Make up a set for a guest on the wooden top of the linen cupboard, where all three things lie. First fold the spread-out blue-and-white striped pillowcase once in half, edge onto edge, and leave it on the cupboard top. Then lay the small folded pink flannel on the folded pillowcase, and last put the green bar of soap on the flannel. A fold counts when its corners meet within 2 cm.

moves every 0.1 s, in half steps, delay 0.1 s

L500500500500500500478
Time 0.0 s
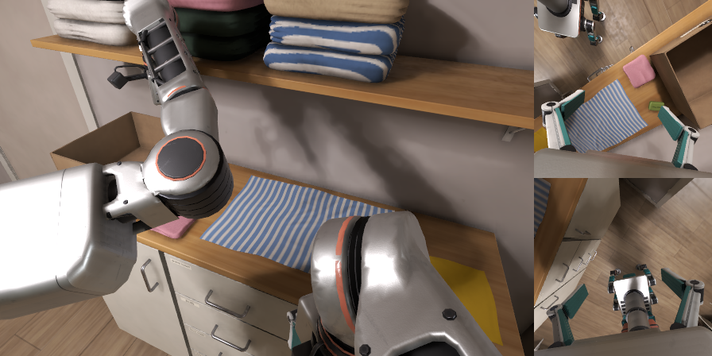C536 R520609283500600500537500407144e522537199 L448588402500600500463500593144e476557331

L492498506506494502500
L477496517513486505460e503518505
L457490530524472510460e505542514
L437482541537460516460
L424472546550450523475
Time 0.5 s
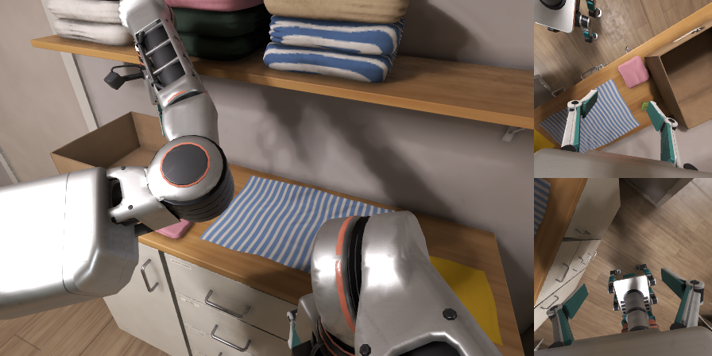C536 R520609283500600500537500407144e522537199 L445587405497600507455492589099e477560331

L418460545560446530467
L423448534567448538500
L435438520569450543471
L451430504570454549500
L468426489569458551500
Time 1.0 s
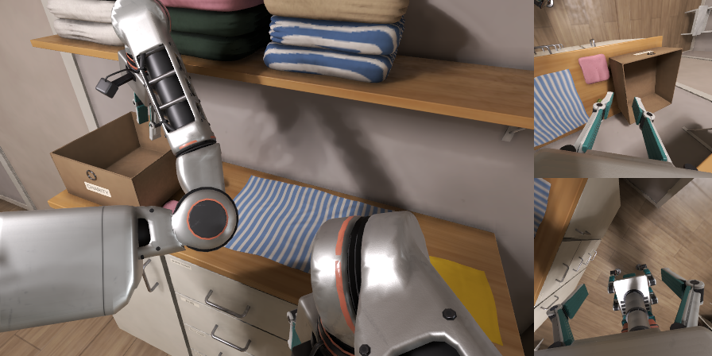C536 R520609283500600500537500407144e522537199 L430579412469586540436450558036e476585338

L484424475568462555500
L500424461568464557500
L512424447567464559500
L524426434567464559500
L531428421567466559500
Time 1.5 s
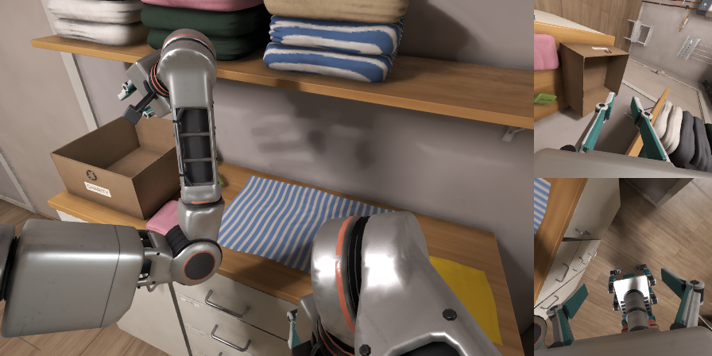C536 R520609283500600500537500407144e522537199 L428564406432544558452413510036e466613345

L536432408566466557500
L538436396564466554500
L538442386564464554500
L540448378565464552500
L542452370563462550500
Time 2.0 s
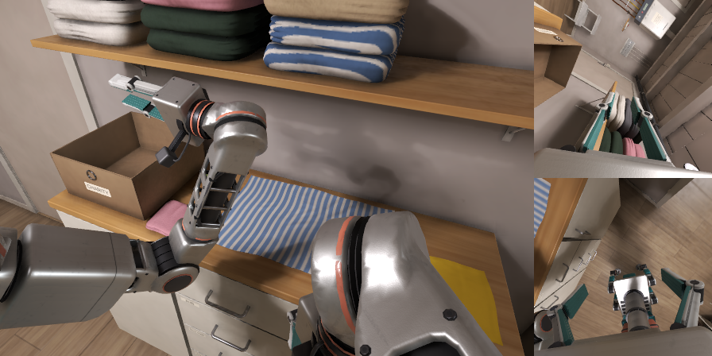C536 R520609283500600500537500407144e522537199 L434552390414496551485407467036e452630351

L546458365564460546500
L546464357563458543500
L549470354562456539500
L549476352563454535500
L551482352562450531500
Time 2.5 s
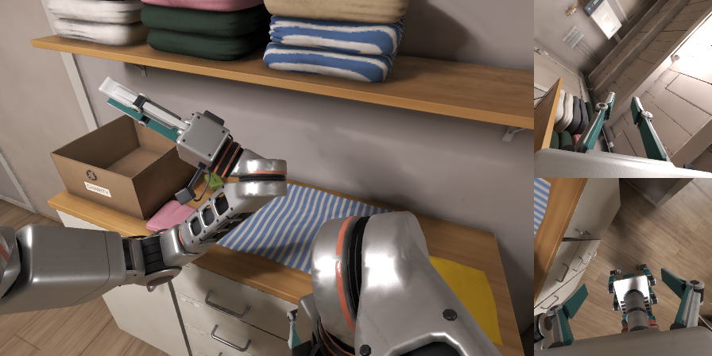C536 R520609283500600500537500407144e522537199 L443544362414451514526433431036e441635358

L557490354564446525500
L560498359563444519500
L565504362565440513500
L567510369566438507500
L571518378568436501500
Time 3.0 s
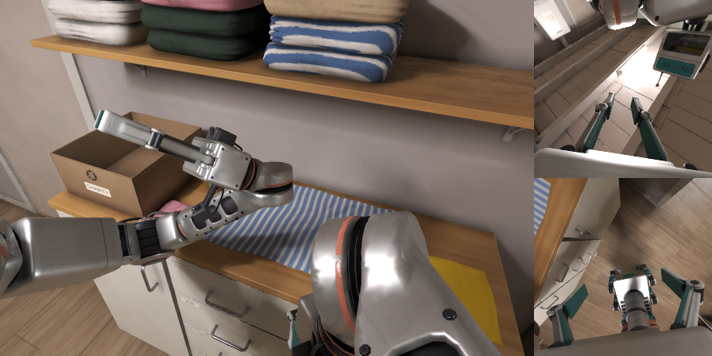C536 R520609283500600500537500407144e522537199 L454543334426444464559470425036e436631367

L573526393569436495500
L577536404570436492500
L580546422573438488500
L583556437574440484500e486412552
L586564456577440483500e485410550
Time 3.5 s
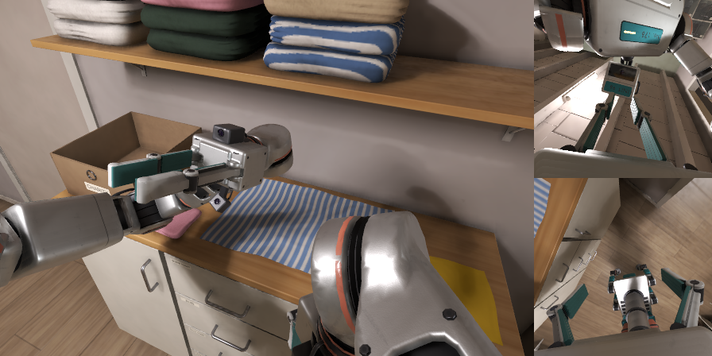C536 R520609283500600500537500407144e522537199 L468549314448473419584498446036e434617378

L587570475577442483500
L592576495577444483500
L597580515577446483500
L603584531577448483500
L610584547574450484500
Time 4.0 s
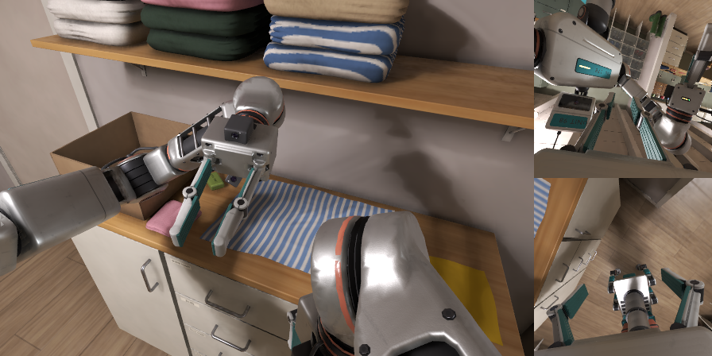C536 R520609283500600500537500407144e522537199 L485564310481522404598507482036e431600387

L615586557572456484500
L620586564571462483500
L625590566570470485500
L628594565570478487500
L630598557569488489500
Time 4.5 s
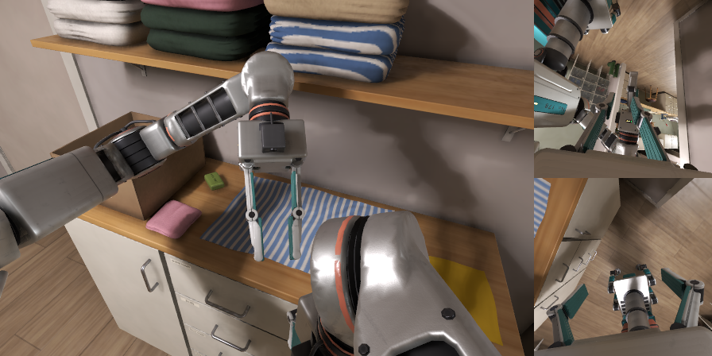C536 R520609283500600500537500407144e522537199 L507581321508564423600498509036e432585389

L629604550569498491500
L626610541569508495500
L620616538569514497500
L616620539570520500500
L609622541570524500500
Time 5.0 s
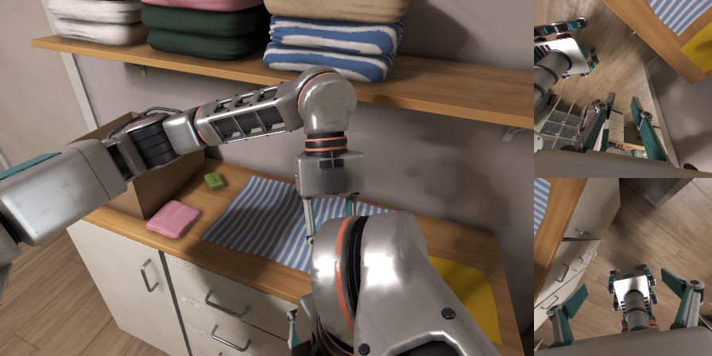C536 R520609283500600500537500407144e522537199 L531602330510590457599491505036e446573380

L603622548570526500500
L600622553570526500500
L598620561571528498500
L597620565571528498500
L594616566567528495500
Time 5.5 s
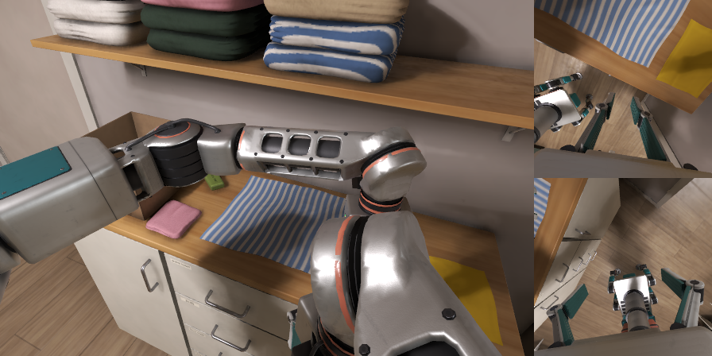C536 R520609283500600500537500407144e522537199 L551625340506600500599494484036e463568362

L589612563562528493500
L581602554553526493500
L571590545545524493500
L557576534535518493500
L544560522525514492500
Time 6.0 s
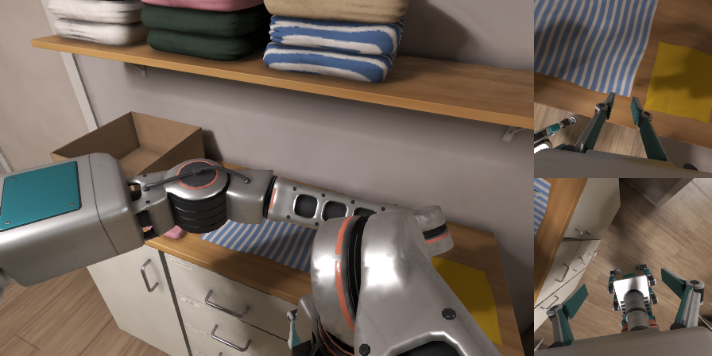C536 R520609283500600500537500407144e522537199 L566645352512593534594500467036e475576343

L530542512516510494500
hold
hold
L502506499
hold
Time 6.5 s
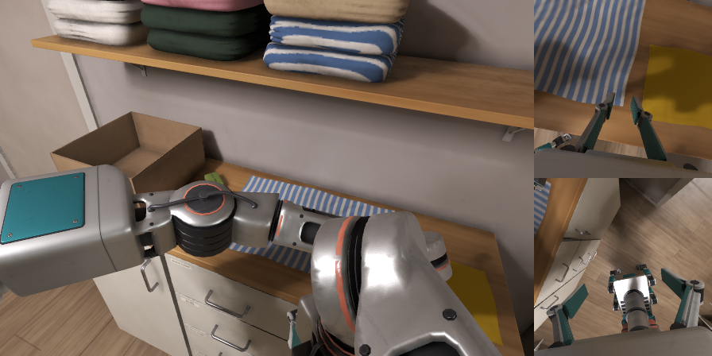C536 R520609283500600500537500407144e522537199 L571651354517589542593500462036e477582337

hold
hold
L502504501
L504508501
L506512502
L506514500
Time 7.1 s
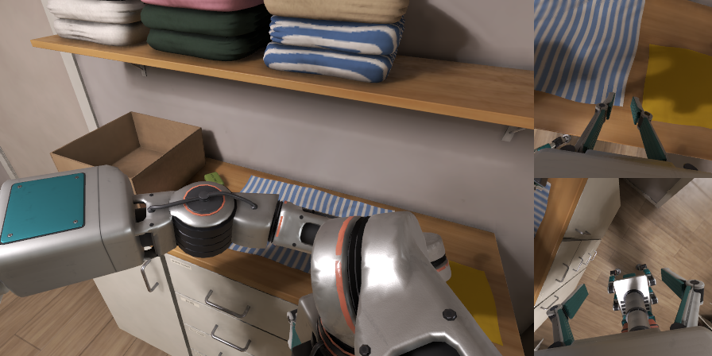C536 R520609283500600500537500407144e522537199 L571652354517589542593500462036e477583336

L506514500
L504514499
L502516501
L500516500
L500518500
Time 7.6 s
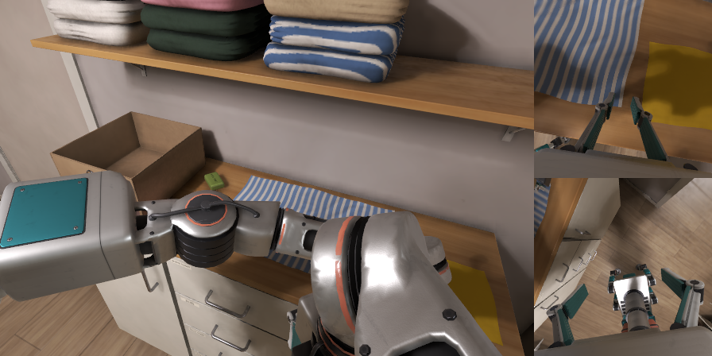C536 R520609283500600500537500407144e522537199 L572654354517589542593500462036e478585333

L500516500
L500516500
L500500500
hold
hold
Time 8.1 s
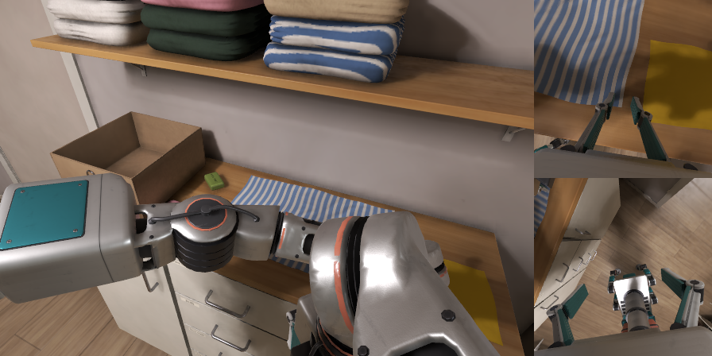C536 R520609283500600500537500407144e522537199 L572656354517589542593500462036e478586332

hold
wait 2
L500504500
L500506500500500500491
L498506501
L495506503500500500482
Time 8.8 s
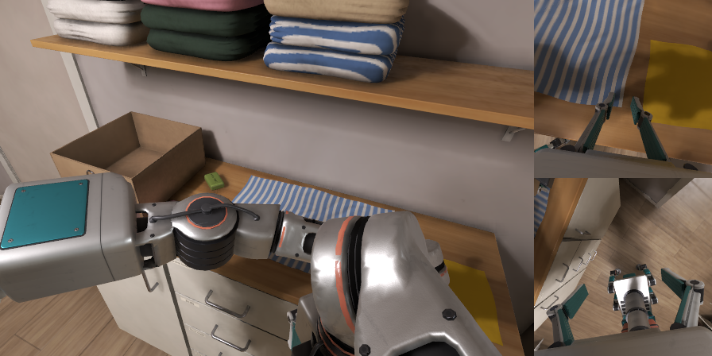C536 R520609283500600500537500407144e522537199 L572656354517589542593500462036e478586333

L493506504
L490506506500500500491
L488506507
L488506505500500500495
L488506507
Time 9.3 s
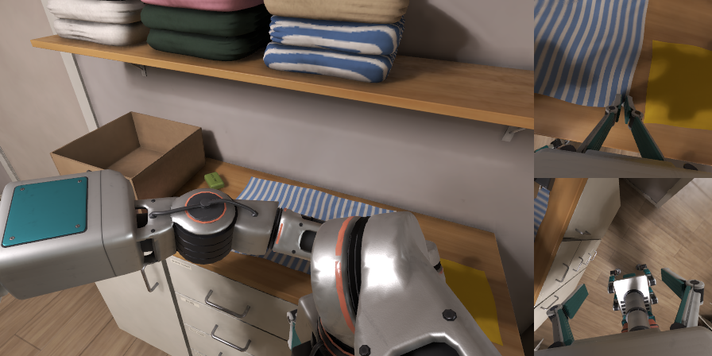C536 R520609283500600500537500407144e522537199 L571656355517589542592500462008e477586336

L490506506
L493506504
hold
hold
hold
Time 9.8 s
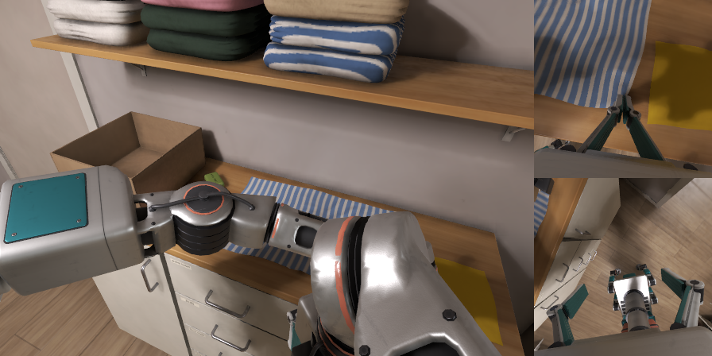C536 R520609283500600500537500407144e522537199 L569657356517589542593500462002e476585340

L481486503494500500500
L461462506488502499500
L437430510480502497500
L418404514474502497500
L398398517469502498500
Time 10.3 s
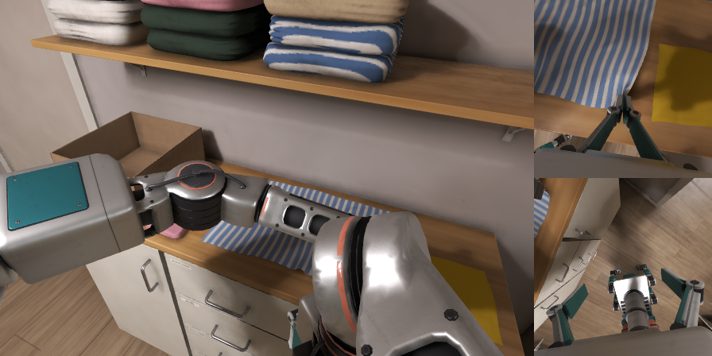C536 R520609283500600500537500407144e522537199 L564651357519591537592497461002e472581349

L386402524469500498500
L375420535473500499500
L366436546479500501500
L360454552485500500500
L359468556489502501500
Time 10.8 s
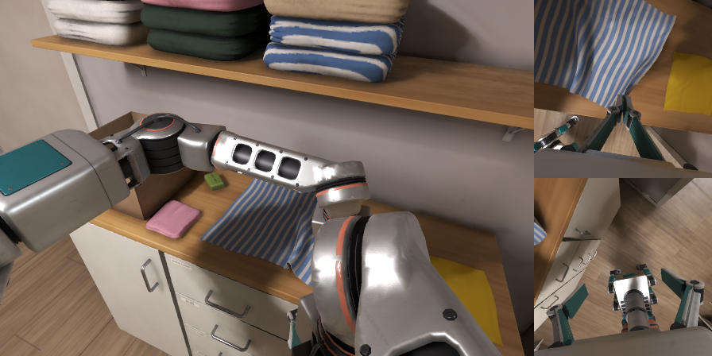C536 R520609283500600500537500407144e522537199 L542635363521596521592489462002e452571375

L358480562489500501500
L357488564489500501500
L359496566490500499500
L358504568492500498500
L361512571495500497500
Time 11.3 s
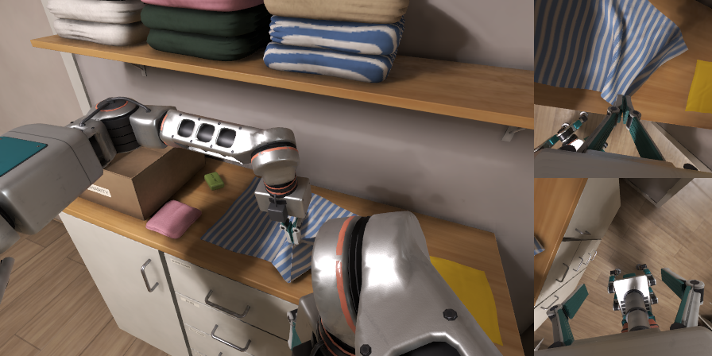C536 R520609283500600500537500407144e522537199 L515631375522596515592485463002e425571392

L363518572495500495500
L365524572495500495500
L367530573496500493500
L369534573496500493500
L372536572496500493500
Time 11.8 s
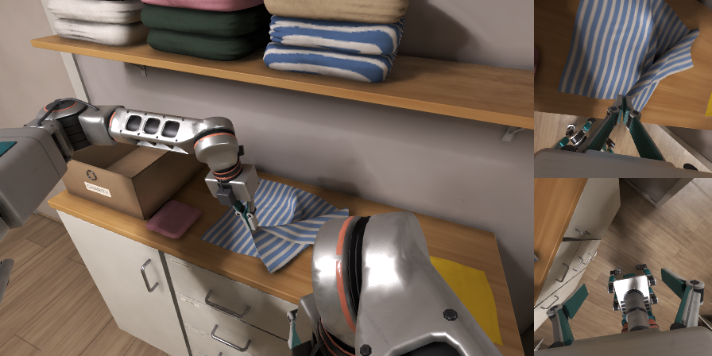C536 R520609283500600500537500407144e522537199 L490636389525596512591481463002e394575399

L388530564496500493500
L410524553
L442516532
hold
L488504507
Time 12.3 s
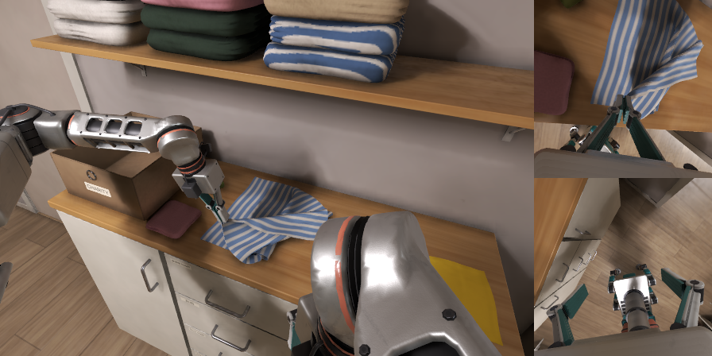C536 R520609283500600500537500407144e522537199 L471641400529595510590476463002e369578397

hold
hold
hold
L483510502
L467520502501500498500
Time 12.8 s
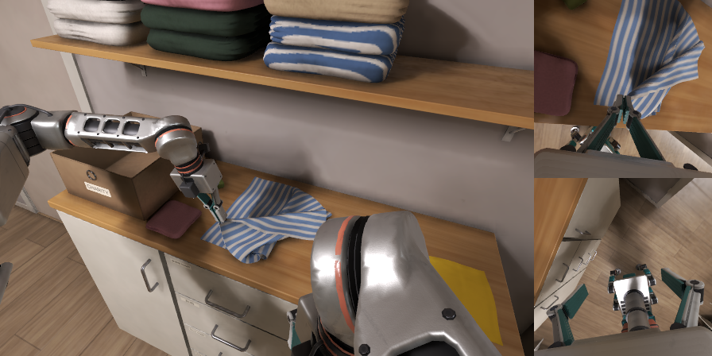C536 R520609283500600500537500407144e522537199 L470641400529595510590476463002e367578396

L448534501
L438544498
L441552497
L450556495
L460552494
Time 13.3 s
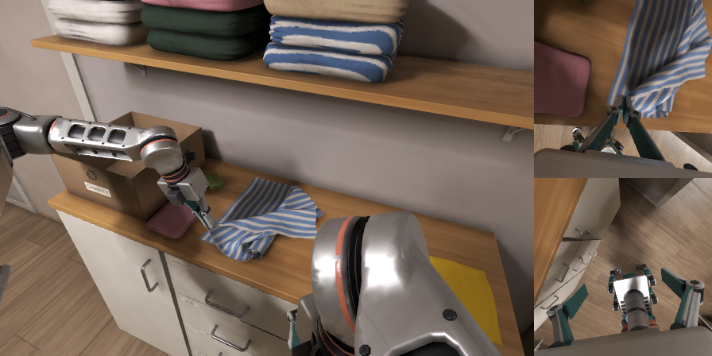C536 R520609283500600500537500407144e522537199 L461648400530595510590476463002e358578394

L470544494
L481530495
L490516497500500500520
hold
hold
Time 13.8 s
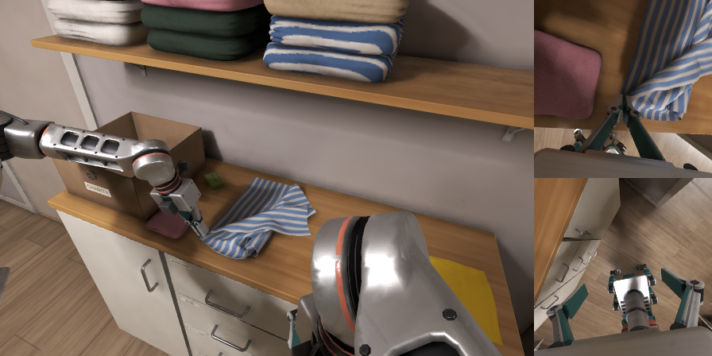C536 R520609283500600500537500407144e522537199 L456655399530595510590476463008e353578392

hold
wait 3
L494478498
L489456495500502500504
L495436497500504500500
L513430497502510501516
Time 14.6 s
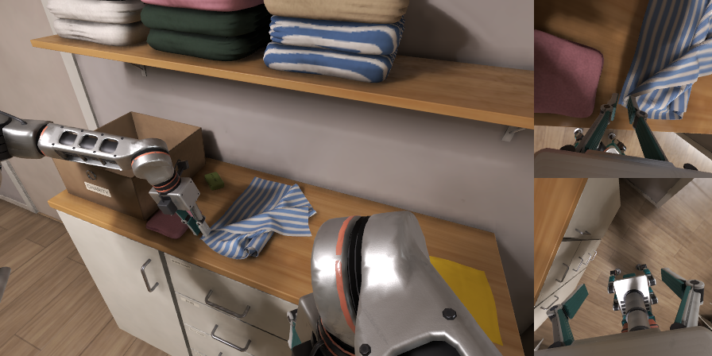C536 R520609283500600500537500407144e522537199 L456654399530595510590476463022e352578391

L552436505506522502500
L592446512510534503511
L624458516512544503500
L638468518514546502511
Re500500500 L638480518514548502500e632496533
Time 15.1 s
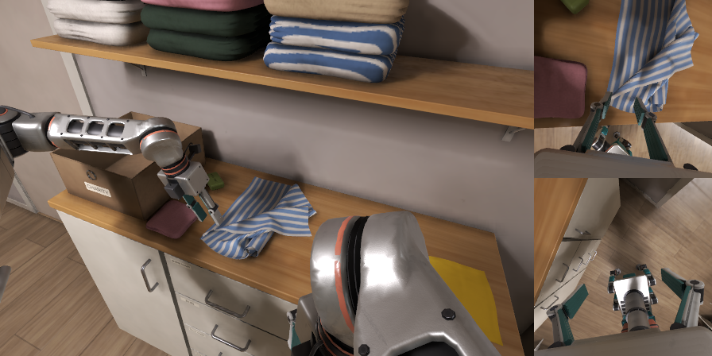C536 R520609283500600500537500407144e522537199 L465641400530595509583478449049e361578395

L634490517514548502511
L632498516515548500500
L632504516515548500511
L634512518515550500500
L636514519516550500511
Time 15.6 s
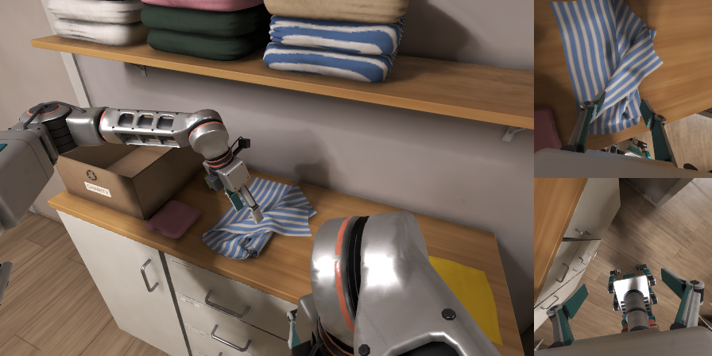C536 R520609283500600500537500407144e522537199 L491639403532595507563485424082e386577399

L638518518516550500500
L640518518516550500511
L640518518515550500500
L636518517515548500506
L618516514513542499500
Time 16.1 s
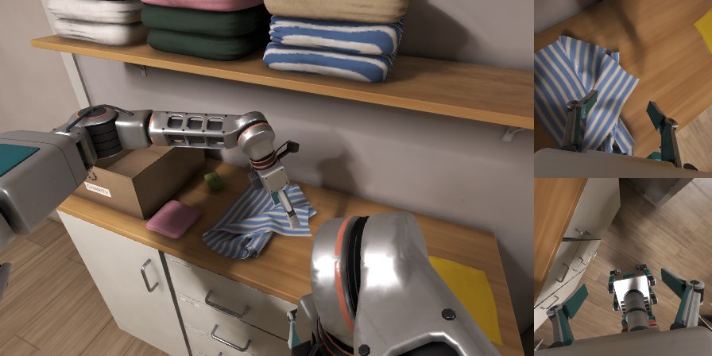C536 R520609283500600500537500407144e522537199 L518642406533594505535493406105e412578397

L596514513513534499500
L560508507
L531504506
L512502503
hold
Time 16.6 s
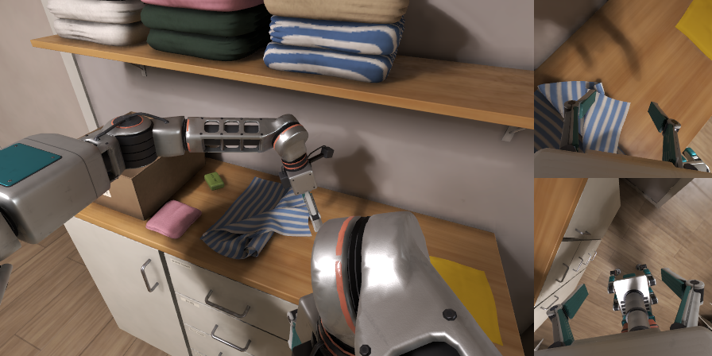C536 R520609283500600500537500407144e522537199 L535644408534594504514499401111e430579390

hold
L500500500500500500500
L500500500
hold
L501504498500502500460
L496518482500506500460
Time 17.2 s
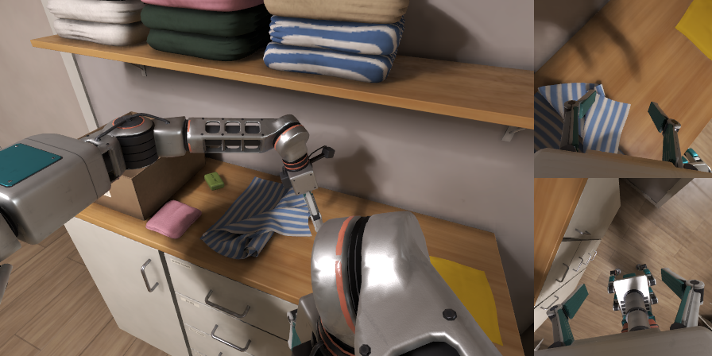C536 R520609283500600500537500407144e522537199 L535644408534594505514500401111e430579390

L490536468500512500460
L487548462500514500460e481514508
L486554465500514500466
L492552477
L495548486
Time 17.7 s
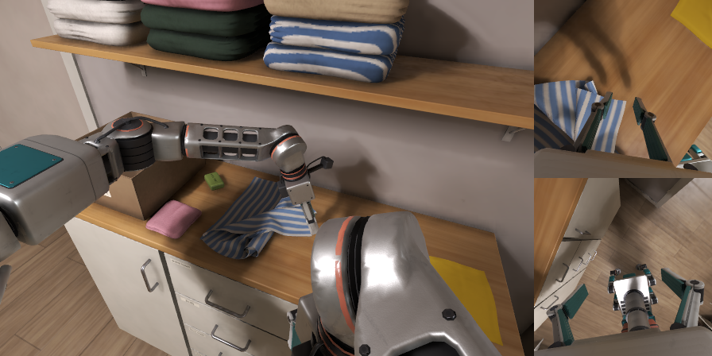C536 R520609283500600500537500407144e522537199 L534650404534594503507500400037e428581391

L498534493
L499520498500500500491
L501508502
L500506506500500500491
L499506510
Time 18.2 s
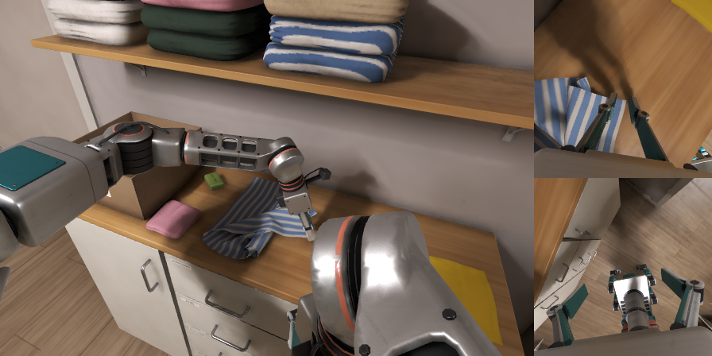C536 R520609283500600500537500407144e522537199 L533656402534594502505500400028e428584391

L499506510498500499491
L499506512
L501506513498500499495
L500506515
L501506513
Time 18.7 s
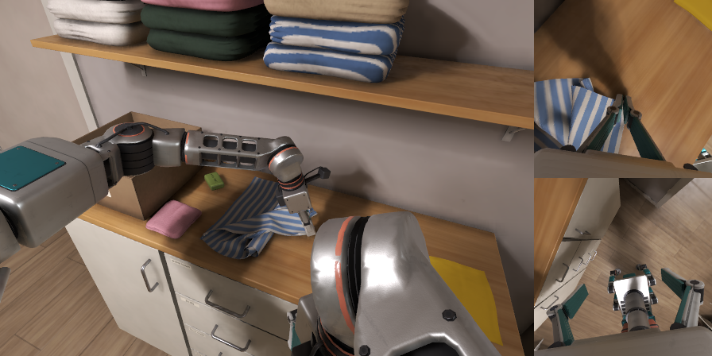C536 R520609283500600500537500407144e522537199 L533657404535594501505500400002e428584391

hold
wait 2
L499506504
hold
hold
L478492507501492498500
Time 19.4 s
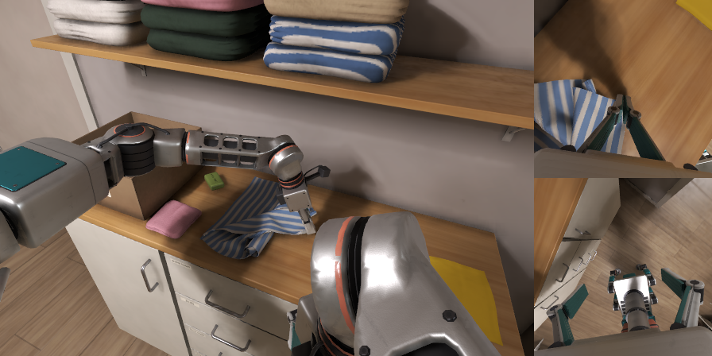C536 R520609283500600500537500407144e522537199 L534657405535594501505499400002e428585391

L455476513501482496500
L427458526500472492500
L414446537499464489500
L415450550497458487500
L424462561498454485500
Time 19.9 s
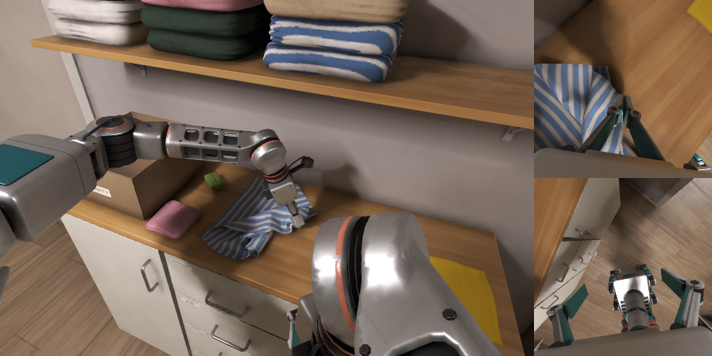C536 R520609283500600500537500407144e522537199 L523651409538592507519499402002e417583395

L434476572498452485500
L438484577498452485500
L443488582498452483500
L447490585498452483500
L451492586498452483500
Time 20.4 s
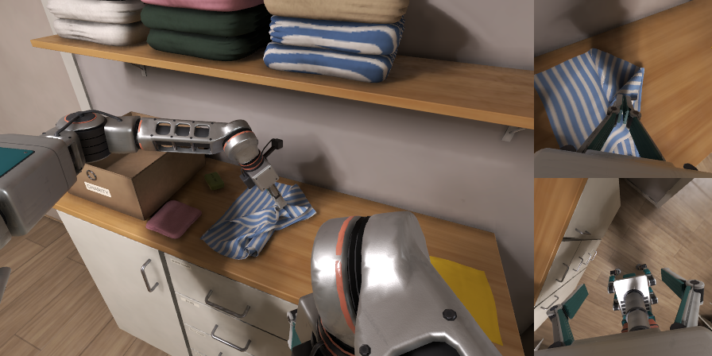C536 R520609283500600500537500407144e522537199 L511646423544588518548494413002e400582399

L455492585498452483500
L460494581500452484500
L463496577500450485500
L468498574500450485500
L472498575500452484500
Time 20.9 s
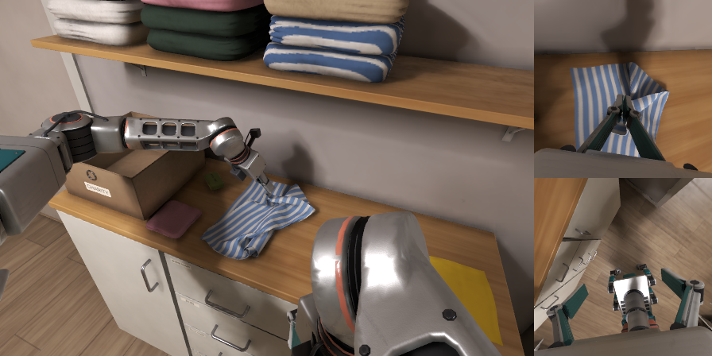C536 R520609283500600500537500407144e522537199 L503645439545584532572487432002e392583399

L474498574500452484500
L475500572500454484500
L479500563499458487500
L482500551499466489500e504498499
L490500530e504498499
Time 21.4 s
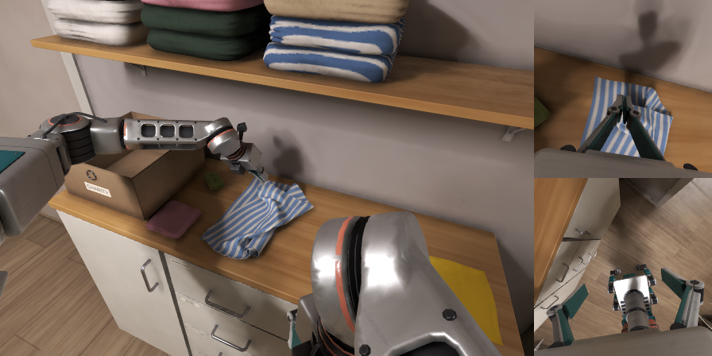C536 R520609283500600500537500407144e522537199 L498645453542579544588478457002e391584399

L494500517501488496500e502494501
hold
hold
hold
hold
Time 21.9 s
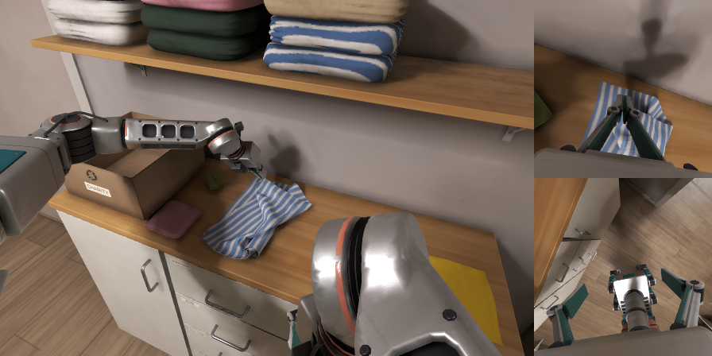C536 R520609283500600500537500407144e522537199 L497645456540578547590476463002e391583399

hold
L487508519
L473518539
L461532560498500499500
L459544568
L464546565
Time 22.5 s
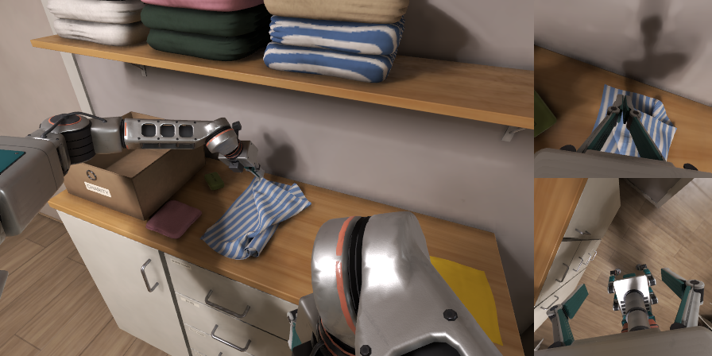C536 R520609283500600500537500407144e522537199 L495647460540579547590476463002e390584399

L474544553
L485530535
L493518519502500501520
hold
L499502502
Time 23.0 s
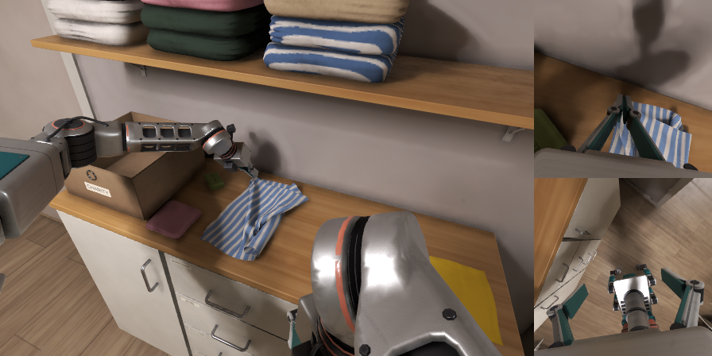C536 R520609283500600500537500407144e522537199 L490654469540579546590475463002e391586399

hold
hold
hold
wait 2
L492482492
L484464481500500500505
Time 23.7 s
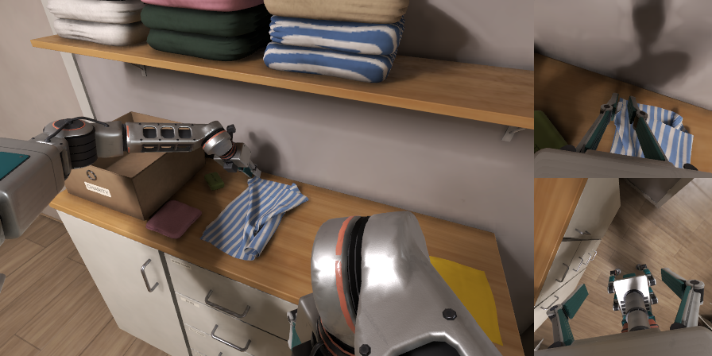C536 R520609283500600500537500407144e522537199 L490655470540579547590476463022e391586399

L477448469499502502500
L468444455499504504534
L461450434495512513500
L452460413492520521540
L445466395490526529530
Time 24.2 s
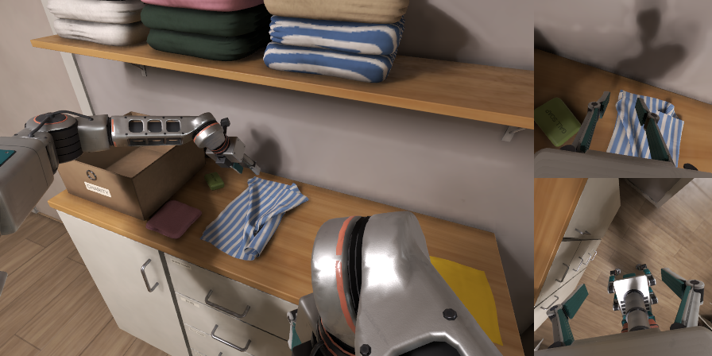C536 R520609283500600500537500407144e522537199 L484646462539580545589479461061e383583399

L441472385491530533540
L440474381489532534529
L442476383488532536530
L448478398490528530500
L458482417491522525500
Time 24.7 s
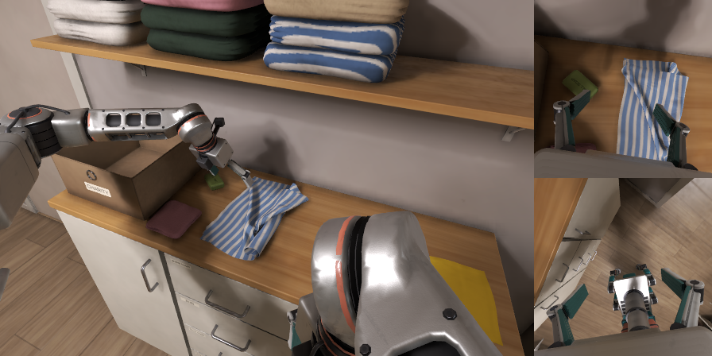C536 R520609283500600500537500407144e522537199 L473640441529589534583494445130e373579398

L472488447494514517500
hold
hold
L499500496
hold
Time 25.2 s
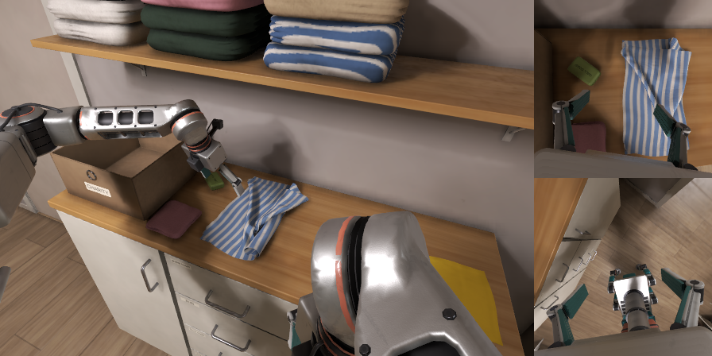C536 R520609283500600500537500407144e522537199 L469638432523593529579500438130e371578397

hold
L512502476498496501490
L528506449495492505473
L545508415490486506500
L558510389487480509460e579498513
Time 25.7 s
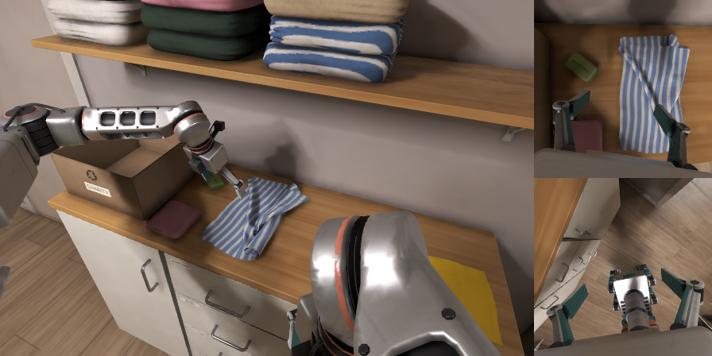C536 R520609283500600500537500407144e522537199 L471639428522593528580499440123e372579398

L566512373485476509473e594496512
L570512367483474510480
L571512364483476510500
L568512367483476510488
L560510383485480509500
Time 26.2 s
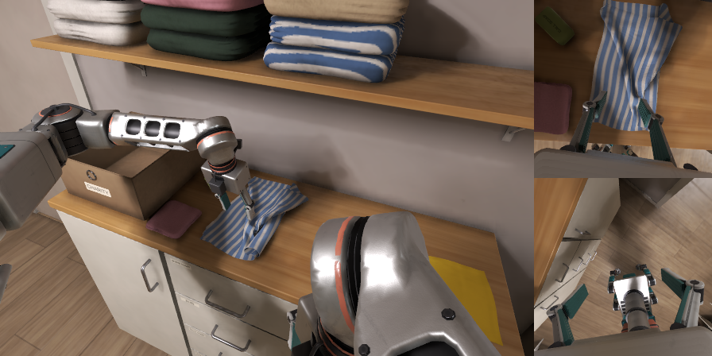C536 R520609283500600500537500407144e522537199 L483641404512597521588499453065e389578399

L548508405488482507500
L530506440
L517504467
hold
hold
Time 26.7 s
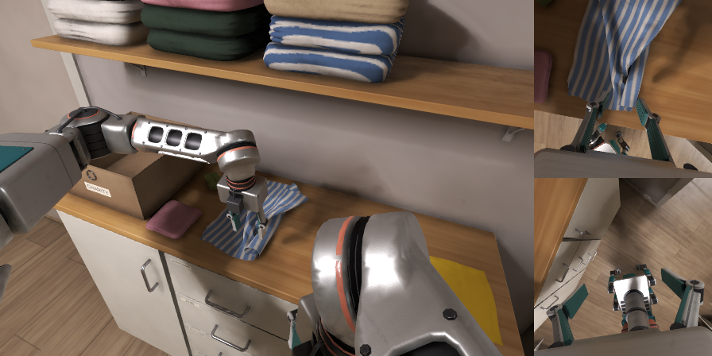C536 R520609283500600500537500407144e522537199 L490642390507598517592500462060e404579398

hold
hold
L495516495500500500474
L490534489500500500470
L488546489
L490550491
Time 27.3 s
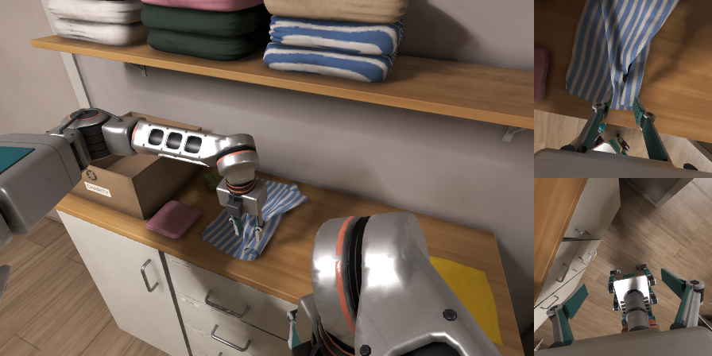C536 R520609283500600500537500407144e522537199 L490644388507598516592500462045e404580398

L495548495
L497544497
L499532498
L500518500500500500490
L502508499
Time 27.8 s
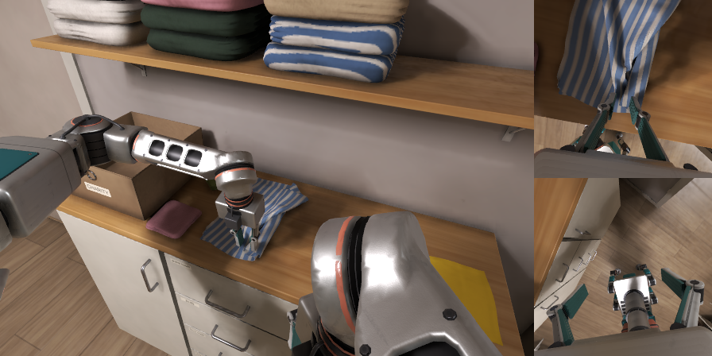C536 R520609283500600500537500407144e522537199 L489653387506598516592500462030e403583398

L507504498500500500490
L509502496500500500490
L511504497500500500491
L511504497500500500495
L509504498500500500495
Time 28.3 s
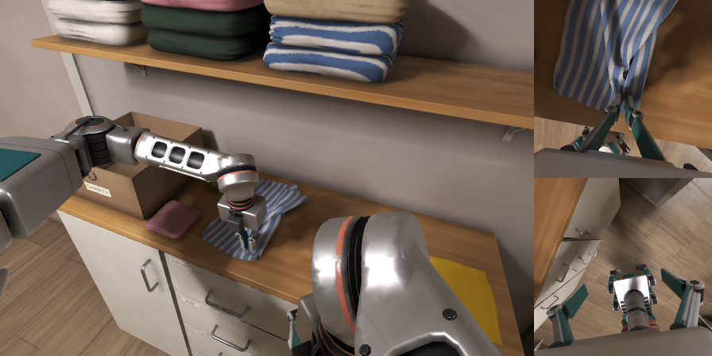C536 R520609283500600500537500407144e522537199 L490654387506598516592500462005e405584398

L507502498
hold
hold
hold
L512486495502500507500
L526476488506500516500
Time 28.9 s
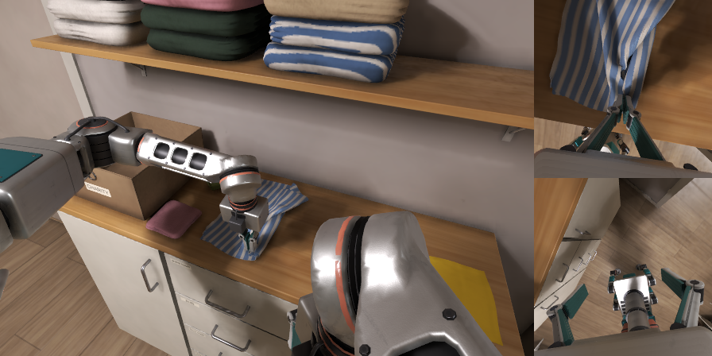C536 R520609283500600500537500407144e522537199 L491654386506598516592500462002e406584398

L540470480510500525500
L550478474514500535500
L555490471517500539500
L560502470518500542500
L553508471517500538500
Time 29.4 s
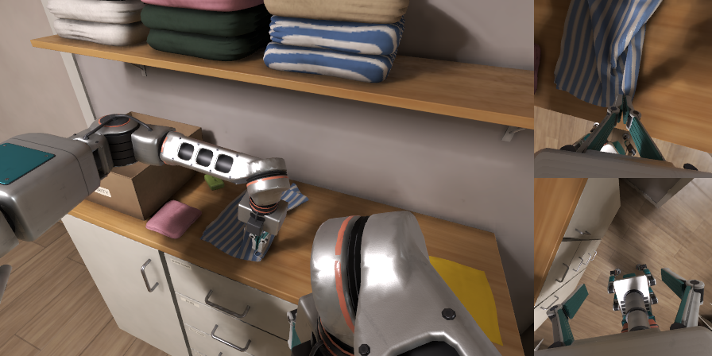C536 R520609283500600500537500407144e522537199 L498651383491597522591517462002e424580393

L546512475513500530500
L539518479509500519500
L531522483
L523520490
L512512493500500500514
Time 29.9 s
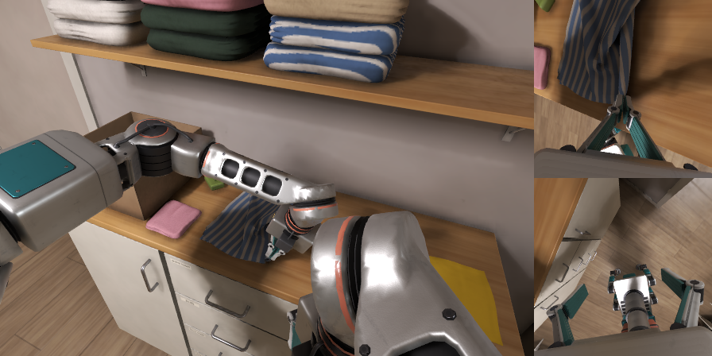C536 R520609283500600500537500407144e522537199 L507653378473591530586537465002e445578381

hold
hold
hold
hold
hold
L505478495
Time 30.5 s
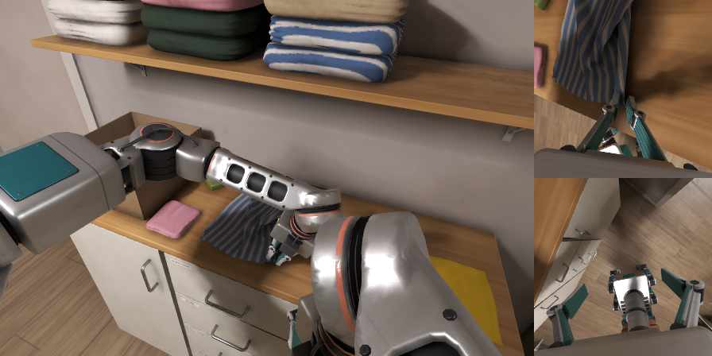C536 R520609283500600500537500407144e522537199 L509655377472591530586537465017e447579380

L513456491
L519434492501500496500
L522424502502502492510
L521426537505502481500
L521434576506504469525
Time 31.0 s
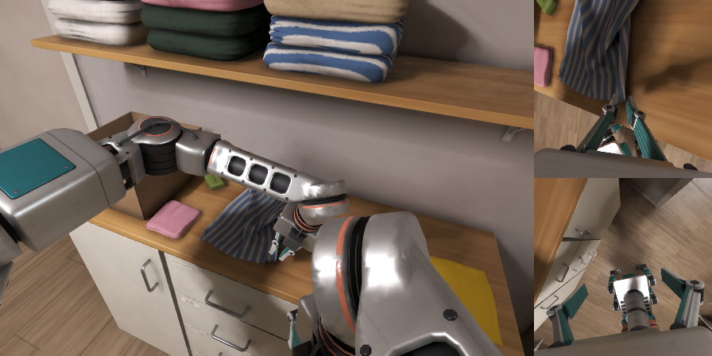C536 R520609283500600500537500407144e522537199 L511647376474592530586536465016e447574379

L522448613507504458500
L521460634508504454519
L522476644508504454500
L522488646509504457516
L517496631507504465500
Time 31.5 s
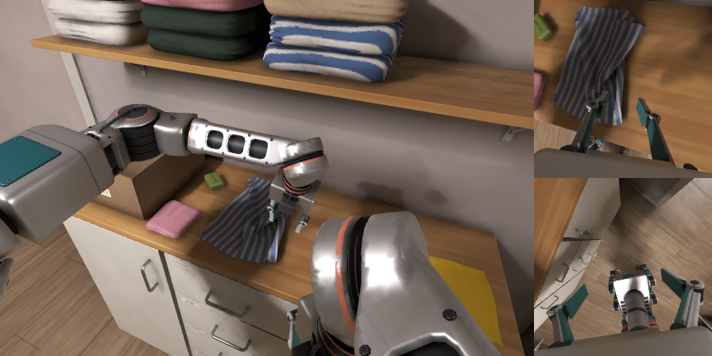C536 R520609283500600500537500407144e522537199 L515637395497594534592516463061e434572388

L513500607508504471500
L509500569505502481500
hold
hold
L501500504
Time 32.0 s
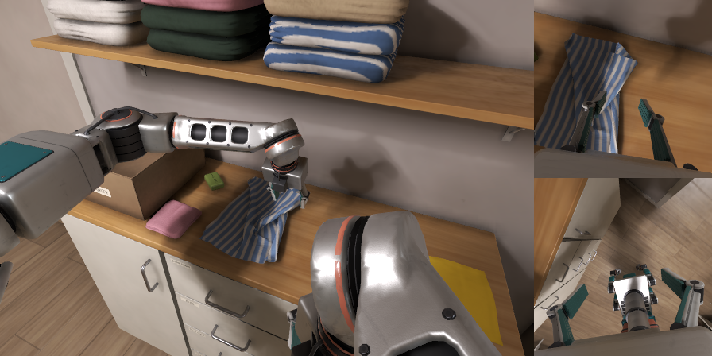C536 R520609283500600500537500407144e522537199 L518637414515592537592500462071e424577393

hold
hold
L488504524502500499496
L473506549504500499489
L453510583509500496500
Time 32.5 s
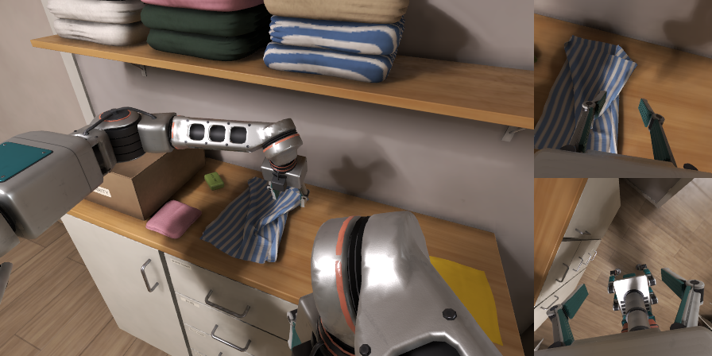C536 R520609283500600500537500407144e522537199 L518637415516591538592500462071e423577393

L439514606512500495487
L429516622514500495500
L425518629514500495495
L424522631514500495500
L424528631512500495496
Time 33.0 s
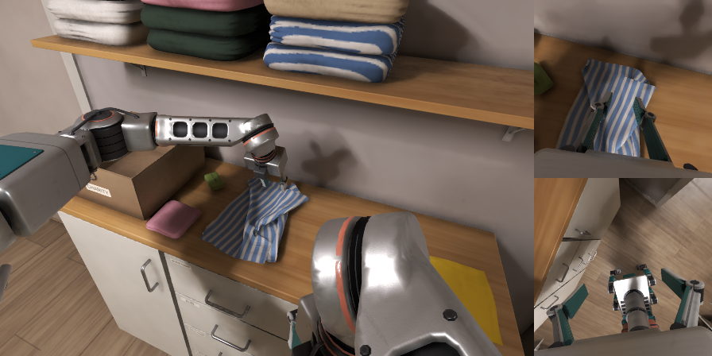C536 R520609283500600500537500407144e522537199 L506640437518588545592500462047e412580397

L425534627512500495500
L428538624512500495497
L437536607
L451528586507500498500
L467518555
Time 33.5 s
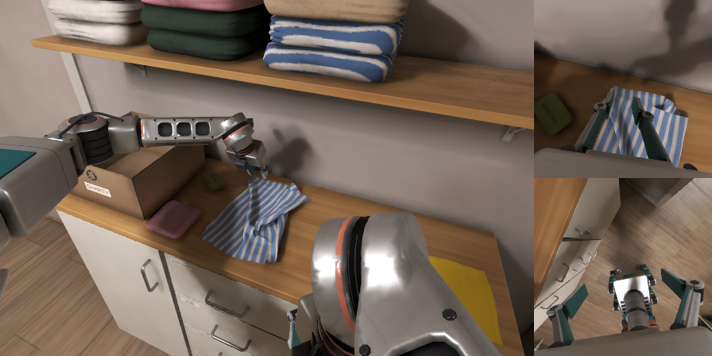C536 R520609283500600500537500407144e522537199 L494645458521584550592500462040e401583399

L482510528
hold
hold
L499500502
hold
L501502502500500500482
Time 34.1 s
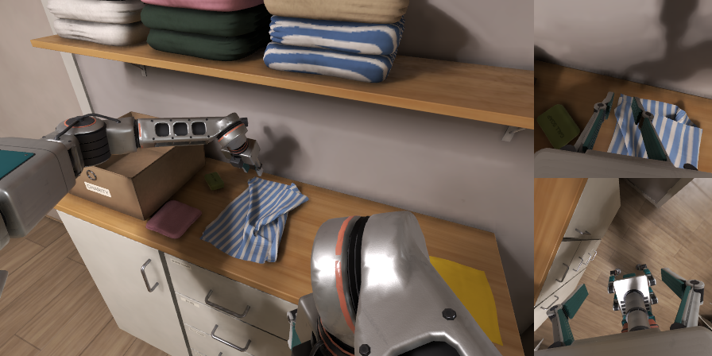C536 R520609283500600500537500407144e522537199 L490648466521583551592500462040e399585399

L501514511
L503530519
L503542519
L503546513
L500534506
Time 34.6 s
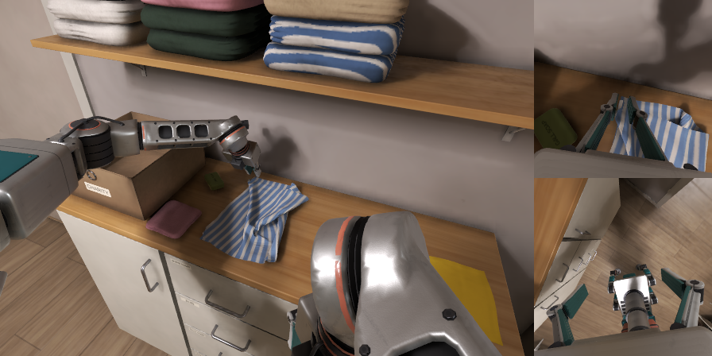C536 R520609283500600500537500407144e522537199 L490652468521583551592500462022e401586398

L499520502501500498492
hold
L502504501500500500495
hold
L502502501500500500495
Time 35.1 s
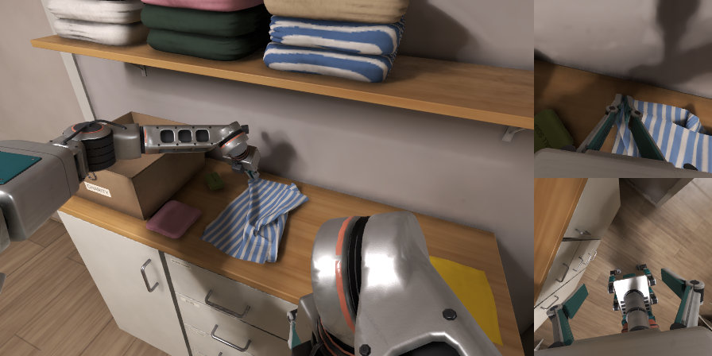C536 R520609283500600500537500407144e522537199 L490656469521583551592500462007e401588398

L502502501
L502502501
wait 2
L501498502
L500494506
L499492510
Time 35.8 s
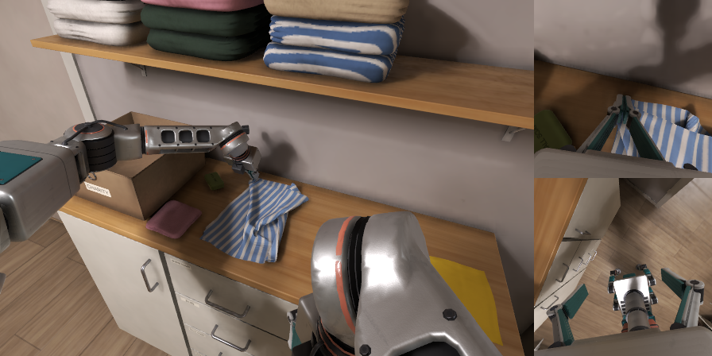C536 R520609283500600500537500407144e522537199 L491656469521583551592500462002e402588398

L498494516
L498500516
L498506514
L500508508
L499506504
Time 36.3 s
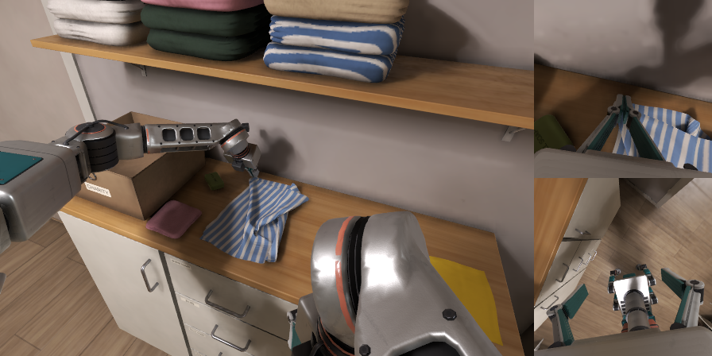C536 R520609283500600500537500407144e522537199 L491655471521583551592500462002e403588398

hold
hold
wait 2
L499500502500500500510
L498500501500500500520
hold
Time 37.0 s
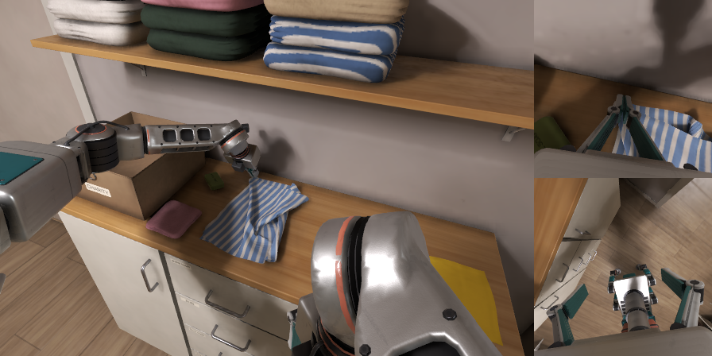C536 R520609283500600500537500407144e522537199 L490656472522583551592500462002e403588398

hold
hold
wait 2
L499480496
L497460489500500500506
L488446468498500501500
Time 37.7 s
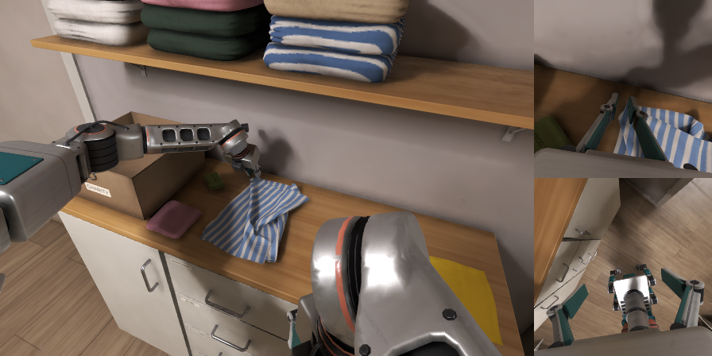C536 R520609283500600500537500407144e522537199 L490656472522583551592500462022e403588398

L476446440493500504510
L461456411488500505500
L452466392483500508504
L445474378481500508500
L443478371479500509504
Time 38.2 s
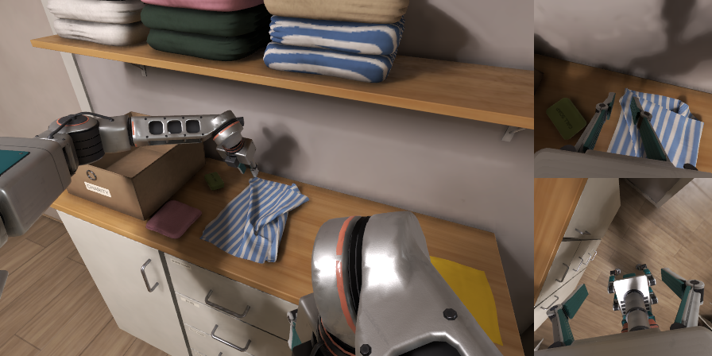C536 R520609283500600500537500407144e522537199 L485646460520586548592500462036e394583399

L439484368479500509500
L440488366479500509500
L440494366479500509500
L440502366479500509500
L440510366479500509500
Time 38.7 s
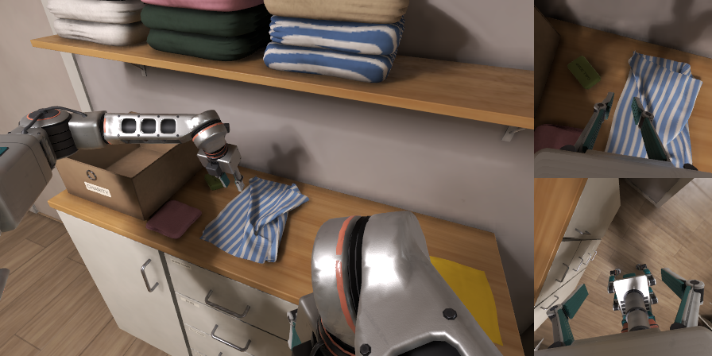C536 R520609283500600500537500407144e522537199 L474643436516592537592500462040e381580399

L440516366479500509500
L442520367479500509500
L443520371479500509500
L451518388481500508500
L459516411484500506500
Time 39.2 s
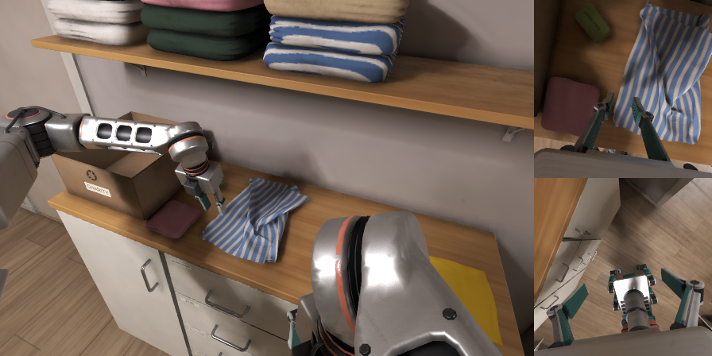C536 R520609283500600500537500407144e522537199 L463645411511596526592500461040e371579398

L473510443
L485506469
hold
hold
hold
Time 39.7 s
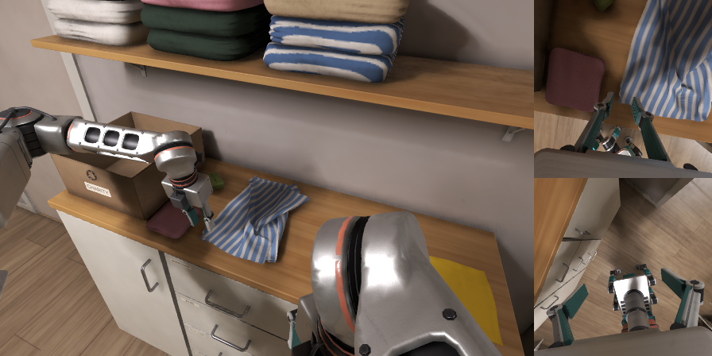C536 R520609283500600500537500407144e522537199 L457647400508598519592500461040e368579397

hold
L499518504500500500482
L498536508
L496548507
L498550506
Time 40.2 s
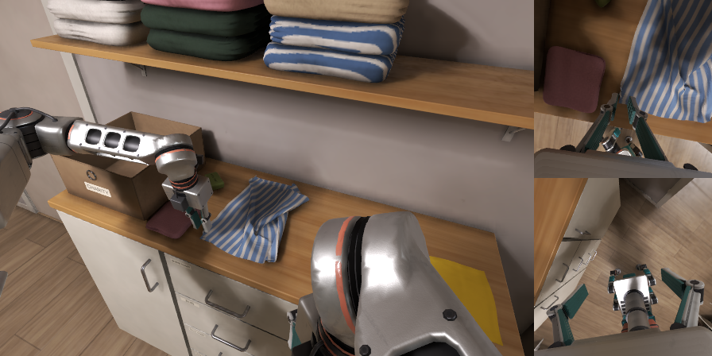C536 R520609283500600500537500407144e522537199 L457650400508598519592500462022e368579397

L499536504
L499522502500500500492
hold
L500504500500500500495
hold
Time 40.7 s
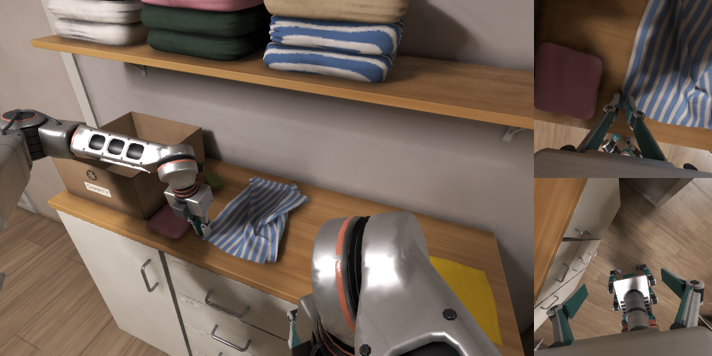C536 R520609283500600500537500407144e522537199 L457656401508598519592500462010e368580397

L502502499500500500495
L502502499
hold
L502502501
hold
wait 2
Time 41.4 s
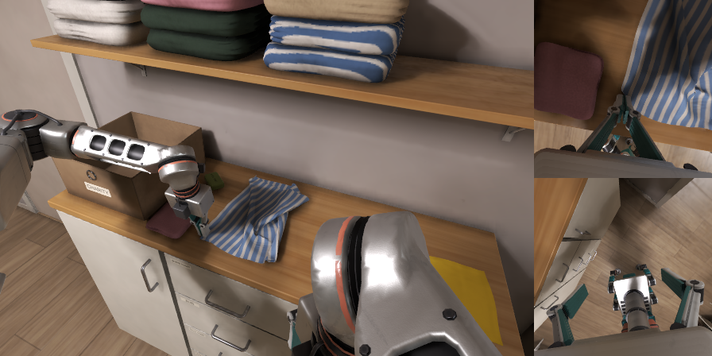C536 R520609283500600500537500407144e522537199 L457656401508598519592500462001e369581397

L499494498
L497488495
L492486490
L489490485
L488498482
L489506485
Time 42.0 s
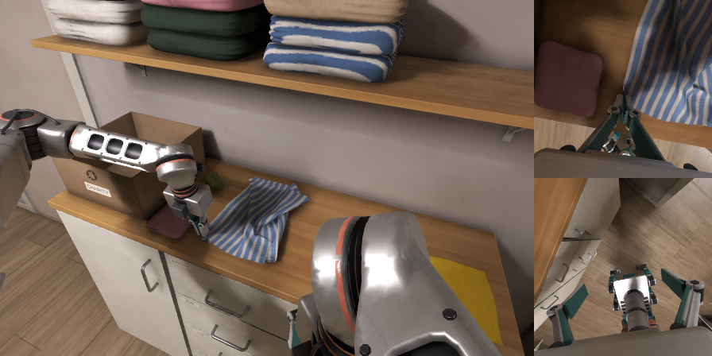C536 R520609283500600500537500407144e522537199 L457655399508598519592500461001e368580397

L492512490
L495512495
hold
hold
hold
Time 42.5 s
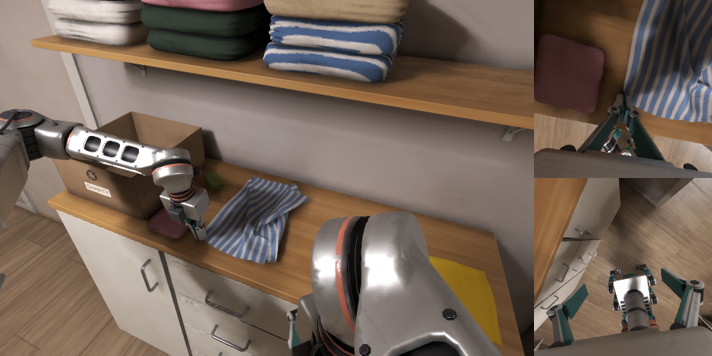C536 R520609283500600500537500407144e522537199 L455656397508598519592500462001e367580396

hold
L500502500500500500510
L500502500500500500509
hold
hold
L502500501500500500511
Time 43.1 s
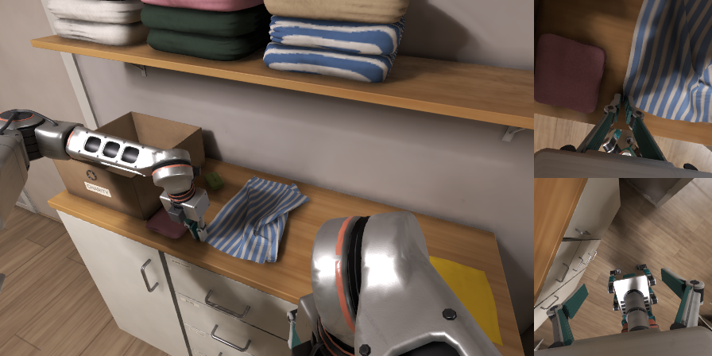C536 R520609283500600500537500407144e522537199 L455657397508598519592500462011e367580396

hold
hold
hold
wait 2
L500488500
L498464499
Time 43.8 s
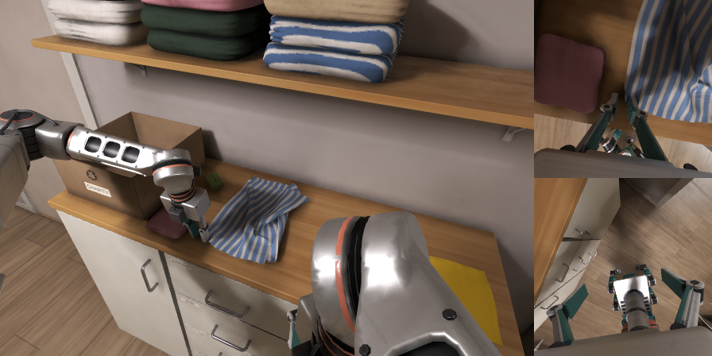C536 R520609283500600500537500407144e522537199 L455656397508598519592500462023e367580397

L498446501500504500507
L493442504499514502500
L490452508499526504516
L485464511498538506500
L484474512496546507512
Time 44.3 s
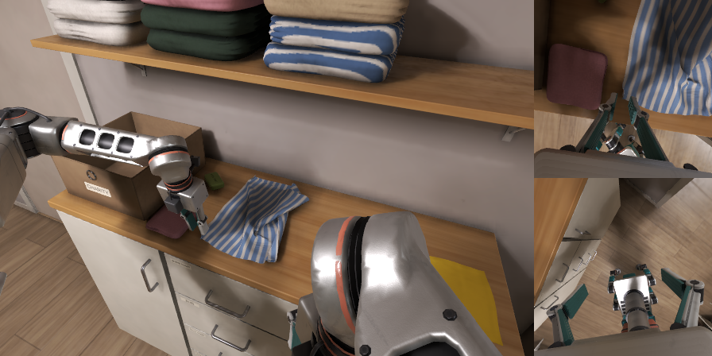C536 R520609283500600500537500407144e522537199 L454648398509598518590500457036e365579396

L482478514496550507500
L481482516496554507509
L479484517496554507500
L477486519498554508509
L475490518498554508500
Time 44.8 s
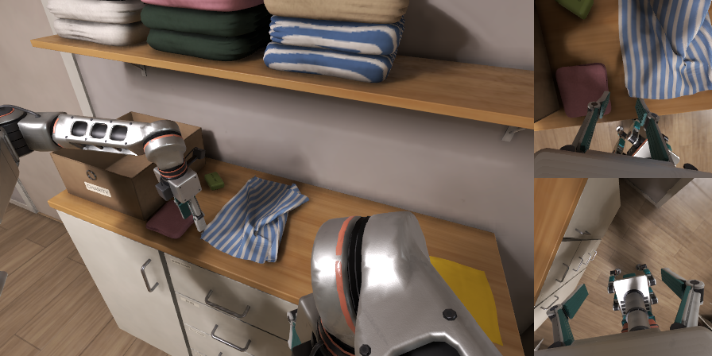C536 R520609283500600500537500407144e522537199 L451644401509599513571503430057e361578395

L475494518498554508511e477502492
Re500504500 L474496520496554507500e479504492
L474498520496554507512
L474500520496554507500
L472504520498554508512
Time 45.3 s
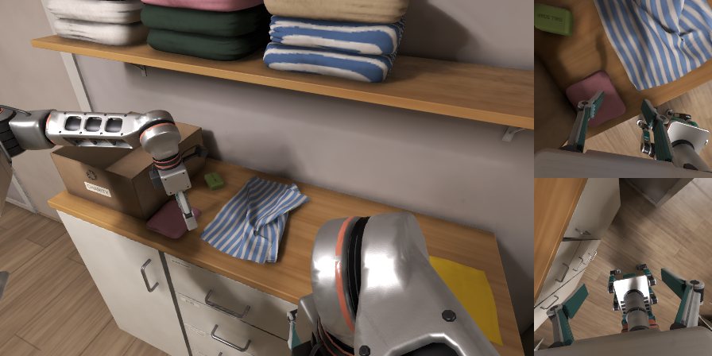C536 R520609283500600500537500407144e522538199 L446643404508599508542504409089e357577393

L472508520498554508500
L471510523498554508513
L471512523496554507500
L469512523496554507513
L469512523497554505500
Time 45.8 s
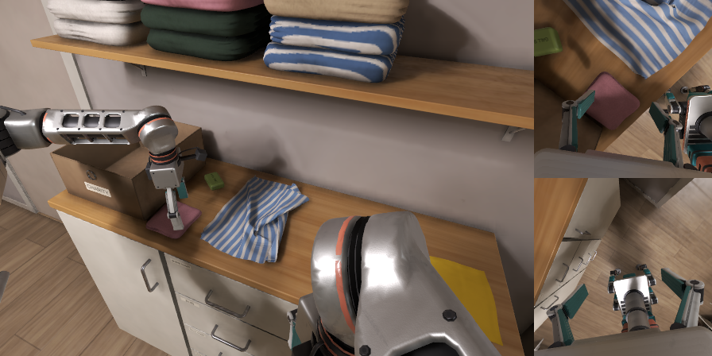C536 R520609283500600500537500407144e522538199 L441644408505600504507504400114e354577392

L469514525498554506512
L469514525498554508500
L471512523498550508507
L474510520498542506500
L482508514499530504500
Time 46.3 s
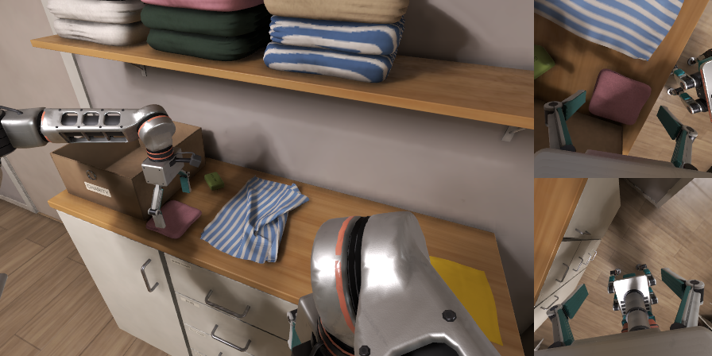C536 R520609283500600500537500407144e522538199 L435646413502600501472501404144e353576391

L488504507499518502500
L495502503
hold
hold
hold
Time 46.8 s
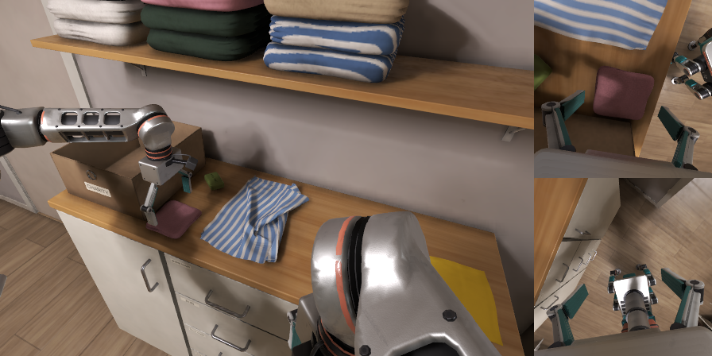C536 R520609283500600500537500407144e522538199 L433647415500600500459500409144e352576391

L498516501
L498532501
L498548501
L498552501
L498552501
L496548501500502500500
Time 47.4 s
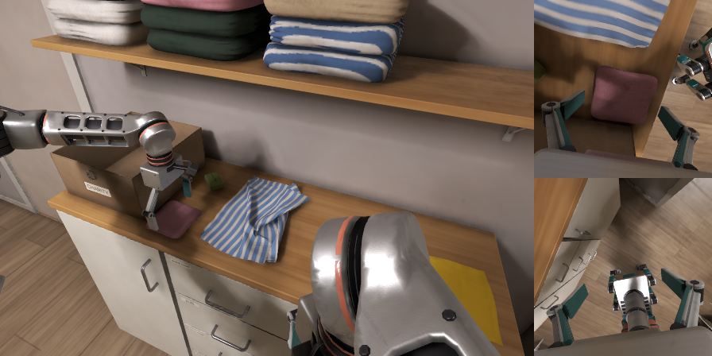C536 R520609283500600500537500407144e522538199 L432653415500600500459500409144e352576391

L498534501
hold
hold
L500502500500500500496
hold
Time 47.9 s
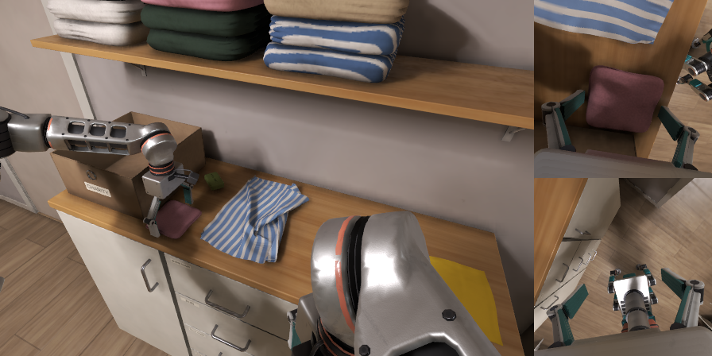C536 R520609283500600500537500407144e522538199 L432659415500600500458500409144e353577392

L500500500500500500476
hold
L500496500500500500475
L500494500
L500492500500500500490
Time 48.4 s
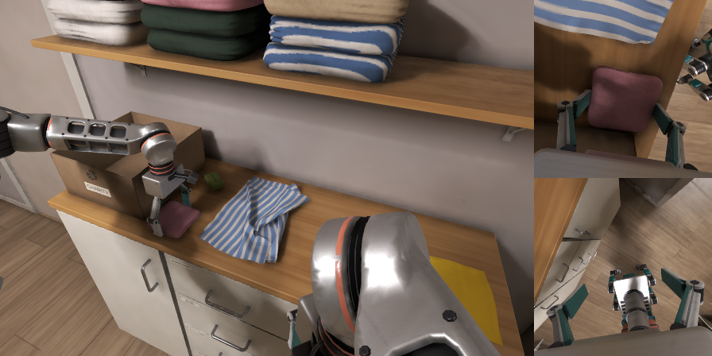C536 R520609283500600500537500407144e522538199 L432659415500600500458500409119e353577392

L500490500500500500490
L500490500500500500490
L500492500500500500490
L500496500500500500490
L500498500500500500490
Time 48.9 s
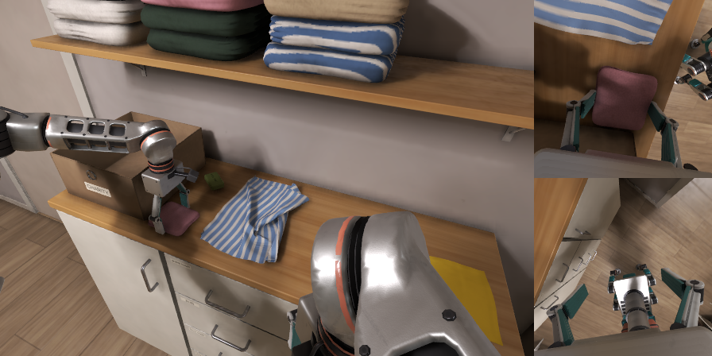C536 R520609283500600500537500407144e522538199 L432657415500600500458500409104e353576391

L500500500500500500490
L500500500500500500490
L500500500500500500490
L500500500500500500490
hold
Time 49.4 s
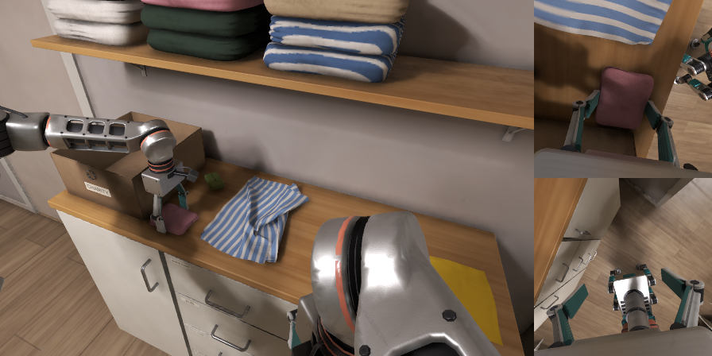C536 R520609283500600500537500407144e522538199 L432657415500600500458500409093e353576391

hold
hold
hold
L510480503
L526456505
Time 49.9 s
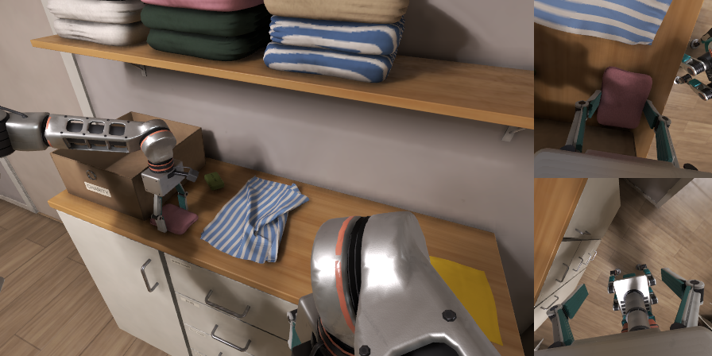C536 R520609283500600500537500407144e522538199 L432657415500600500458500409088e353576391

L551430509
L574420511
L600434514500498500500
L620456517
L634480518500496500500
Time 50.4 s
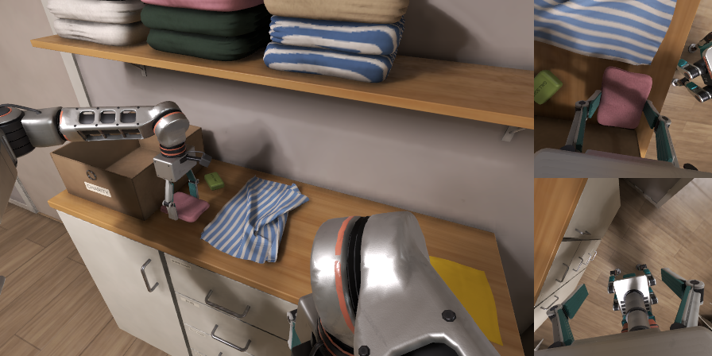C536 R520609283500600500537500407144e522538199 L444645417500600500459500409088e360578394

L639496520
L639504520e638518520
L639508520502496501500
L639508520
L638508520502496499500
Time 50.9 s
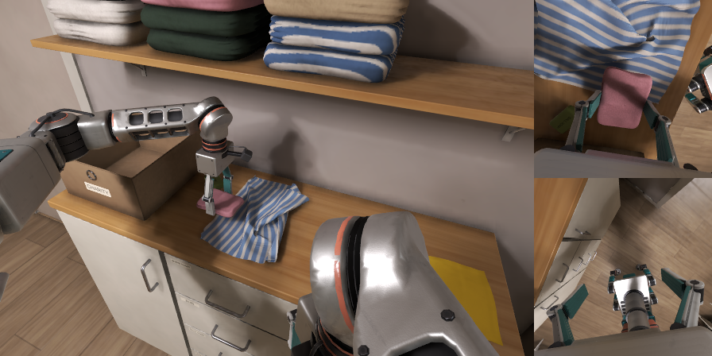C536 R520609283500600500537500407144e522538199 L467644420500600499460499408088e386583399

L620508517
L593506514
L560504509
L531502506
hold
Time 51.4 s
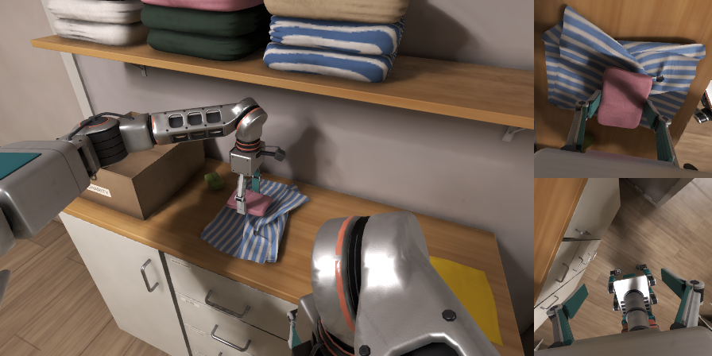C536 R520609283500600500537500407144e522538199 L489646423500600499462499408088e409584397

hold
hold
hold
L516510502
L530522506
L538534506
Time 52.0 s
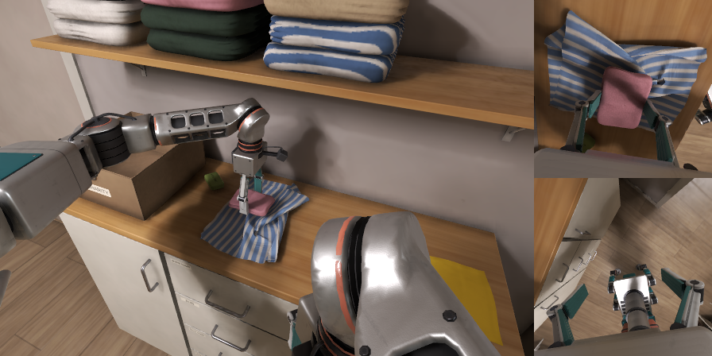C536 R520609283500600500537500407144e522538199 L491646423500600500462500408088e411584397

L536540505
L526540505
L514538504
L506528502
L502518501500500500540
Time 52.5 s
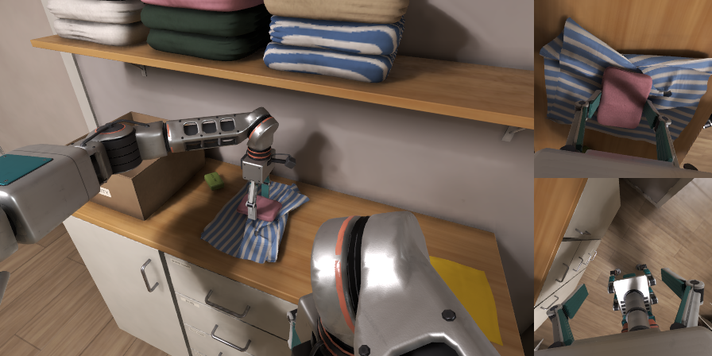C536 R520609283500600500537500407144e522538199 L497653424500600500462500408088e418587395

L500506500500500500540
L500502500500500500540
L500502500500500500540
L500502500500500500524
hold
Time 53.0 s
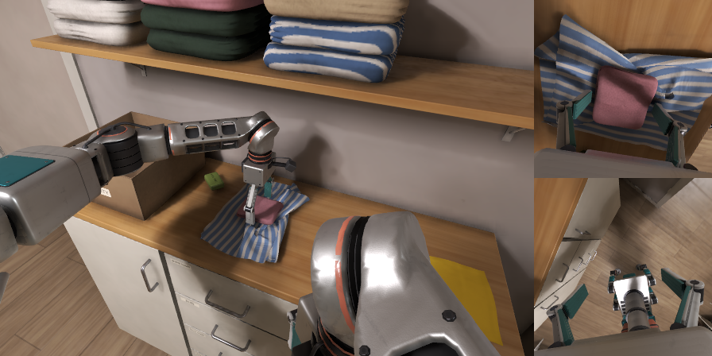C536 R520609283500600500537500407144e522538199 L497655424500600500462500408131e418588395

L500500500
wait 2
L500472500500502500500
L497444503500506500493
L481424518500516500500
L457424536500526500480
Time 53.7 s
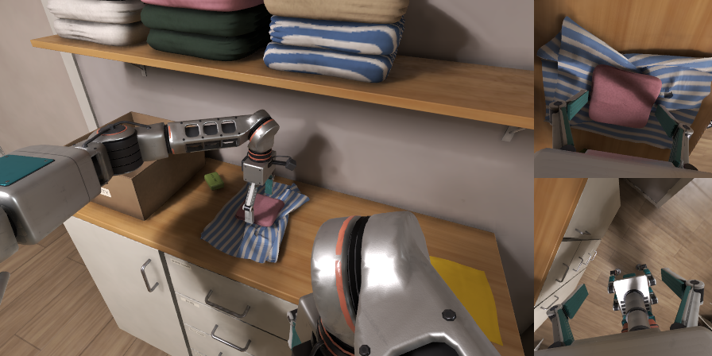C536 R520609283500600500537500407144e522538199 L497652425500600500461500408133e418587395

L432442561500538500500
L414462577500546500485
L403480586500550500500
L401486588500552500487
L402492588500552500500
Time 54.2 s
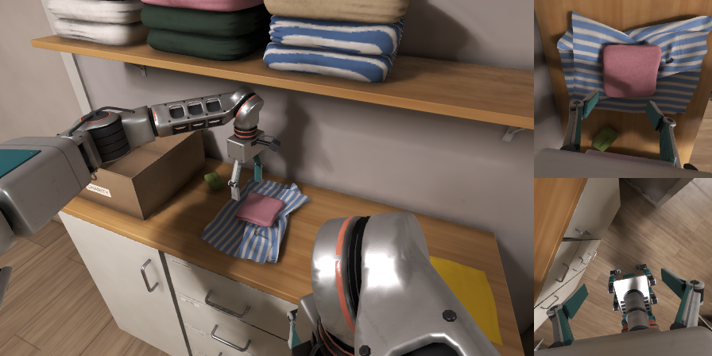C536 R520609283500600500537500407144e522538199 L485642435500600500441500420100e410580397

L402494588500550500488
L398500591500544500500
L395502592500540500493
L403506584502532501500
L422508570502526501500
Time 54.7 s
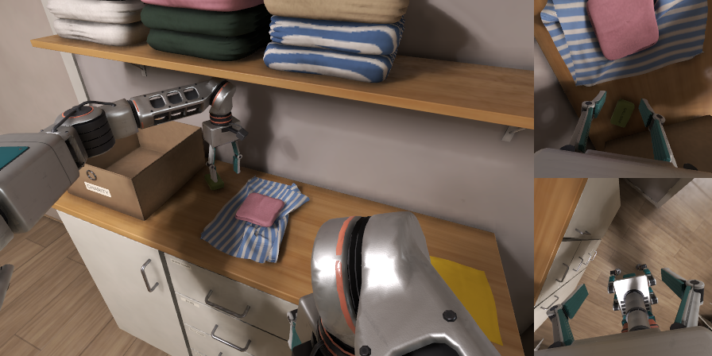C536 R520609283500600500537500407144e522538199 L466641453501600499418500442069e401578399

L449506546502518501500
hold
hold
hold
hold
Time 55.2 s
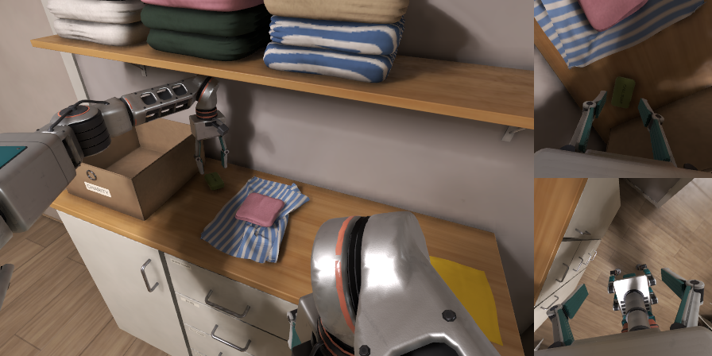C536 R520609283500600500537500407144e522538199 L456642462501600500412500452069e399578399

hold
L500518500
L499536502499502502500
L499556502
L499566502500504500500
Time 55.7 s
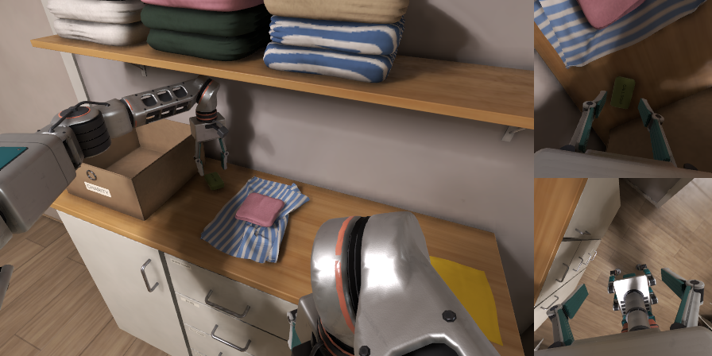C536 R520609283500600500537500407144e522538199 L456644462500600500412500453069e399579399

L502566501
L500558500
L500540500500502500500
L499524502
hold
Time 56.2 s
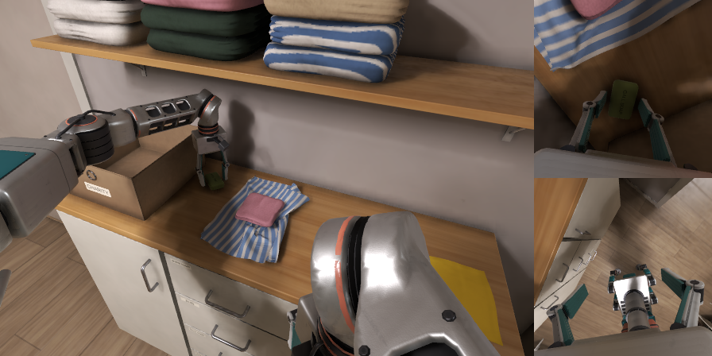C536 R520609283500600500537500407144e522538199 L456655462500600500411500454069e401583399

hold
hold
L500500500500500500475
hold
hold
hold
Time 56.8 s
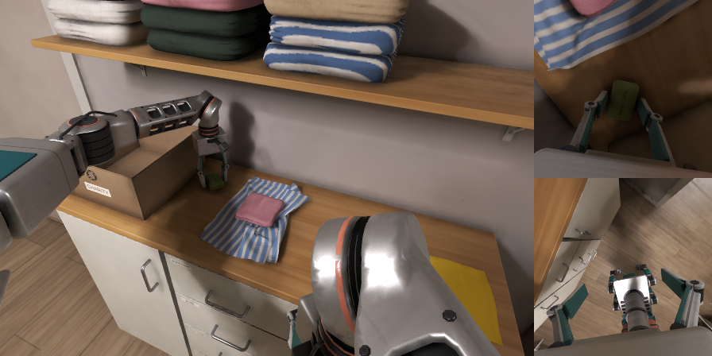C536 R520609283500600500537500407144e522538199 L456656462500600500411500455056e401584399

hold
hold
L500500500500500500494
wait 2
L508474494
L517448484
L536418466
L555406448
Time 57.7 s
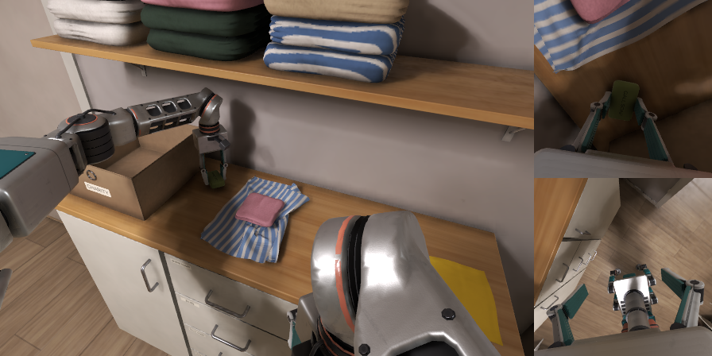C536 R520609283500600500537500407144e522538199 L457652461500600500411500455049e401583399

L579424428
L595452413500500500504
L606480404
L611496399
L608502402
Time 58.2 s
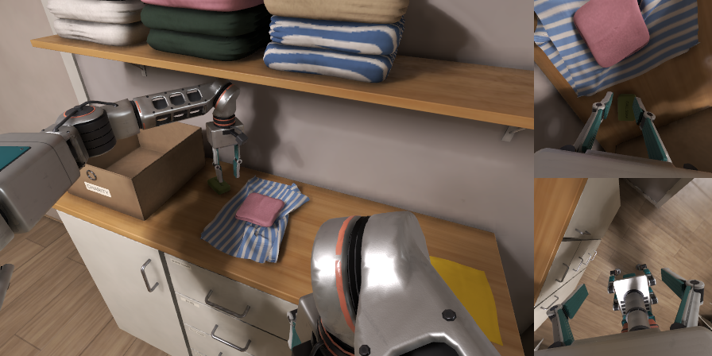C536 R520609283500600500537500407144e522538199 L471641449500600500411500455045e403578399

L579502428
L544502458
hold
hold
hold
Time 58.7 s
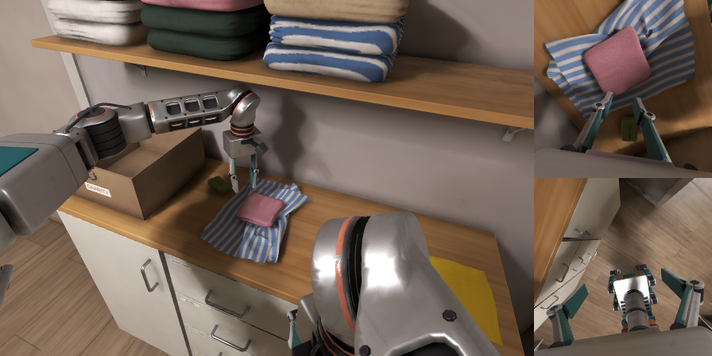C536 R520609283500600500537500407144e522538199 L484641436500600500411500455045e409579397

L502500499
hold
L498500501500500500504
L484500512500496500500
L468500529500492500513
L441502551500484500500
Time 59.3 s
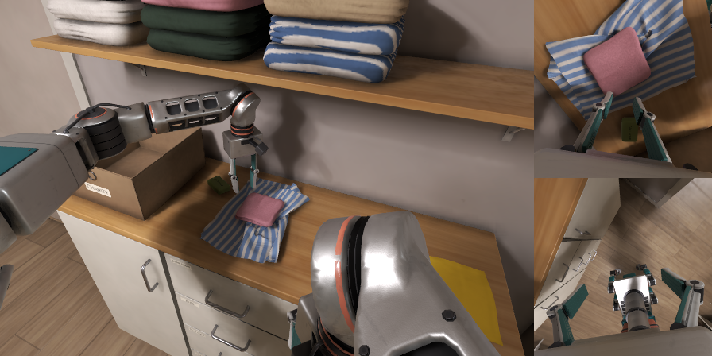C536 R520609283500600500537500407144e522538199 L484641436500600500411500454045e409579398

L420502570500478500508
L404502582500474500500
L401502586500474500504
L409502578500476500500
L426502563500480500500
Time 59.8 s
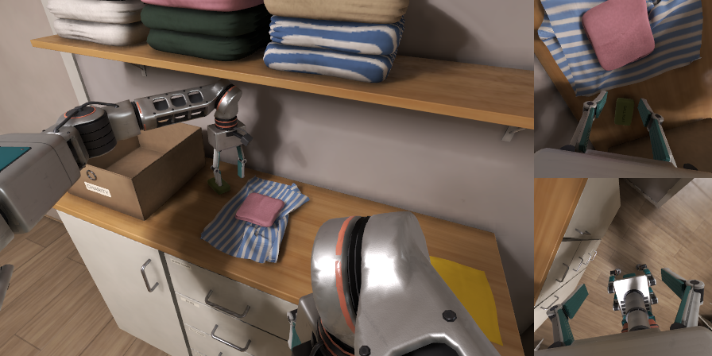C536 R520609283500600500537500407144e522538199 L470641448500600500418500443069e402579399

L450502543
hold
L489500510
hold
hold
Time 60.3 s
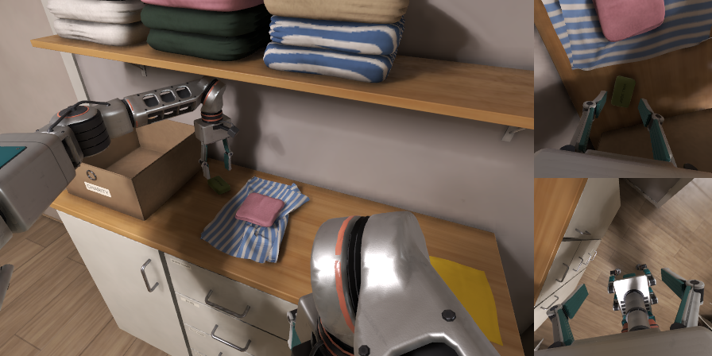C536 R520609283500600500537500407144e522538199 L461642457500600500423500436069e399578399

hold
L500518500
L501536498
L501556498500502500500
L502564499500504500500
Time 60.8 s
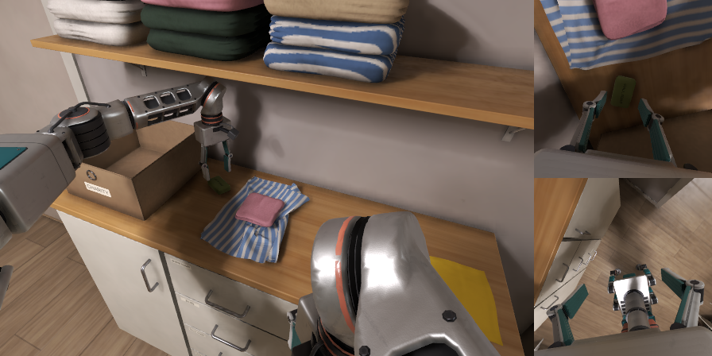C536 R520609283500600500537500407144e522538199 L460645457500600500423500436069e399579399

L502564499
L502558499
L500542500500502500500
hold
L500510500
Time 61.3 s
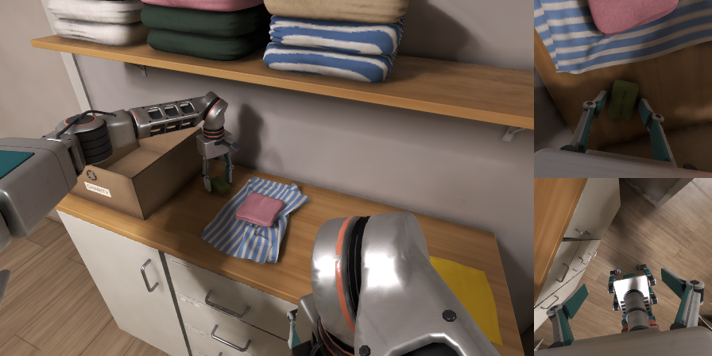C536 R520609283500600500537500407144e522538199 L461655457500600500422500437069e400584399

hold
hold
L500500500500500500475
hold
hold
hold
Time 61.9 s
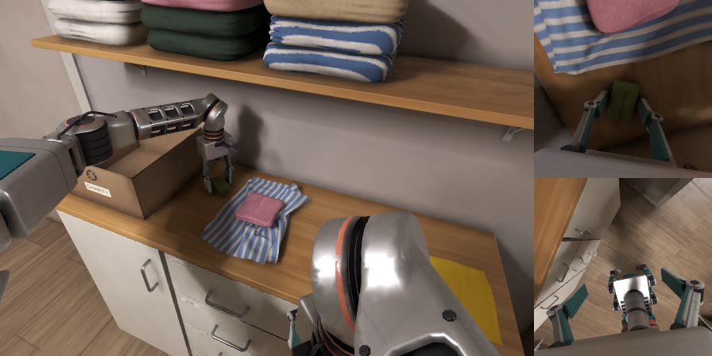C536 R520609283500600500537500407144e522538199 L461656456500600500422500438058e400584399

hold
hold
L500500500500500500494
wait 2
L507478496
L516454488
L529426475
L543412462
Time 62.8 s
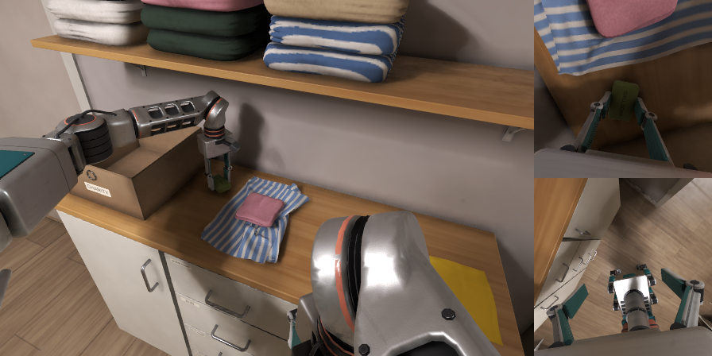C536 R520609283500600500537500407144e522538199 L462653456500600500422500438049e400583399

L564422444500500500500
L583444429
L596472418
L601490413
L602500411
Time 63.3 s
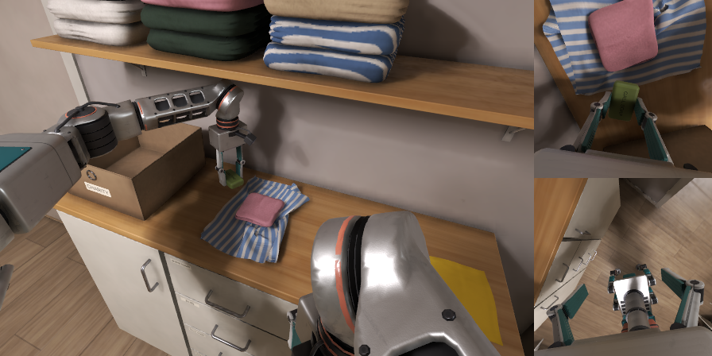C536 R520609283500600500537500407144e522538199 L475641444500600500422500438049e403578399

L599504412
L586504423
L570504440
L545502462
hold
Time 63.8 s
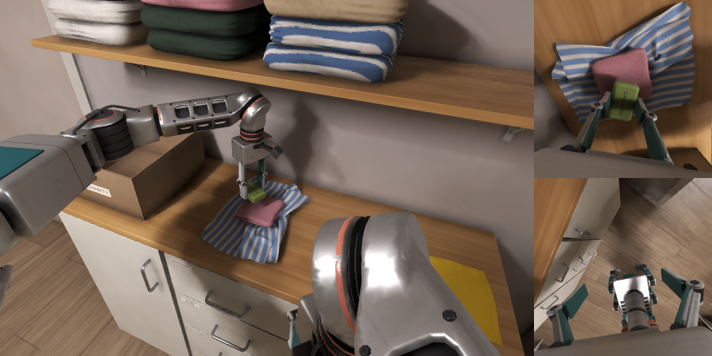C536 R520609283500600500537500407144e522538199 L492642429499600500422500438049e414579396

hold
hold
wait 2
L501502498500492500500
L503504497500482500500
L506508493500470500500
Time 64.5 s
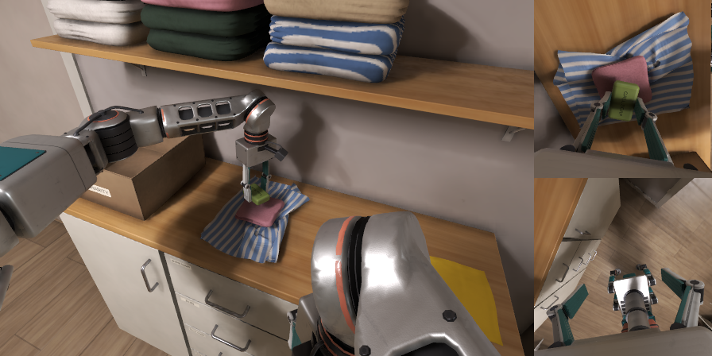C536 R520609283500600500537500407144e522538199 L494642427500600500422500437049e416579396

L508510492500462500500
L508512492500456500500
L508512492500454500500
L508512492500452500500
L508512492500454500500
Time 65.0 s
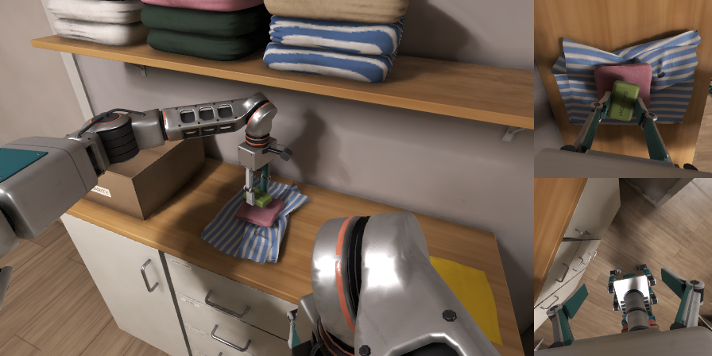C536 R520609283500600500537500407144e522538199 L495644426500600500439500421049e417581396

L508514492500462500500
L506516493500470500500
L503524497
L502530499
L501526498500496500500
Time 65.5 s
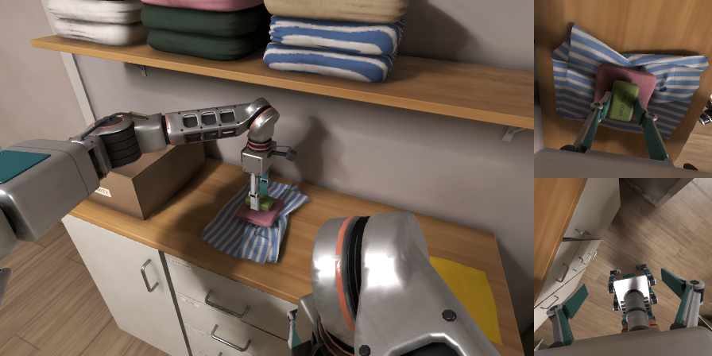C536 R520609283500600500537500407144e522538199 L497647425500600500460500408049e418583395

L500516500500498500529
L500506500
hold
hold
hold
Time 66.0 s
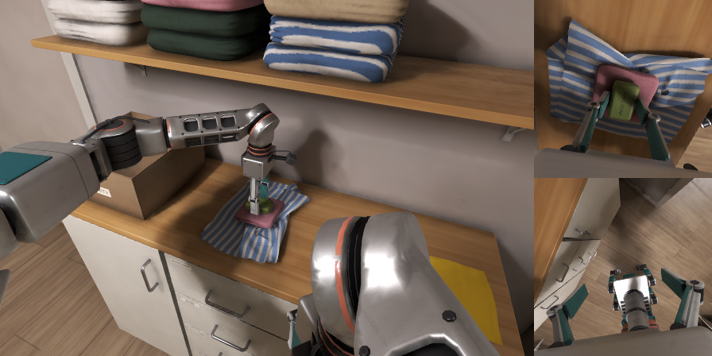C536 R520609283500600500537500407144e522538199 L497650425500600500462500408070e418584395

hold
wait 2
L500480500
L499458496
L492440477
L481438454
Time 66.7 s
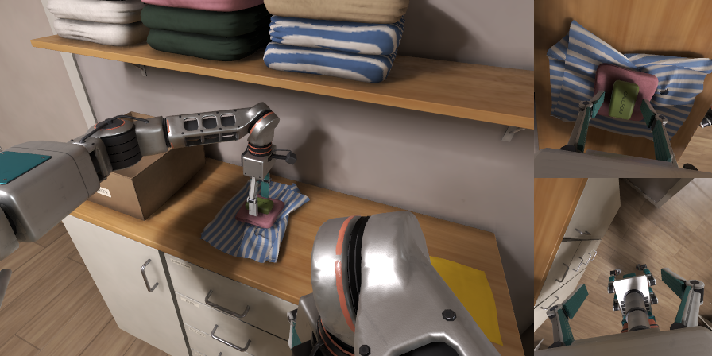C536 R520609283500600500537500407144e522538199 L497648425500600500462500408079e418584395

L468454425
L459472404500500500527
L452484390
L452486390500500500540
L459482404498500501540
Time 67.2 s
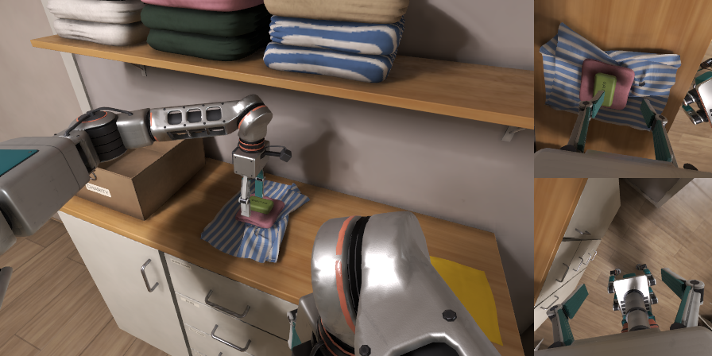C536 R520609283500600500537500407144e522538199 L491639412500600501462501408083e408581398

L468482425498500501526
L480486451
hold
hold
hold
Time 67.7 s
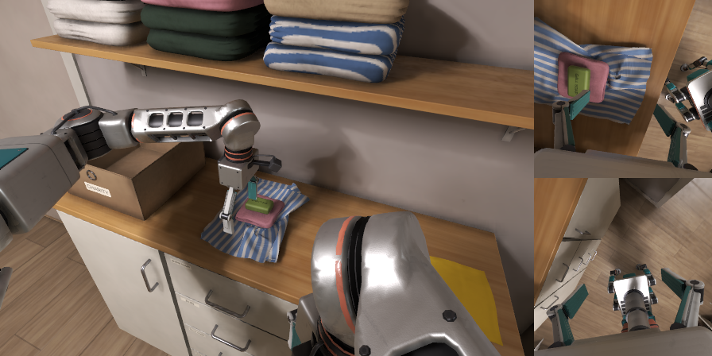C536 R520609283500600500537500407144e522538199 L485637398500600501462501408130e401580399

hold
hold
L492488481
L482474458
L471454430
L462438409
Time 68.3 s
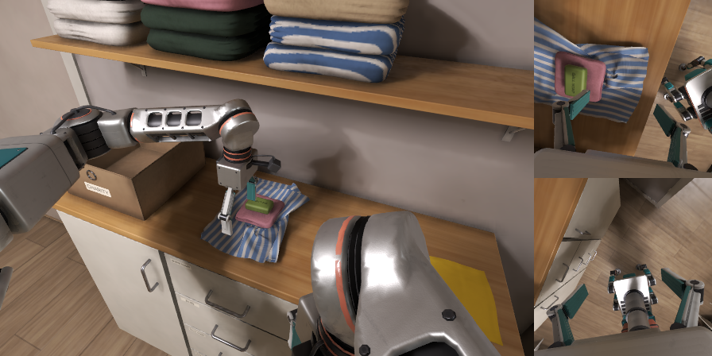C536 R520609283500600500537500407144e522538199 L484635396500600500462500407130e400580399

L457430396
L454430393
L458438406
L466450423
L478468451
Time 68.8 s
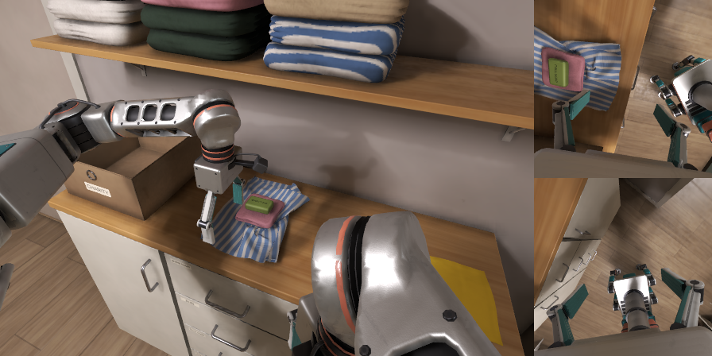C536 R520609283500600500537500407144e522538199 L476623377501600501462501408130e397576399

hold
hold
hold
hold
hold
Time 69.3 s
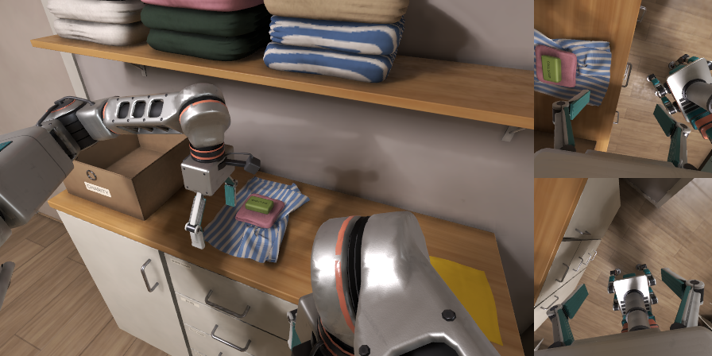C536 R520609283500600500537500407144e522538199 L473619371500600500462500408130e397575399

hold
hold
hold
hold
hold
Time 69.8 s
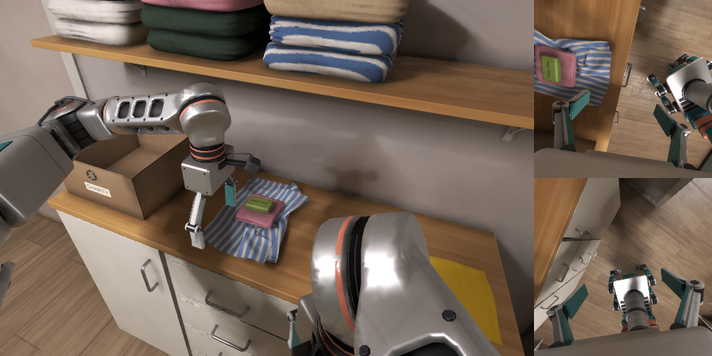C536 R520609283500600500537500407144e522538199 L474619371500600500462500408130e397575399

hold
hold
hold
hold
hold
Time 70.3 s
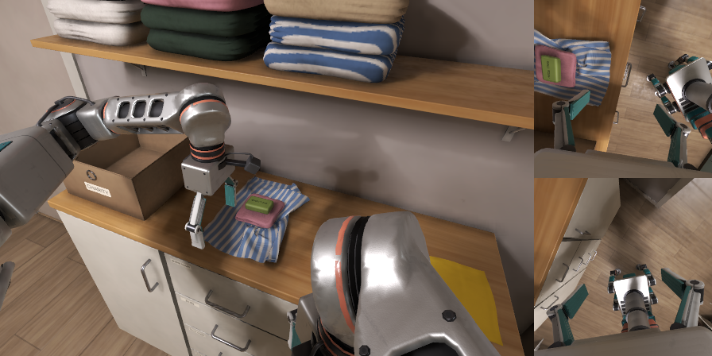C536 R520609283500600500537500407144e522538199 L474619371500600500462500408130e397575399

done
